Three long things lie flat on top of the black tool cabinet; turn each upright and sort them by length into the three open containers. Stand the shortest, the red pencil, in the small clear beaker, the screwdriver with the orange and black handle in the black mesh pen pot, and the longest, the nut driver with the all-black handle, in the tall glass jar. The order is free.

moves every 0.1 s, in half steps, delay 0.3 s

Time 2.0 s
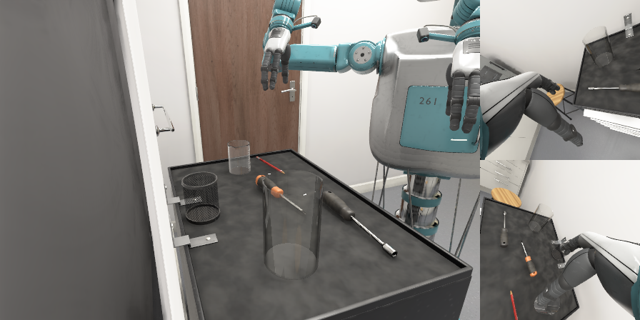C522 R522526446500600500454500411096t515488623i521606624m504606625e530513532 L596537379500600500546500589096t515512623i521394624m504394625e676504379

hold
Rm500498500
Ri498500500m500481499
Ri496500500m500456485
Ri495500500m501445462
Rm502459456
Ri498500500
Rm501496487
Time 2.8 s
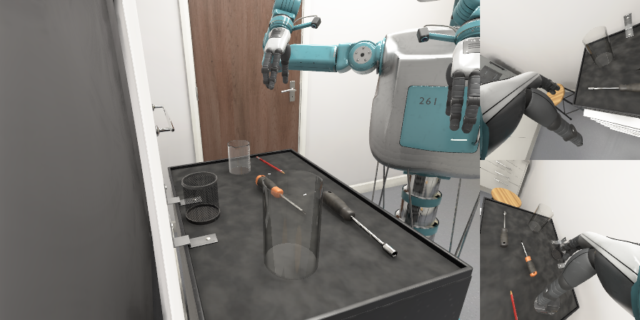C522 R522526446500600500454500411086t515488623i518605624m504573618e530513532 L596537379500600500546500589096t515512623i521394624m504394625e676504379

Rm501499493
Ri499499500m500500495
R500508500500502500500t500506501i499494501
R499520502502506501500t500511501i500489501
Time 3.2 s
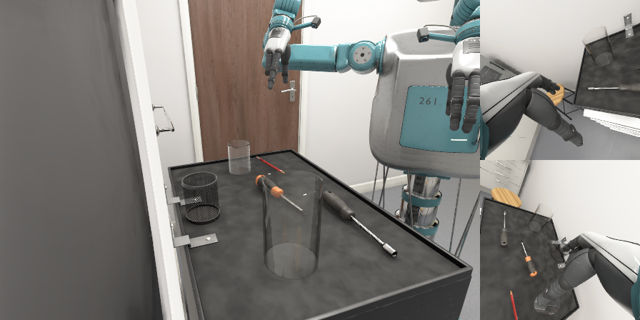C522 R522526446500600500454500411072t515488623i516605624m506544579e530513532 L596537379500600500546500589096t515512623i521394624m504394625e676504379

R499534504502512501500t500512501i500486498
R499544504503516503500t500511499i500487493
R498552506503518503500t500511493i500487485
R499560507503518503500t500512486i501488485
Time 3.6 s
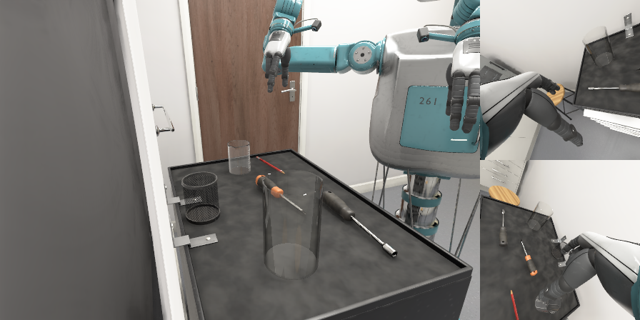C522 R522528447499600501451500413059t515496624i515596625m506544574e530515531 L596537379500600500546500589096t515512623i521394624m504394625e676504379

R498568509503516503500t500511484i501490490
R498572509505516504500t501509488i502490496
R499574510505518504500t501511494i501494499
R501576511502518504500t501510498i500495500
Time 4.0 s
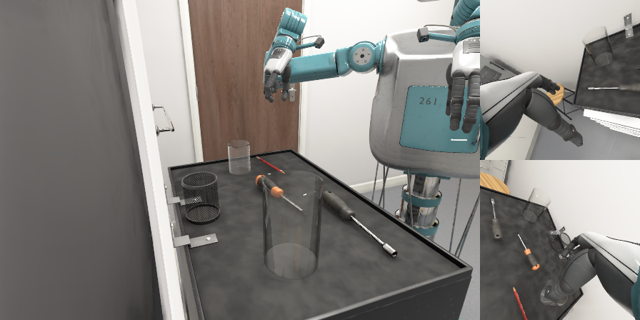C522 R522540448498600502441501420034t516512615i516577609m506544574e530527529 L596537379500600500546500589096t515512623i521394624m504394625e676504379

R500580513502518504500t500504499i500497500
R498580514505518504500
R500578513505518504500t500499500
R501576514503518503500t500502500i500499500
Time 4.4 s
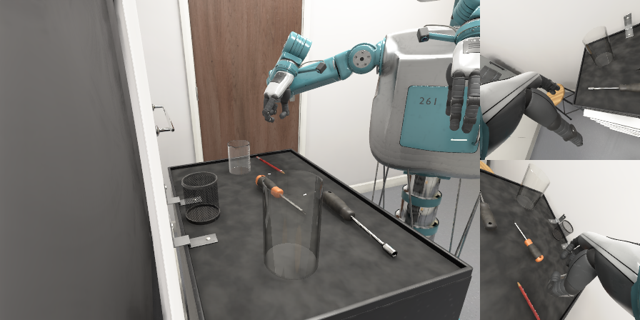C522 R521556450496600505431501428018t517523606i517570608m506544574e534541529 L596537379500600500546500589096t515512623i521394624m504394625e676504379

R503574515503518503500
R503570515503518503500i501496499m500500499
R504566517503516503500t501501500i500499500m501500500
R505560519503516503500t501503499i501497499m500500499e521518515
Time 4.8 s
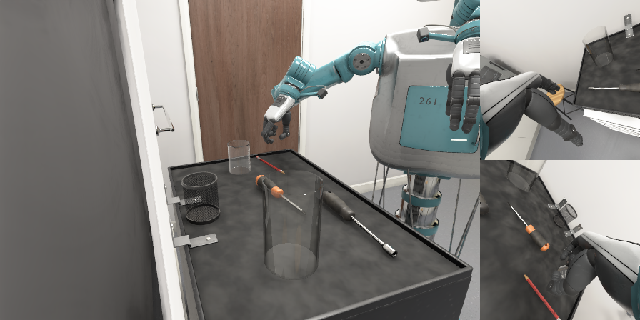C522 R521572453495600508422501438017t517524606i517568608m506544574e539550533 L596537379500600500546500589096t515512623i521394624m504394625e676504379

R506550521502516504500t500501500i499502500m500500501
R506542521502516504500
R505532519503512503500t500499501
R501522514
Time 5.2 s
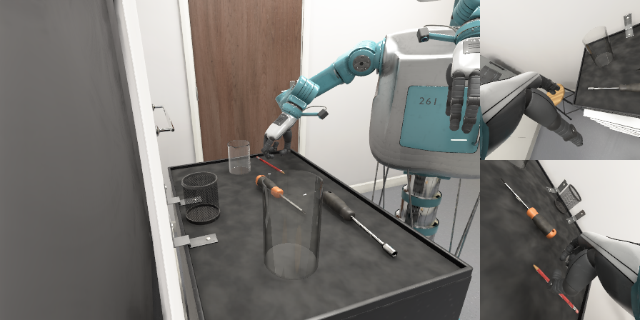C522 R522586457494599511415501448013t517527606i518566607m506544574e545556536 L596537379500600500546500589096t515512623i521394624m504394625e676504379

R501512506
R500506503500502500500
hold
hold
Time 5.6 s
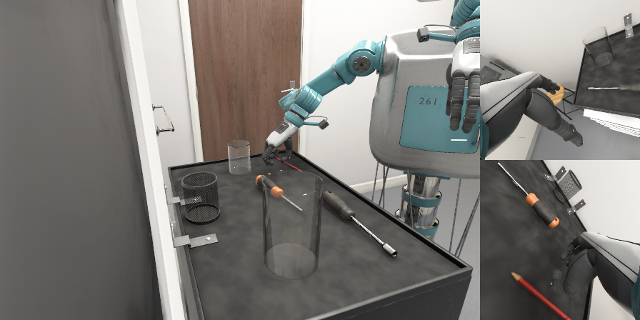C522 R523592461493599512411500454014t517526606i517568607m506544575e548558538 L596537379500600500546500589096t515512623i521394624m504394625e676504379

R501498498
R504492498502500501500
R510486498504500501500
R517482496506500502500
R524484496507500504500
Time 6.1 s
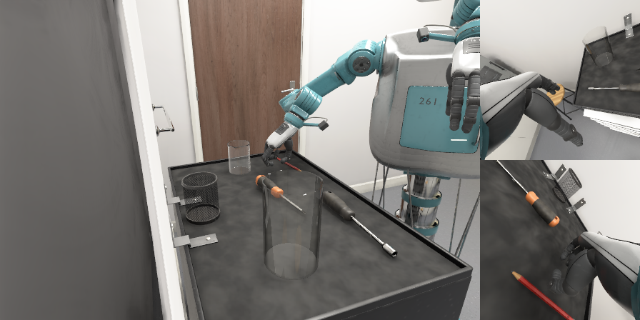C522 R523592461494599512411500454014t517526606i517568607m506544575e548559538 L596537379500600500546500589096t515512623i521394624m504394625e676504379

R530488499507502504500
R533492501507502504500
R534500503507502504500
R534508503507502504500
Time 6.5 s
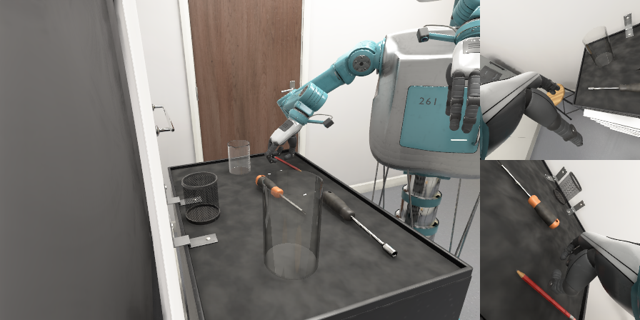C522 R526589460492598516411500454014t517526606i517568607m506544575e546558535 L596537379500600500546500589096t515512623i521394624m504394625e676504379

R531518503507502504500
R529526503506500502500
R520524504504500501500
R512518505
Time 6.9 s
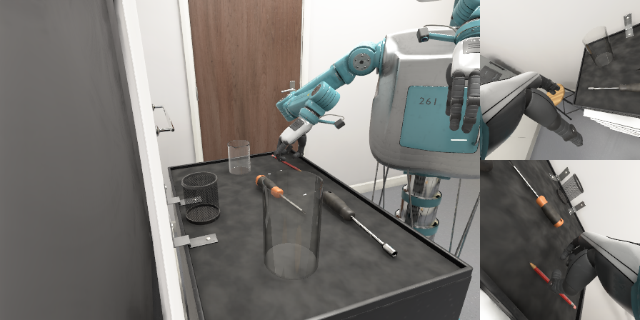C522 R533589461489597521410500456014t517526606i517568607m506544575e545560531 L596537379500600500546500589096t515512623i521394624m504394625e676504379

R506510502
R502504501
hold
hold
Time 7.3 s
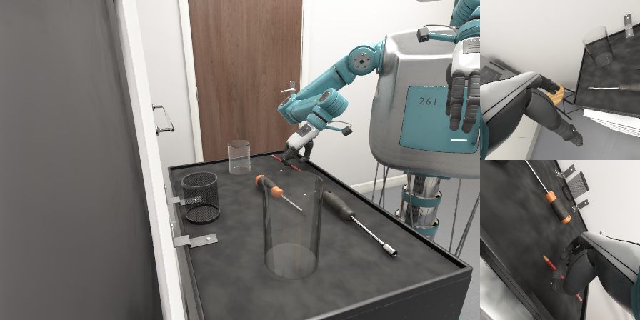C522 R537593462488596524410500456014t517526606i517568607m506544575e547563530 L596537379500600500546500589096t515512623i521394624m504394625e676504379

R499502502
R497506503
R497510503500498500500
R499512502
R499512502
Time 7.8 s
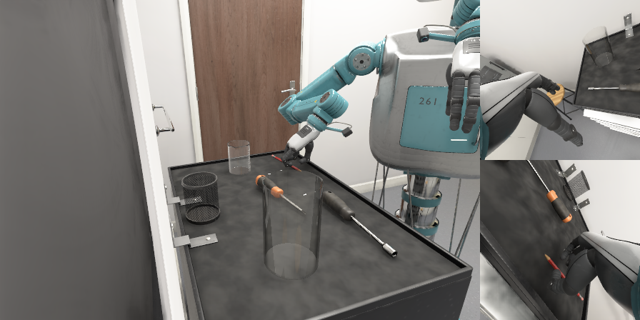C522 R538594462488596524410500456014t517526606i517568607m506544575e547563530 L596537379500600500546500589096t515512623i521394624m504394625e676504379

R500512500
R500512500e499496502
R500510500
R500500500i500500501
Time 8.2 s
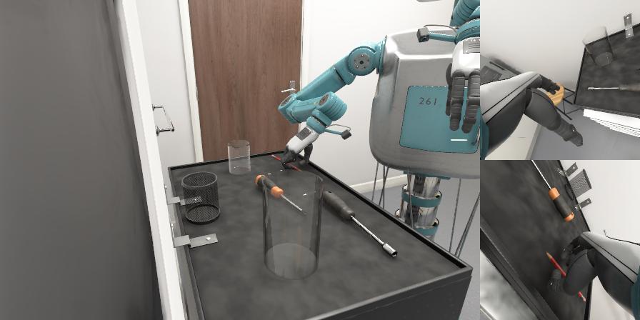C522 R537596463488596524410500456014t517526606i517568607m506544575e547562532 L596537379500600500546500589096t515512623i521394624m504394625e676504379

hold
hold
Ri500500501
hold
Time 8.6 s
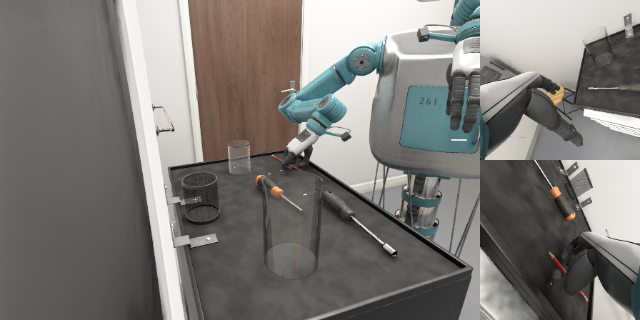C522 R537597463488596524410500456014t517526606i517568607m506544575e547562532 L596537379500600500546500589096t515512623i521394624m504394625e676504379

hold
Rt500501500i500499501
Rt500505500i500495500
hold
Ri501495500
Ri500495500
Rt500501500i500495500
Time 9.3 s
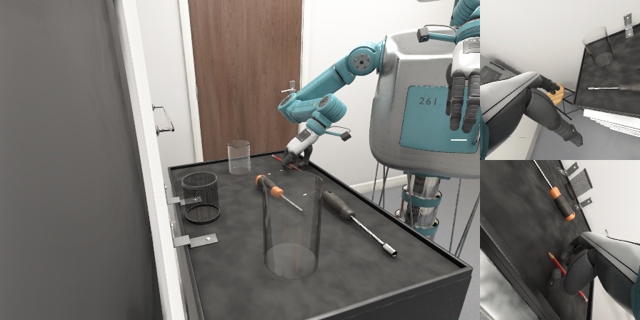C522 R537597463488596524410500455011t517529607i517565608m506544575e547562532 L596537379500600500546500589096t515512623i521394624m504394625e676504379

Rt500502500i500495500
Rt500503500i500495501
Rt500504500i500496501
Ri500495501
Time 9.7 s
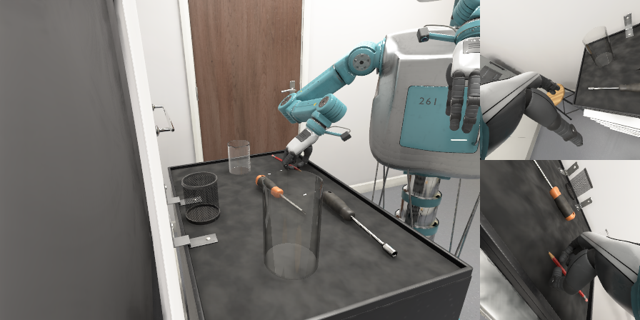C522 R537597463488596524410500455005t517532607i518560607m506543575e547562532 L596537379500600500546500589096t515512623i521394624m504394625e676504379

Rt501503500i501495500
Rt500503500
Rt500499499i500499499
Rt500501498i500498498m500500498
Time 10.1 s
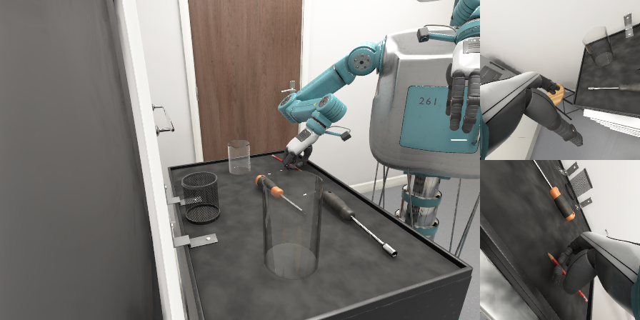C522 R537597463488596524410500456000t517535607i519554608m506543574e547562532 L596537379500600500546500589096t515512623i521394624m504394625e676504379

Rt501503497i501497497m500500497
Ri501497499m500500497
Rm500500497
Rt500503499i500497499m500500497
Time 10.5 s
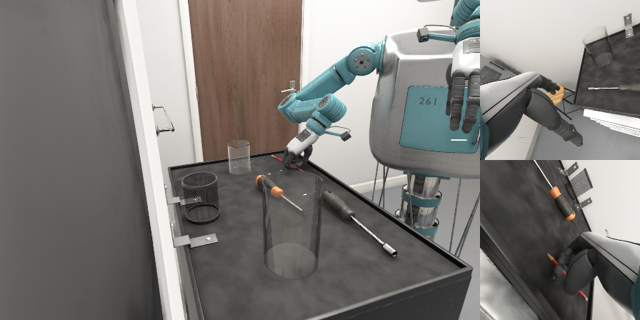C522 R537597463488596524410500455000t517535606i519553607m506544573e547562532 L596537379500600500546500589096t515512623i521394624m504394625e676504379

Rm500500497
Rm500500497
R500500500
R500494500m500500497
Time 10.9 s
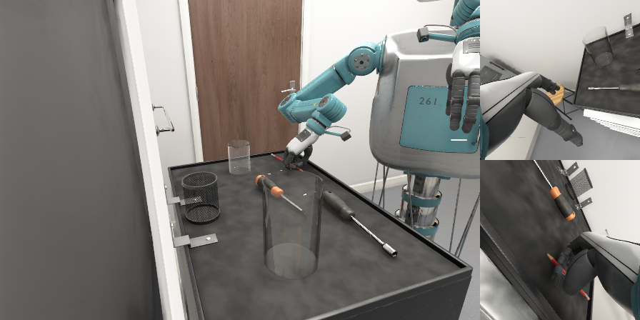C522 R537597463488596524410500455000t518536606i519553607m506544570e547562532 L596537379500600500546500589096t515512623i521394624m504394625e676504379

R496484499498500499500t500502499i500498499m500500497
R484472494492498494500m500501498
R472460490485498490500m500500501
R465448489476496485500m500500502
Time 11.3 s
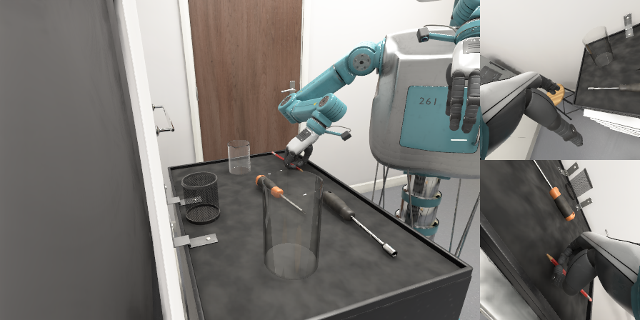C522 R537596463488596524410500455000t518536606i519553607m506544566e547562532 L596537379500600500546500589096t515512623i521394624m504394625e676504379

R464438491470494480500m500500502
R464428493468494479500
R463420498467494480500
R463416498467494480500
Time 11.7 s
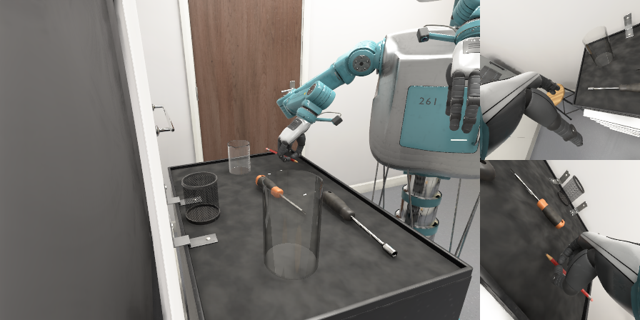C522 R532587460496599511412502453000t518536606i519553608m506544566e546558536 L596537379500600500546500589096t515512623i521394624m504394625e676504379

R463414501468494479500m500500501
R465412502468494479500i500497499
R465414502468494479500m500500499
R466416500467494480500i500498499m500500499
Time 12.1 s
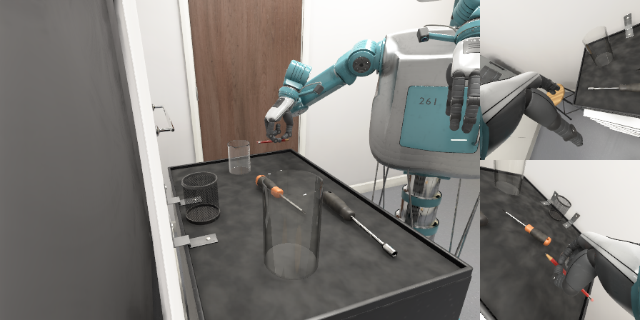C522 R525570458512599488415504448000t517536606i519553608m506544567e549558540 L596537379500600500546500589096t515512623i521394624m504394625e676504379

R464420499467494480500m500500501
R466428497468494479500m500500501
R464436496468494479500
R464446493468496479500
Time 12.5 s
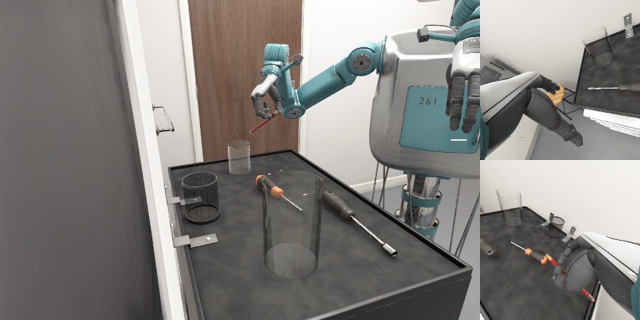C522 R518552458527590466418504443000t517536606i519553608m506544567e547559536 L596537379500600500546500589096t515512623i521394624m504394625e676504379

R464458491470496480500
R463472488468494479500
R466486487470494480500
R469496487473496483500
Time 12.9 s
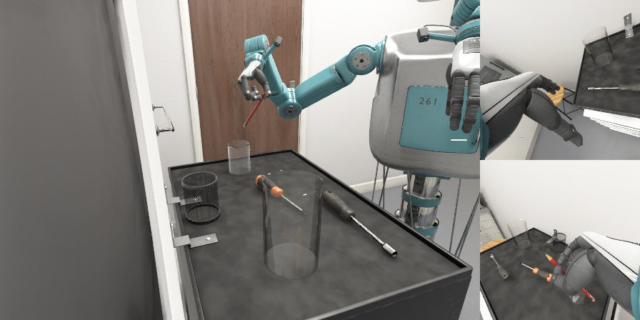C522 R511538456542575449421503439000t517536606i519553608m507544568e543557532 L596537379500600500546500589096t515512623i521394624m504394625e676504379

R473502488477498486500
R481504489485498490500
R486504491491498495500
hold
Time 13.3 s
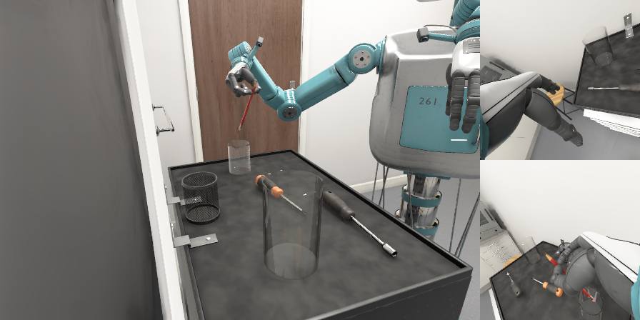C522 R505535453554556437423501436000t517536606i519553608m507544568e542558527 L596537379500600500546500589096t515512623i521394624m504394625e676504379

hold
hold
R500518500498502499500
R500536500
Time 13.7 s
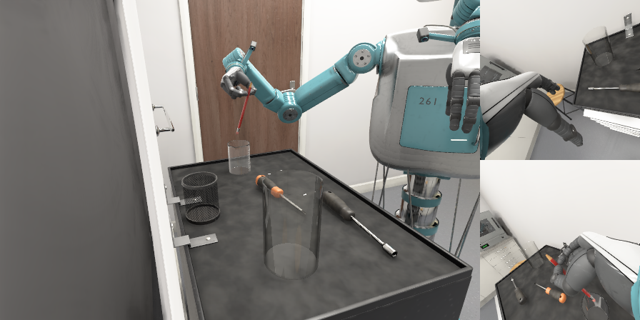C522 R502535452556551435424500435000t517536606i519553608m507544568e542559525 L596537379500600500546500589096t515512623i521394624m504394625e676504379

R498556499498500496500
R496566502497500495500
R492576506498500493500
R488578511497500495500
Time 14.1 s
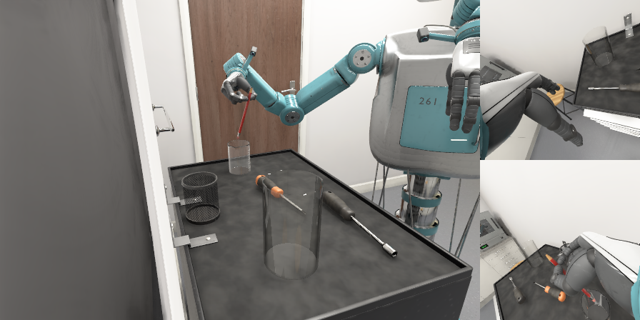C522 R502540452556550434424500435000t517536606i519553608m507544568e544562525 L596537379500600500546500589096t515512623i521394624m504394625e676504379

R489568509498500496500
R492556506t501502500i501497498
R495542506i501496498
R496530505500502500500i500497498
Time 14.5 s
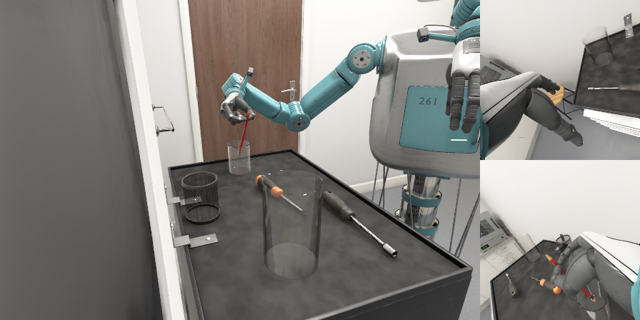C522 R501556453559545433424502435000t517536606i519553608m507544568e549568524 L596537379500600500546500589096t515512623i521394624m504394625e676504379

R499518502t500502500
R500510500i500498499
R500504500
hold
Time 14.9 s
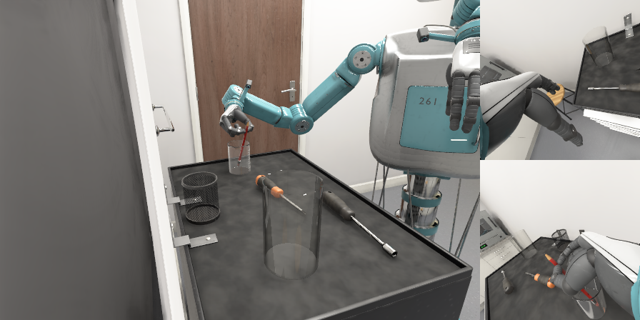C522 R500564454558545432424502436000t518535607i519552608m507544568e552571524 L596537379500600500546500589096t515512623i521394624m504394625e676504379

hold
Rt500501499
R501500498i500499500
R503500497t500499500i500501500
R503500497t500498500i500502500
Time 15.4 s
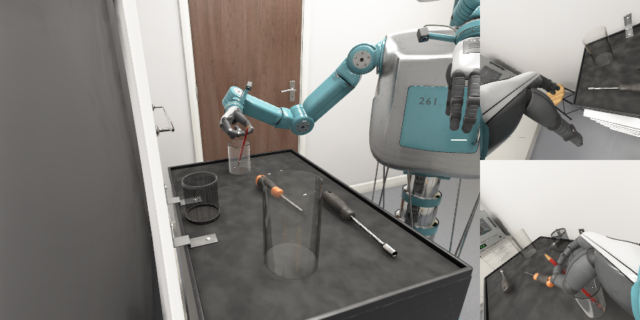C522 R500564454558545432423502436000t518536607i519553608m507544568e553571524 L596537379500600500546500589096t515512623i521394624m504394625e676504379

R501498498t500497500
R500496500t500497500i499504500m500500501
R497492503t500492502i499511500m500500502
R495488506t499489501i498515500m500501503
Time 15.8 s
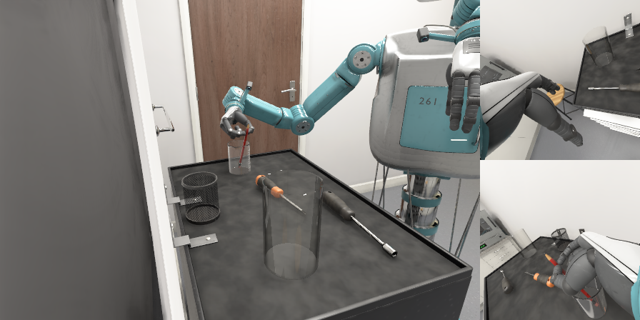C522 R500564454558545432423502436000t518535607i519553608m507544568e553572523 L596537379500600500546500589096t515512623i521394624m504394625e676504379

R491480511t498489500i498514499m500501503
R491472511502500501500t499494500m500499504
R501468498506502502500t500498499m500499504
R513468485509504505500t500500499i500501500
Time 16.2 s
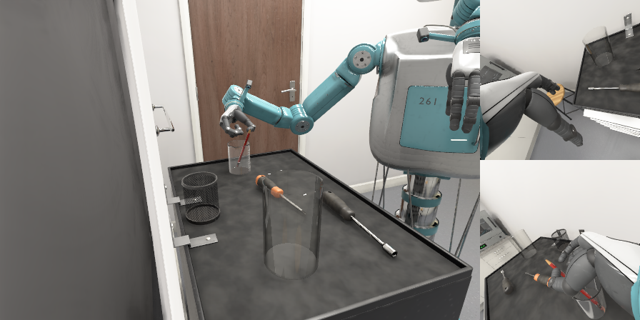C522 R499563454558545432423502436012t518527608i518564608m507544569e552571524 L596537379500600500546500589096t515512623i521394624m504394625e676504379

R513480485
R505492494503502503500
hold
hold
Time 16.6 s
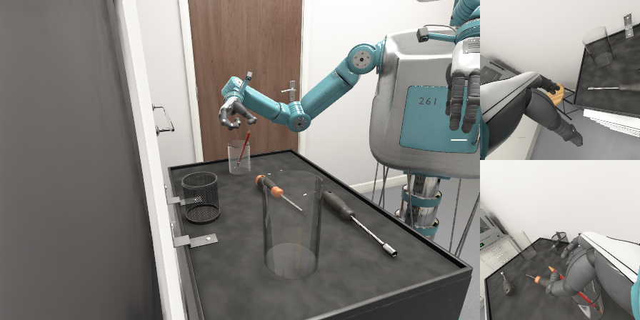C522 R500557454556548433423503437021t517521607i517572607m507544574e550568525 L596537379500600500546500589096t515512623i521394624m504394625e676504379

hold
Rt500499501i500501502
Rt501495509i499508511m499501512
Rt501484516i501520517m498514535
Rt501474516i503527514m498537547
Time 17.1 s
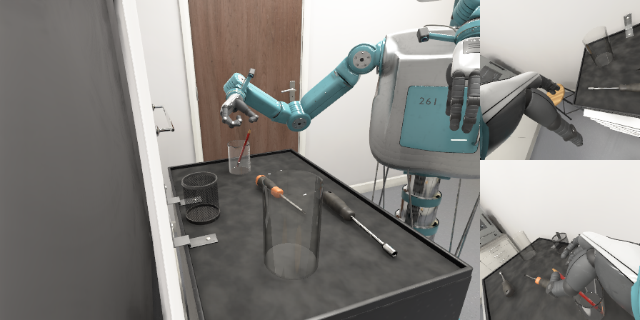C522 R500556453555550433422503438021t517521606i517572607m507544574e550568525 L596537379500600500546500589096t515512623i521394624m504394625e676504379

Rt498473508i504520506m499557537
Rt499483501i504509500m500542517
Rt498492498i502505499m500525501
Rm500513499
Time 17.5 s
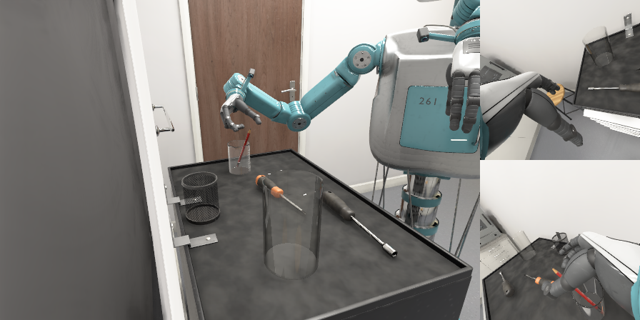C522 R500556453555550433422503437067t518501625i518598626m504566618e550568525 L596537379500600500546500589096t515512623i521394624m504394625e676504379

hold
R509496489503502503500t499506501i501496500m500492500
R524488471510504506500t500512501i501489500
R545484449519508511500t500515501m500489500
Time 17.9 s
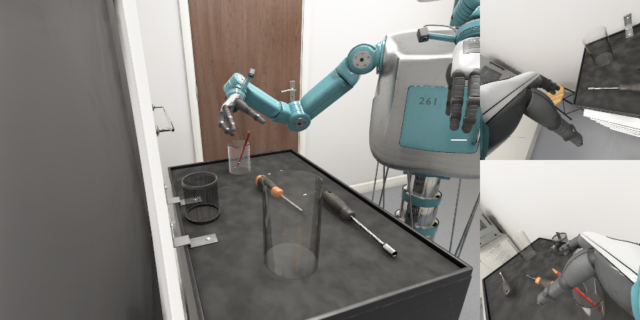C522 R500556453555550433422503437096t516488623i521603625m504604625e550568525 L596537379500600500546500589096t515512623i521394624m504394625e676504379

R563486430527512515500t500512500i500494499
R575496419528514516500t500505500m500495500
R578510416527514517500t500503500i500495500m500495500
R576524418526512516500i500496500m500495500e479490472
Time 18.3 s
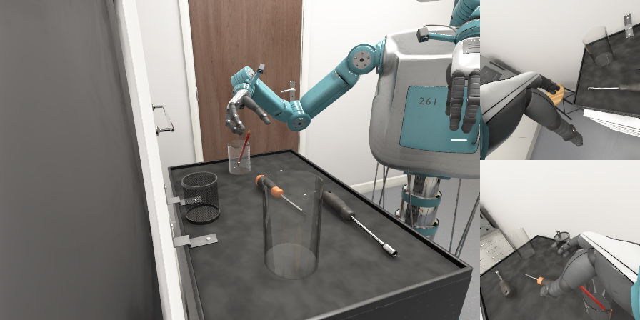C522 R507554446549560437419505441076t516502625i521592626m504594626e550568526 L596537379500600500546500589096t515512623i521394624m504394625e676504379

R575536419524512515500i500497500
R574542421524512515500t500505500
R571546424524512515500t500501500i500499500
R571550427525512513500
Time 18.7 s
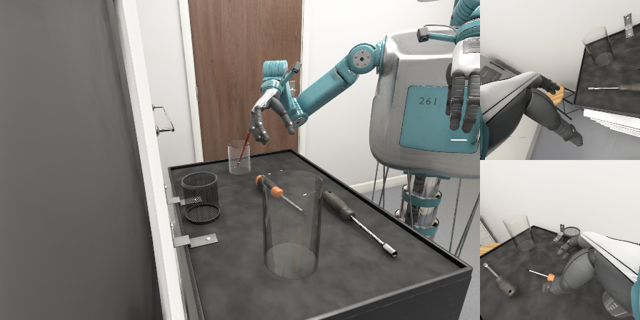C522 R522558429536577447413506450067t515506624i521588626m504588626e546565523 L596537379500600500546500589096t515512623i521394624m504394625e676504379

R573554425527512515500
R567554429527512515500
R560548438526510516500
R550540453523510514500
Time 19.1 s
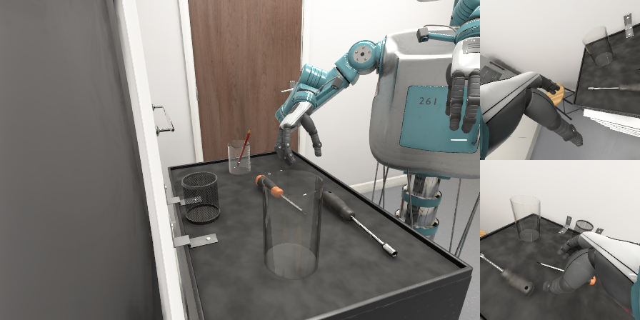C522 R537568413522588459409504460065t515507624i521587626m504587626e542564508 L596537379500600500546500589096t515512623i521394624m504394625e676504379

R537530465518508510500
R524522478512504507500
R513516487506502505500
R506510492503502503500
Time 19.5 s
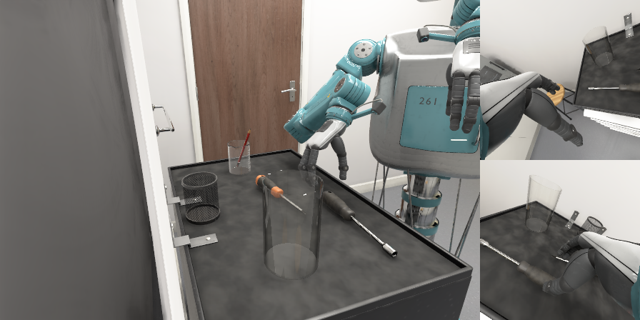C522 R548578402510596474405501468065t515507624i521587626m504587626e547567486 L596537379500600500546500589096t515512623i521394624m504394625e676504379

hold
hold
hold
R500512500t500502500i500498500m500497500
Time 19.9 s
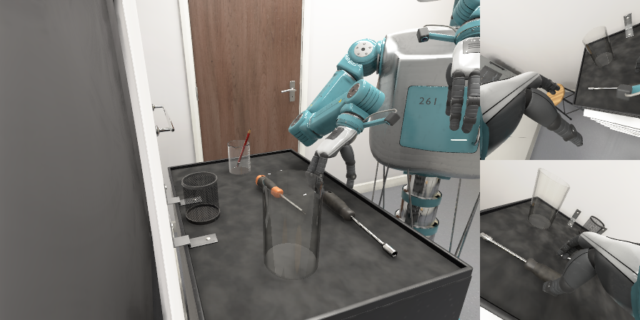C522 R550581399506597478405500470065t515507624i521587626m504587626e550568479 L596537379500600500546500589096t515512623i521394624m504394625e676504379

R501528498t500505500i500492500m500492500
R501540498500498500500i500490500m500495500
R501544498t500504500i500496500m500495500
R500536500t500504500i500497500m500496500
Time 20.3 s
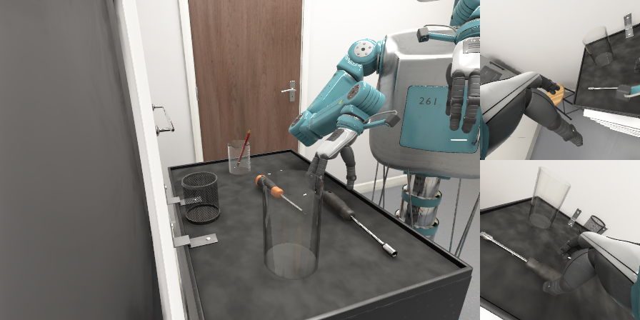C522 R550583399506597479405500470063t515508624i521586626m504586626e550568479 L596537379500600500546500589096t515512623i521394624m504394625e676504379

R500524500t500504500
R500512500t500499500i500499500m500499500
Rt500504499i500496499m500498499
Rt500502500i500499500m500499500
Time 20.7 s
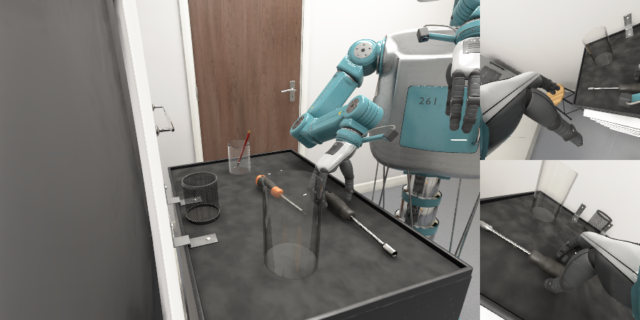C522 R550591399507597479405500469050t516513624i521579626m504579626e551571482 L596537379500600500546500589096t515512623i521394624m504394625e676504379

Rt500503500i500498500m500498500
Ri500501500m499500500
Rt499504500i500495500m500495500
Rt499505500m500495500
Ri500495500m500495500
Rt500504500i500495500m500495500
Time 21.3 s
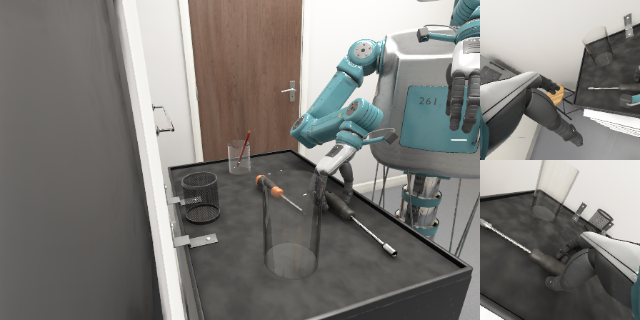C522 R551592399507597478405500469045t516517624i521576625m504576625e552571483 L596537379500600500546500589096t515512623i521394624m504394625e676504379

Rt500504500i500495500m500495500
Rt500504500i500495500m500495500
Rt500499500i500495500m500495500
Rt501506499i500496499m500498499
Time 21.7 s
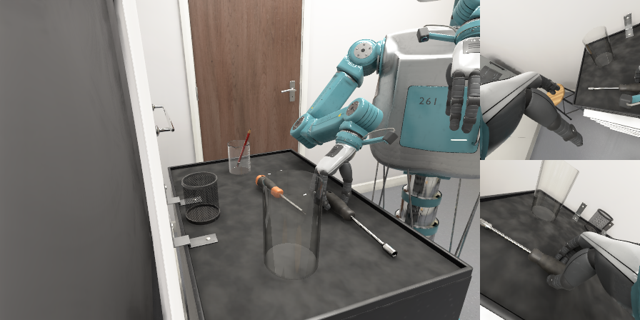C522 R551591399507597478405500469034t515521624i521570625m504571625e552571483 L596537379500600500546500589096t515512623i521394624m504394625e676504379

Rt502519495i499489496m500495497
Rt503532490i499484494m500492496
Rt503533488i499481493m500490496
Ri499480493m500489496
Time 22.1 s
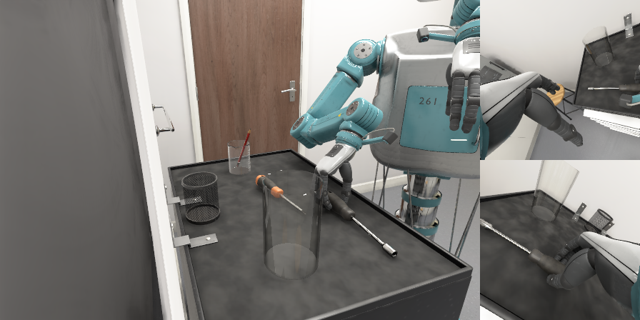C522 R550591399507597478405500469030t515521625i521566626m504566626e552571483 L596537379500600500546500589096t515512623i521394624m504394625e676504379

Rt503531489
Rm501489496
hold
R498496499
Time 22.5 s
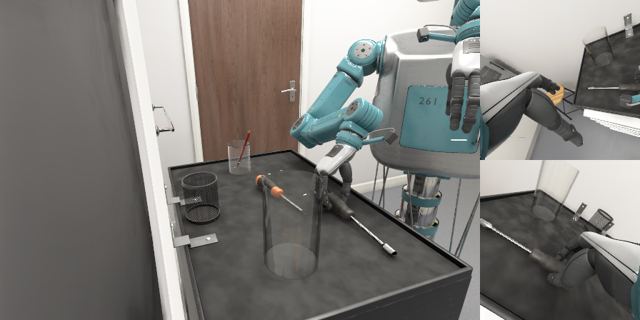C522 R551592399507597478405500469026t515525624i521566625m504567625e552571483 L596537379500600500546500589096t515512623i521394624m504394625e676504379

R490478494505496504500
R480458486509490511500
R470438480513482519500
R464428475516478524500
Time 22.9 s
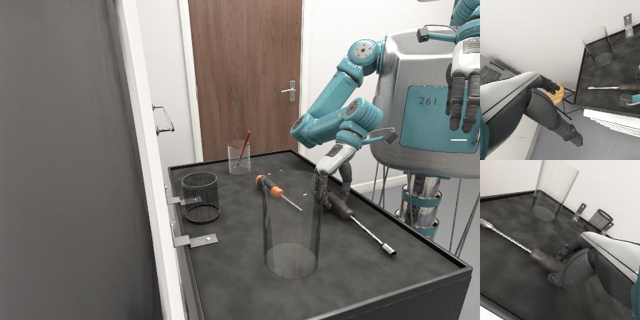C522 R550591399507598479405500468026t515525624i520566625m504567625e552571483 L596537379500600500546500589096t515512623i521394624m504394625e676504379

R459418471518478525500
R457412467516476524500e470434454
R457406464516476524500e472428456
R457402464516476524500
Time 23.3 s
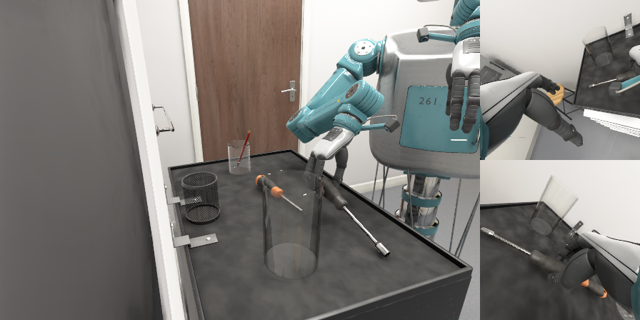C522 R543578395495599489411490456026t515525624i520566625m504567625e547564476 L596537379500600500546500589096t515512623i521394624m504394625e676504379

R462400461516476524500
R466400459516476524500
R472398459518476525500
R476396460517476527500
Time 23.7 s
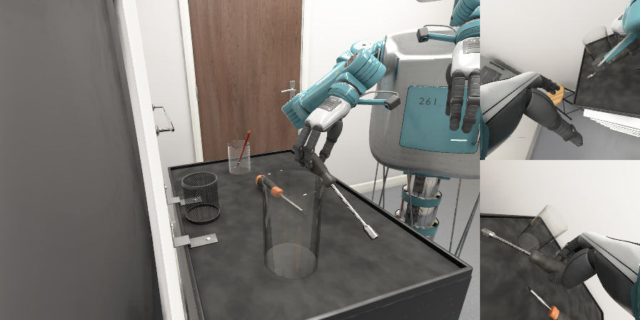C522 R533558388478598500422482440026t515525624i520566625m504567625e542550466 L596537379500600500546500589096t515512623i521394624m504394625e676504379

R485398459515476526500
R488400459516476524500
R489402457516476524500
R491406458515476526500
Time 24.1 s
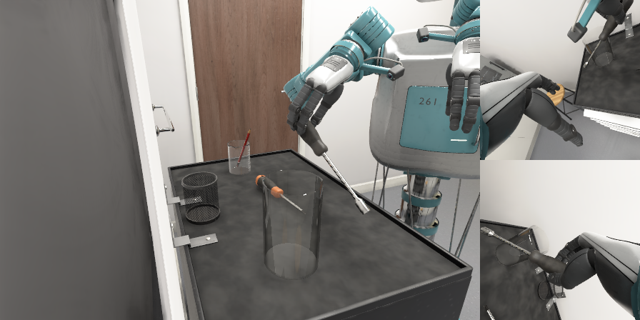C522 R527537379460591507438478425026t515525624i520566625m504567625e542534457 L596537379500600500546500589096t515512623i521394624m504394625e676504379

R489414460515476526500
R486424460518476525500
R482436462518476525500
R480448462515476526500
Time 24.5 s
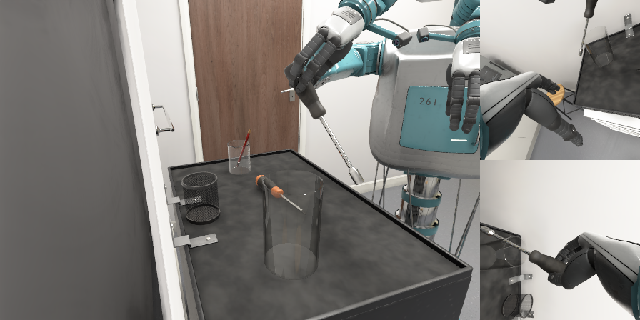C522 R524516371443581510456479413026t515525624i520566625m504567625e546519449 L596537379500600500546500589096t515512623i521394624m504394625e676504379

R476466467515476526500
R473482470516476524500
R472494471518476525500
R472502474516476524500
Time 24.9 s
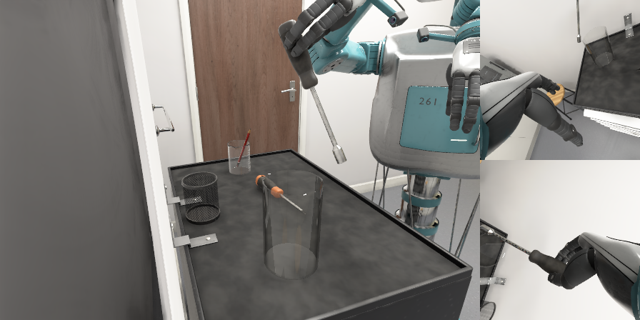C522 R520503362427568508475485404026t515525624i520566625m504567625e552508444 L596537379500600500546500589096t515512623i521394624m504394625e676504379

R474508478515478523500
R474512484513482519500
R480512486508488512500
R488510490505492507500
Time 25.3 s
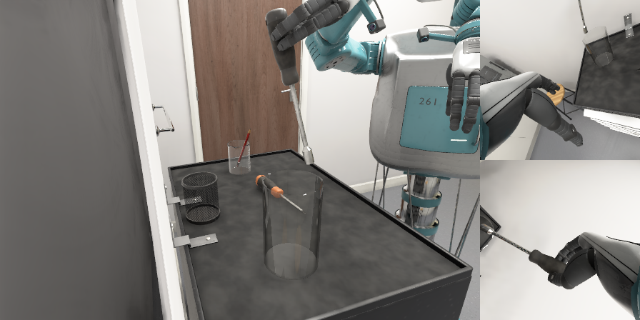C522 R513501356416554503493494400026t515525624i520566625m504567625e553505444 L596537379500600500546500589096t515512623i521394624m504394625e676504379

hold
hold
hold
R503518503e489510509
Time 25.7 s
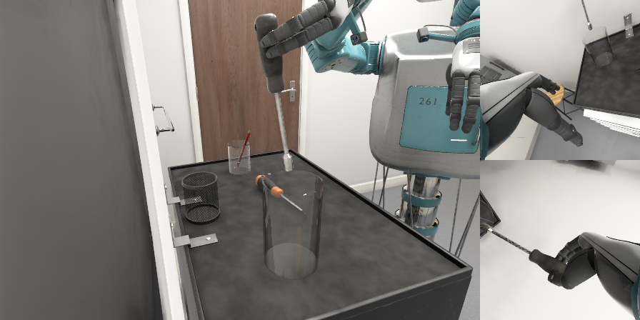C522 R509503354411546499502500400026t515525624i520566625m504567625e553507444 L596537379500600500546500589096t515512623i521394624m504394625e676504379

R505540504e483524512
R503564505e478538513
R503580503501500498500e481546513
R504590501e484550513
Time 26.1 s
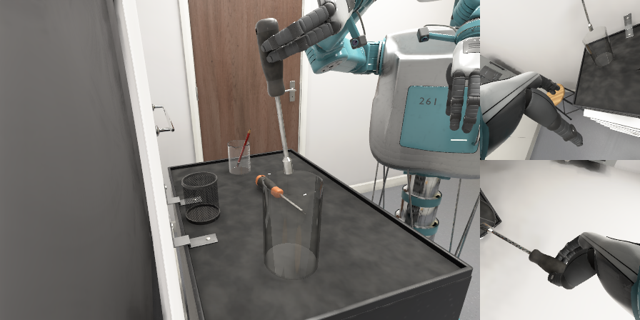C522 R510506354411546498502500400026t515525624i520566625m504567625e552507444 L596537379500600500546500589096t515512623i521394624m504394625e676504379

R504596498501500498500e489550509
R503596500501500498500
R503594500
R503584500501500498500
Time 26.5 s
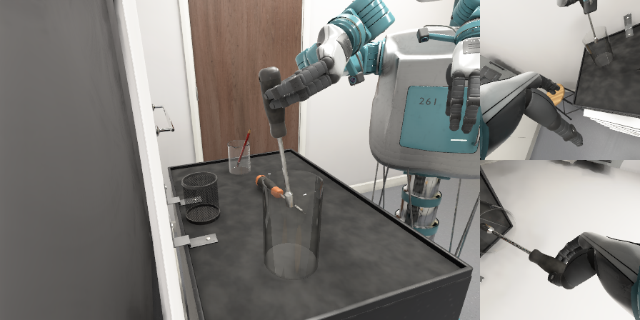C522 R511523354412547499502501400026t515525624i520566625m504567625e548517447 L596537379500600500546500589096t515512623i521394624m504394625e676504379

R503568500
R503546500
R503530500
R500514500
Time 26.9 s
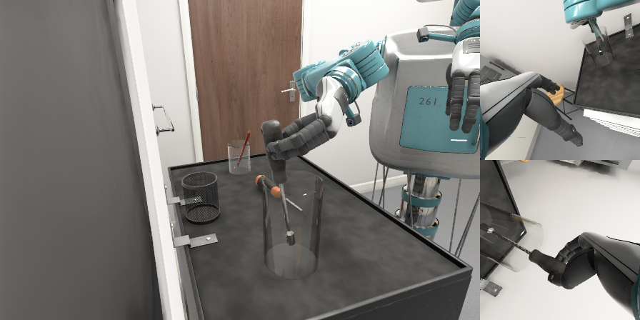C522 R511542354412548499502501400026t515525624i520566625m504567625e547527449 L596537379500600500546500589096t515512623i521394624m504394625e676504379

R500506500
hold
hold
Rt502531489
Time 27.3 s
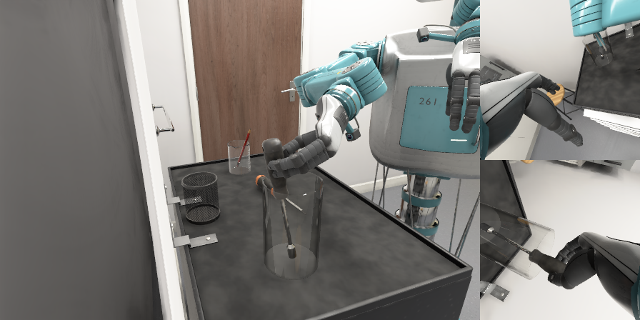C522 R511547354412548499502501400026t515525624i520566625m504567625e547530450 L596537379500600500546500589096t515512623i521394624m504394625e676504379

R500500500
R500504500
R500510500
R500512500
R500510500
R502512501
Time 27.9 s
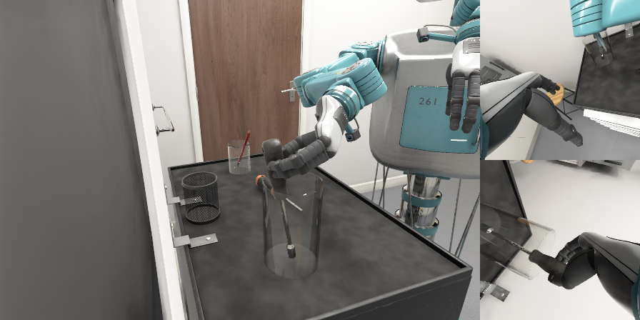C522 R511548354412548499502501400026t514525624i520566625m504567625e547531450 L596537379500600500546500589096t515512623i521394624m504394625e676504379

R500498500
hold
hold
hold
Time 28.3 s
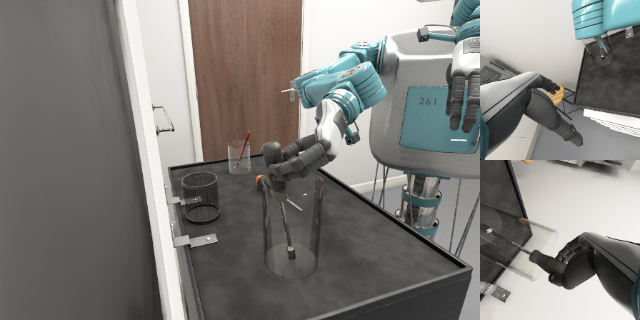C522 R512549354412547499502501400026t513525624i520566625m504567625e547531450 L596537379500600500546500589096t515512623i521394624m504394625e676504379

R502500501
hold
Rt502516496i501489497m500494498
R497500500t501500500i500499500m500499500
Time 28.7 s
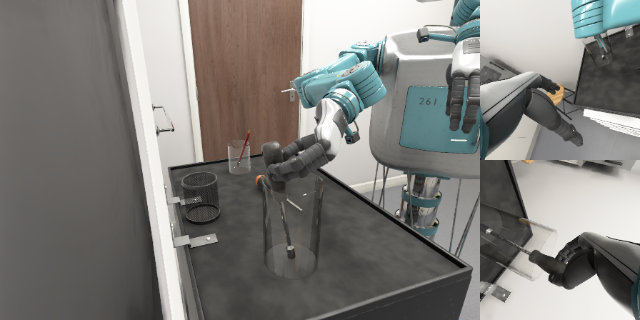C522 R511549354412548499502501400026t514525624i520566625m504567625e547531450 L596537379500600500546500589096t515512623i521394624m504394625e676504379

Rt500499500i500501500m500501500
R497500500t500499500i499502500m500502500
Rt500499500i499502500m500503500
R498498499t500498500i500503500m500503500
R501494498t500493500i500508500m500508500
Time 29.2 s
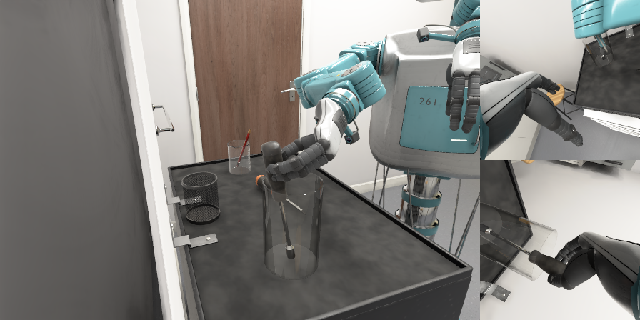C522 R511549354412548499502501400030t514523624i520567625m504568625e547531450 L596537379500600500546500589096t515512623i521394624m504394625e676504379

R507490501t501488500i501513500m500512500
R513484500t501486500i501516500m500515500
R517476501i501511500
R525474508498502496500
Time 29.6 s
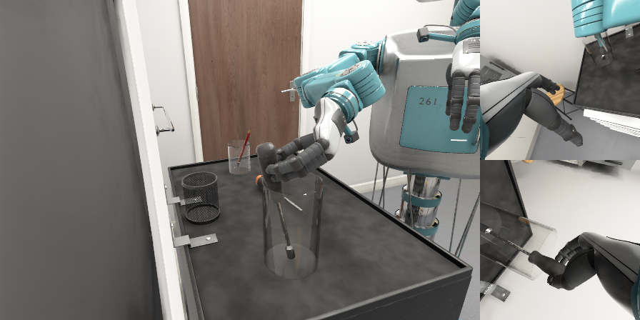C522 R511548354412548499502501400037t514520624i520571625m504572625e547531450 L596537379500600500546500589096t515512623i521394624m504394625e676504379

R533476520495508491500
R537482536492516485500
R538488548487522478500
R532496555485524474500
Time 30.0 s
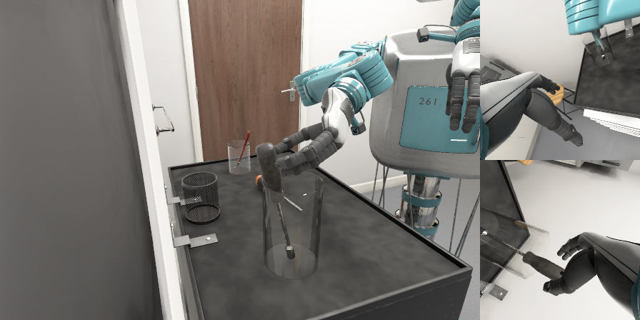C522 R515544355413549499501501400065t515507624i521587625m504587625e547530450 L596537379500600500546500589096t515512623i521394624m504394625e676504379

R523502560486526473500
R513512566486526473500
R505520569485526472500
R497528573485526472500e473524545
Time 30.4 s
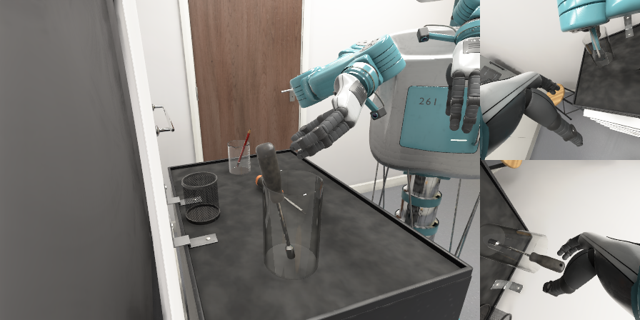C522 R523541364421561505488493401066t515506624i521587625m504587625e545532452 L596537379500600500546500589096t515512623i521394624m504394625e676504379

R493534575485526472500
R488540576486526473500
R484546575486526473500
R481550576485526472500
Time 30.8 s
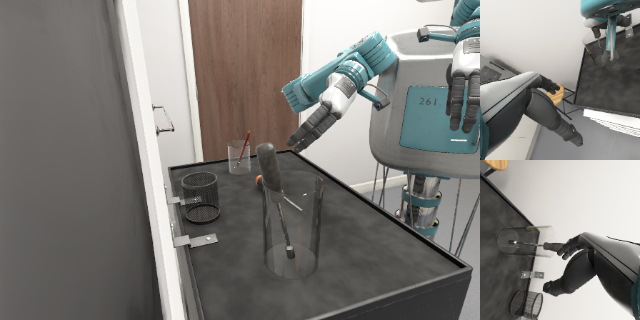C522 R525546379436576510468486406066t515506624i521587625m504587625e540537460 L596537379500600500546500589096t515512623i521394624m504394625e676504379

R480550574485526472500
R478550573486526473500
R477552572486526473500
R476552569486526473500
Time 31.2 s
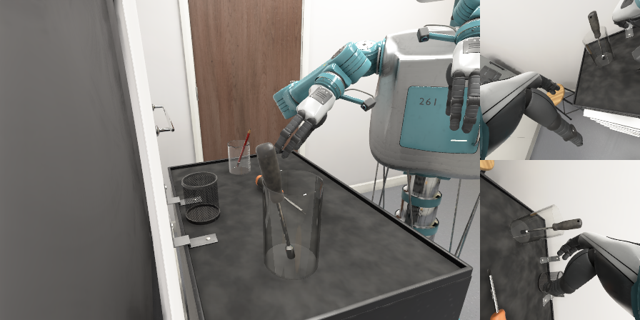C522 R523555394455588511449484415066t515506624i521587625m504587625e535544473 L596537379500600500546500589096t515512623i521394624m504394625e676504379

R477550565486526473500
R477548559485524472500e494506579
R478546555483524473500e497500578
R480540549486524476500
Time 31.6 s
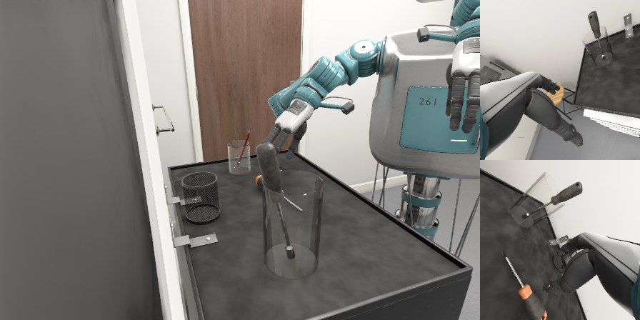C522 R519566409475597507432488428066t515506624i521587625m504587625e533550490 L596537379500600500546500589096t515512623i521394624m504394625e676504379

R484536541490522478500
R487528531491516482500
R492520519493510489500
R495512512
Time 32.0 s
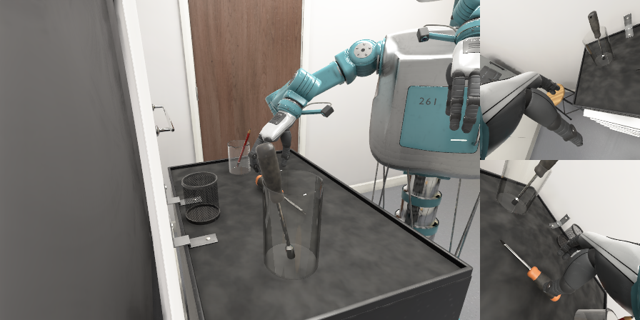C522 R515576421495600499418495442066t515506624i521587625m504587625e532550505 L596537379500600500546500589096t515512623i521394624m504394625e676504379

R499506504498502499500
hold
hold
R500514500t500504500i500497500m500497500
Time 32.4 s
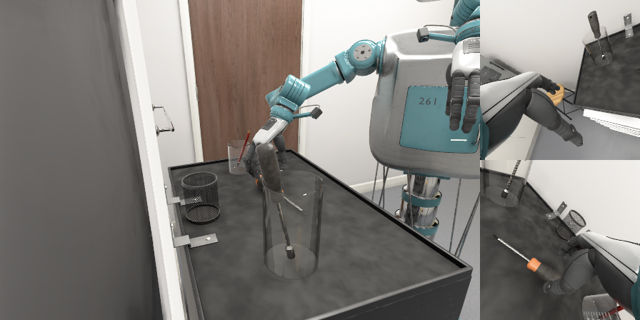C522 R514580425503600494414500450066t515506624i521587625m504587625e533550512 L596537379500600500546500589096t515512623i521394624m504394625e676504379

R499530502t500506500i500495500m500495500
R497542503t500506500m500495500
R499544502500502500500t500505500i500495500m500495500
R500536500t500504500i500495500m500495500
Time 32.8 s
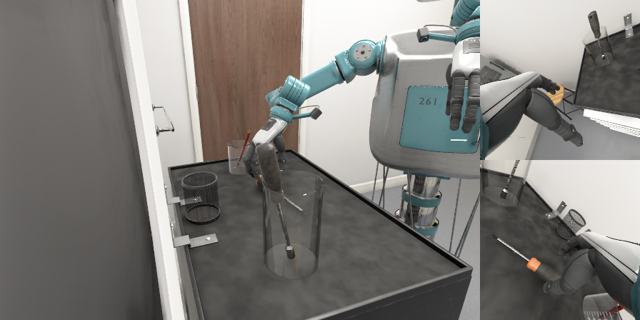C522 R513581425503600494413500450065t515507624i521586625m504587625e533551513 L596537379500600500546500589096t515512623i521394624m504394625e676504379

R500524500t500504500m500495500
R499512502t501507499i500495499m500497499
Rt500501500i500499500m500499500
Rt500505500i500496500m500497500
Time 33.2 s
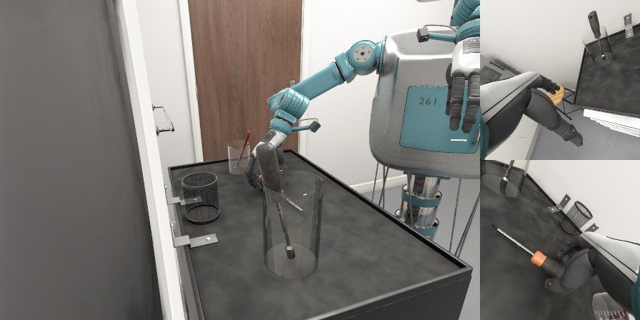C522 R513590426504600494413500451052t515514624i521580625m504580625e535553514 L596537379500600500546500589096t515512623i521394624m504394625e676504379

Rt500498500i500501500m500500501
Rt500499500i500501500
Rt500503500i500496500m500495500
Ri500496500
Ri500495500m500494499
Rt500504500i500496500m500494500
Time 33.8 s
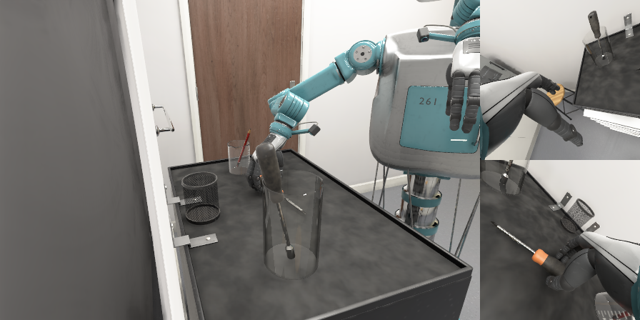C522 R513591426503600494413500451044t515517624i521576625m504577626e535554514 L596537379500600500546500589096t515512623i521394624m504394625e676504379

Ri500496500m500495500
Rt500503500i500496500m500495500
Rt500499500i500496500m500501500
Ri500496500
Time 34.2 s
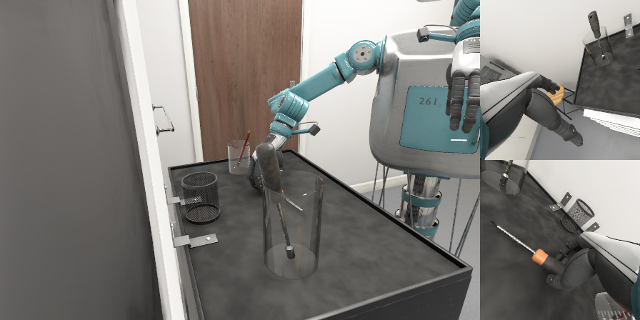C522 R513591426503600494413500451034t515522624i521571625m504570625e535554514 L596537379500600500546500589096t515512623i521394624m504394625e676504379

Rt500501500i500501500m500499499
Rt500510499i500496499m500495499
Rt501518496i500491497m500492498
Rt502523494i499486496m500491498
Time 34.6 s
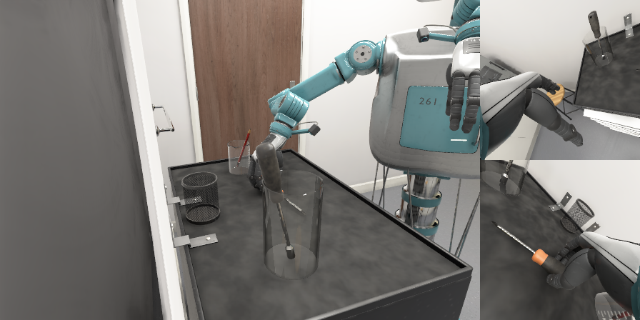C522 R513591426503600494413500451032t515521624i521567625m504569626e535554514 L596537379500600500546500589096t515512623i521394624m504394625e676504379

Rm501492497
Ri499486496m501491497
Rt501522494
hold
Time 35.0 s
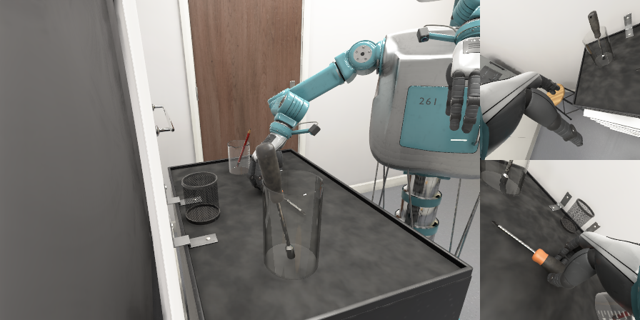C522 R513591426503600494413500451027t516525624i521566625m504567625e535554514 L596537379500600500546500589096t515512623i521394624m504394625e676504379

hold
R494486495503494505500
R489470491505488512500
R483456486508480522500
R480450483509476526500
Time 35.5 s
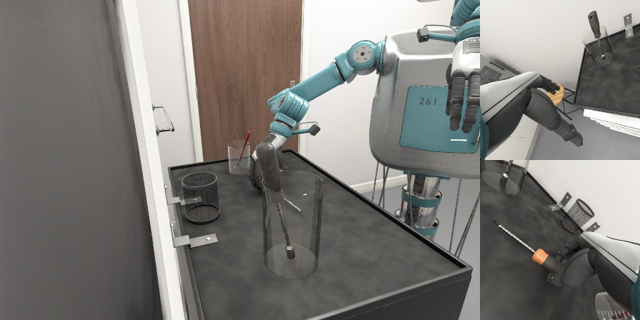C522 R513591426503600494413500451027t516525624i520566625m504567625e535554514 L596537379500600500546500589096t515512623i521394624m504394625e676504379

R475446480509474526500
R472442477509474526500
R470438477510474529500
R468436476510474529500
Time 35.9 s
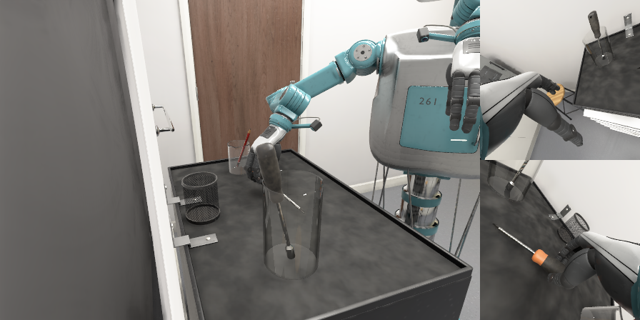C522 R509583423490600499421491440027t515525624i520566625m504567625e533551511 L596537379500600500546500589096t515512623i521394624m504394625e676504379

R465434473509474526500
R461432472509474526500
R461432472510474529500
R461434472510472529500
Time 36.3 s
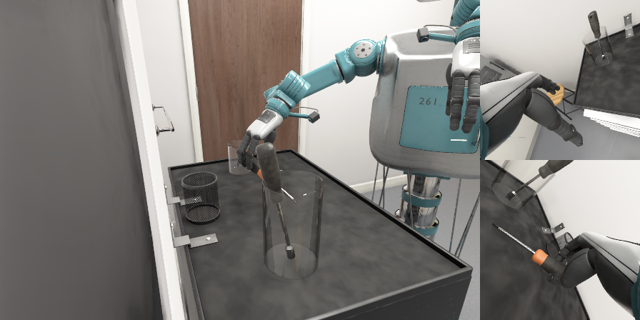C522 R502571419470595502436482425027t515525624i520566625m504567625e531546507 L596537379500600500546500589096t515512623i521394624m504394625e676504379

R461434472510474529500
R459434471508474528500
R459436471509474526500
R458438473511474527500
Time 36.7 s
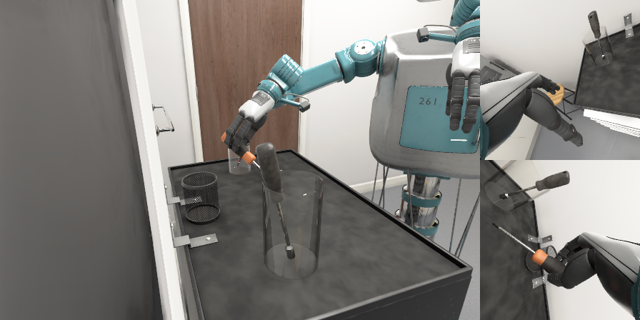C522 R493556413451587502456478413027t515525624i520566625m504567625e528542502 L596537379500600500546500589096t515512623i521394624m504394625e676504379

R458442473510474529500
R459446474510472529500
R461452475510472529500
R461458475508474528500
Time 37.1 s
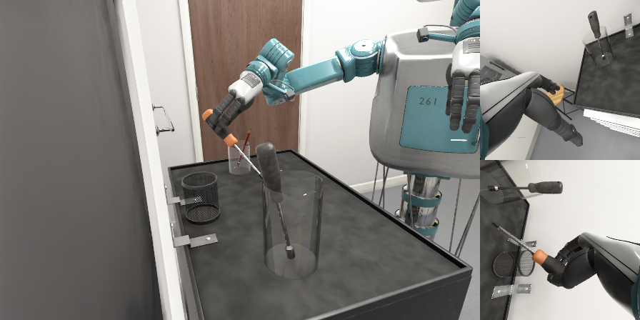C522 R484542407435576497478478405027t515525624i520566625m504567625e527537497 L596537379500600500546500589096t515512623i521394624m504394625e676504379

R462466476508474528500
R464472478510474529500
R467484480511474527500
R470492483511474527500
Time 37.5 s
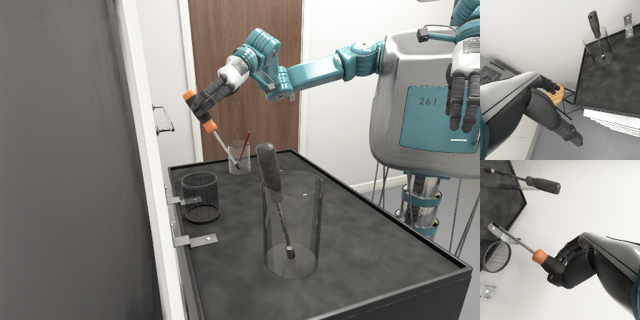C522 R475532401422562488501483401027t515525624i520566625m504567625e526533494 L596537379500600500546500589096t515512623i521394624m504394625e676504379

R473502485508476525500
R476504488506480521500
R481508492506486515500
R488506493504492508500
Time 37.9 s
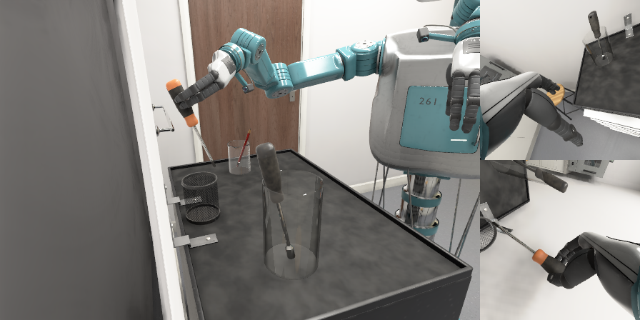C522 R467527396415547477522493403027t515525624i520566625m504567625e526530492 L596537379500600500546500589096t515512623i521394624m504394625e676504379

R494504495
hold
hold
hold
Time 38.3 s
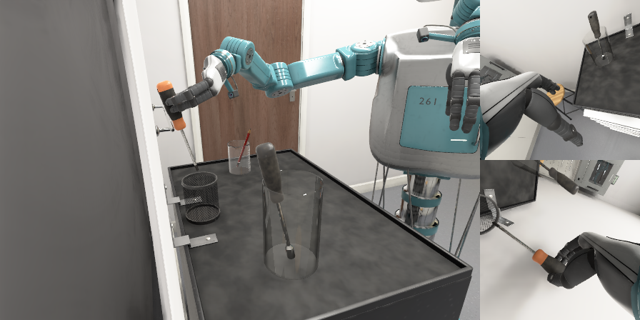C522 R463528393413538469533500406027t515525624i520566625m504567625e526530491 L596537379500600500546500589096t515512623i521394624m504394625e676504379

R500518503501500498500
R500536503504500495500
R500556503505500491500
R499568502506498487500
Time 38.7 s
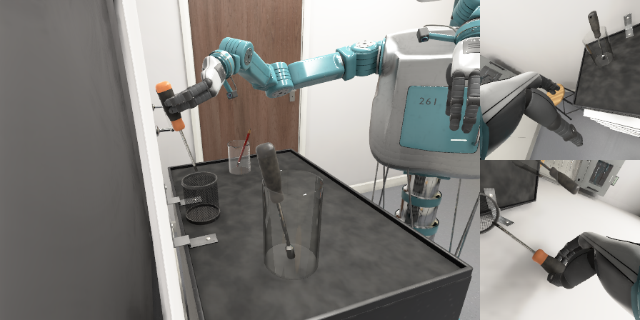C522 R463528393413538469533500406027t515525624i520566625m504567625e526530491 L596537379500600500546500589096t515512623i521394624m504394625e676504379

R500578500507498485500
R500578497507500485500
R501570498506500490500
R503556500504500493500
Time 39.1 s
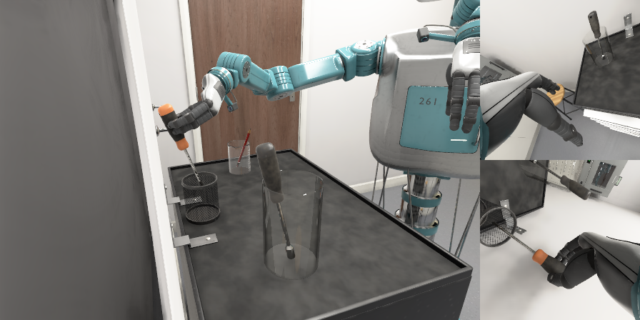C522 R463541394416545470534501406027t515525624i520566625m504567625e527532491 L596537379500600500546500589096t515512623i521394624m504394625e676504379

R506542502
R506530502
R504518501
R502510501
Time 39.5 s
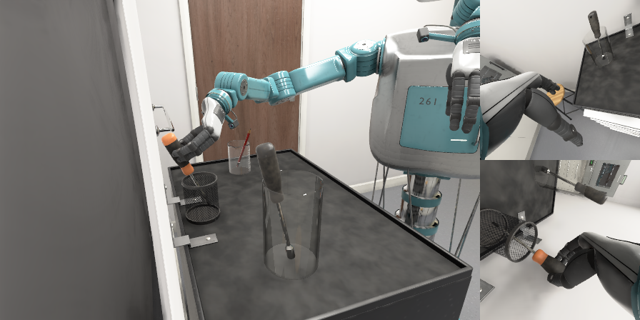C522 R463555393420552472534502406027t515525624i520566625m504567625e528536490 L596537379500600500546500589096t515512623i521394624m504394625e676504379

R502504501
hold
hold
hold
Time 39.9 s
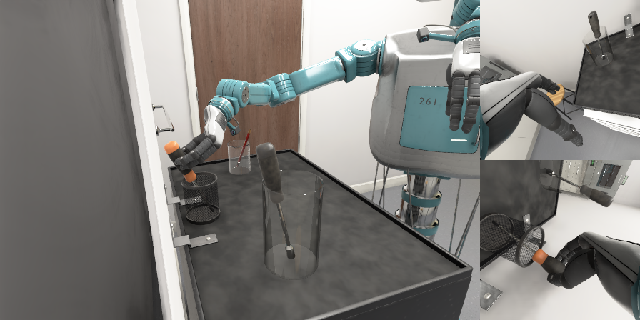C522 R464559394420552472534502406027t515525624i520566625m504567625e528538491 L596537379500600500546500589096t515512623i521394624m504394625e676504379

R498500499t500511497i500493498m500495498
Rt501500500i500499500m500499500
R498500499t500499500i500501500m500501500
R498500499t500499500i500502500m500502500
R498498499t500499500i500502500m500503500
R500496500t500498500i500503500m500503500
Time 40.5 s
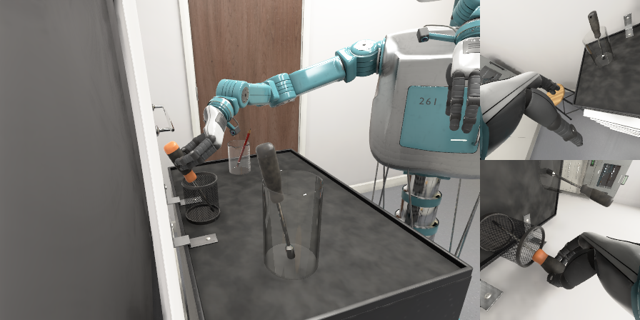C522 R464559394420552472534502406029t516523624i521566625m504567626e528538491 L596537379500600500546500589096t515512623i521394624m504394625e676504379

R504492501t500492500i500509500m500509500
R507488504t500488500i500514500m500513500
R513482506t500484500i500517500m500517500
R518474507t499486500i500515500m500515500
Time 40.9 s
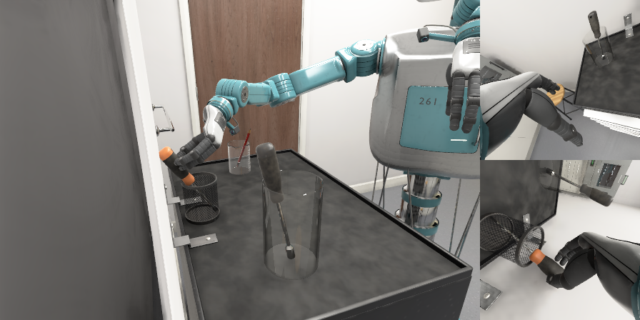C522 R464558394420552472534502406034t516521625i521570625m504570626e528538490 L596537379500600500546500589096t515512623i521394624m504394625e676504379

R524466509e492484522
R529462509t500496500
R532458511
R535458511
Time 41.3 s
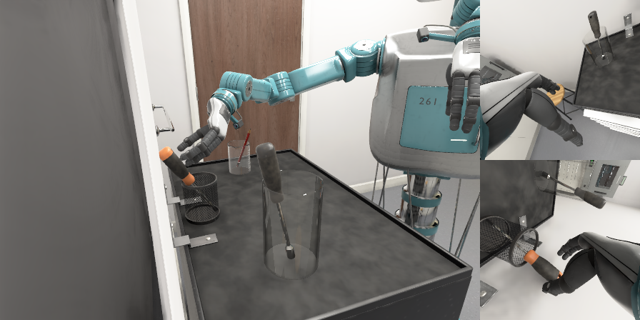C522 R467554395420552472534502406070t515504625i521589626m504589626e528537493 L596537379500600500546500589096t515512623i521394624m504394625e676504379

R535458511
R534460510
R529462509
R525468508
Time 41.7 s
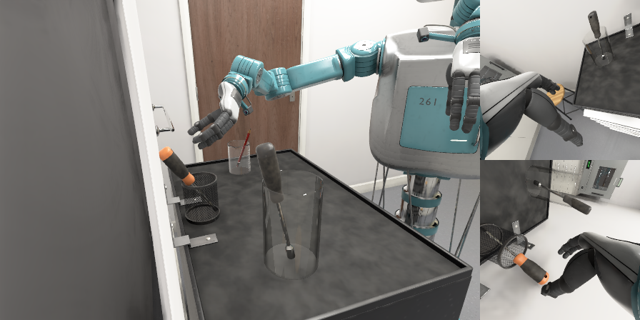C522 R474545397420552472534502406075t515502625i521591625m504592626e526534498 L596537379500600500546500589096t515512623i521394624m504394625e676504379

R519476505
R513486503
R506492502
hold
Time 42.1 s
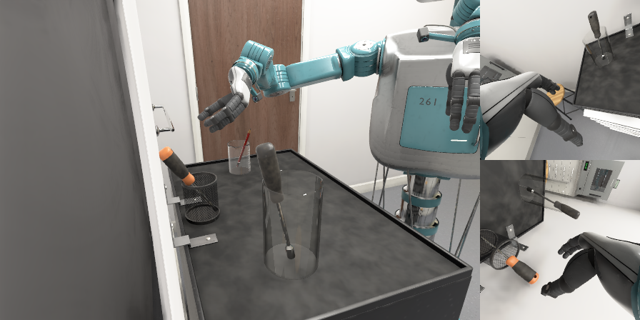C522 R480538399420552472534502406075t515502625i521591625m504592626e526531500 L596537379500600500546500589096t515512623i521394624m504394625e676504379

hold
hold
hold
hold
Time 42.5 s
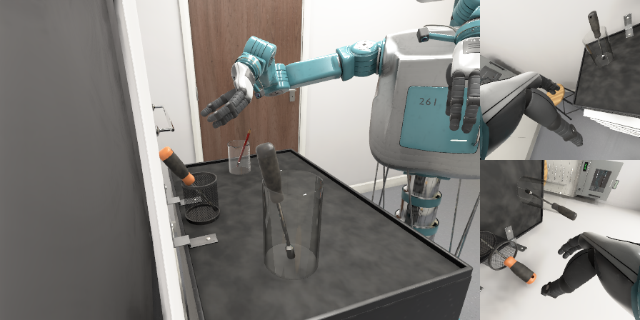C522 R481536399420552472534502406075t515502625i521591625m504592626e525531501 L596537379500600500546500589096t515512623i521394624m504394625e676504379

hold
hold
hold
hold
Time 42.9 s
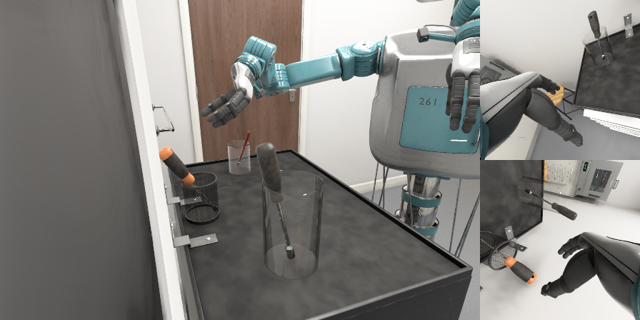C522 R481536399420552472534502406075t515502625i521591625m504592626e525531501 L596537379500600500546500589096t515512623i521394624m504394625e676504379

hold
hold
hold
hold
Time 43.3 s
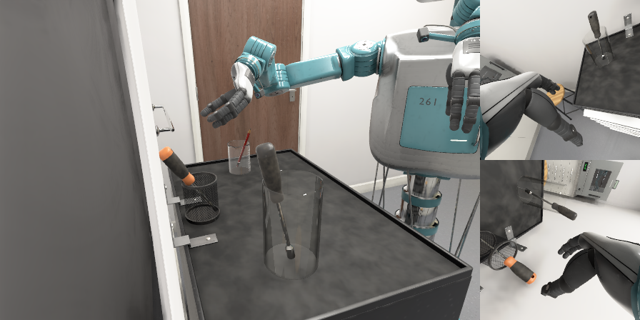C522 R481536399420552472534502406075t515502625i521591625m504592626e525531501 L596537379500600500546500589096t515512623i521394624m504394625e676504379

done
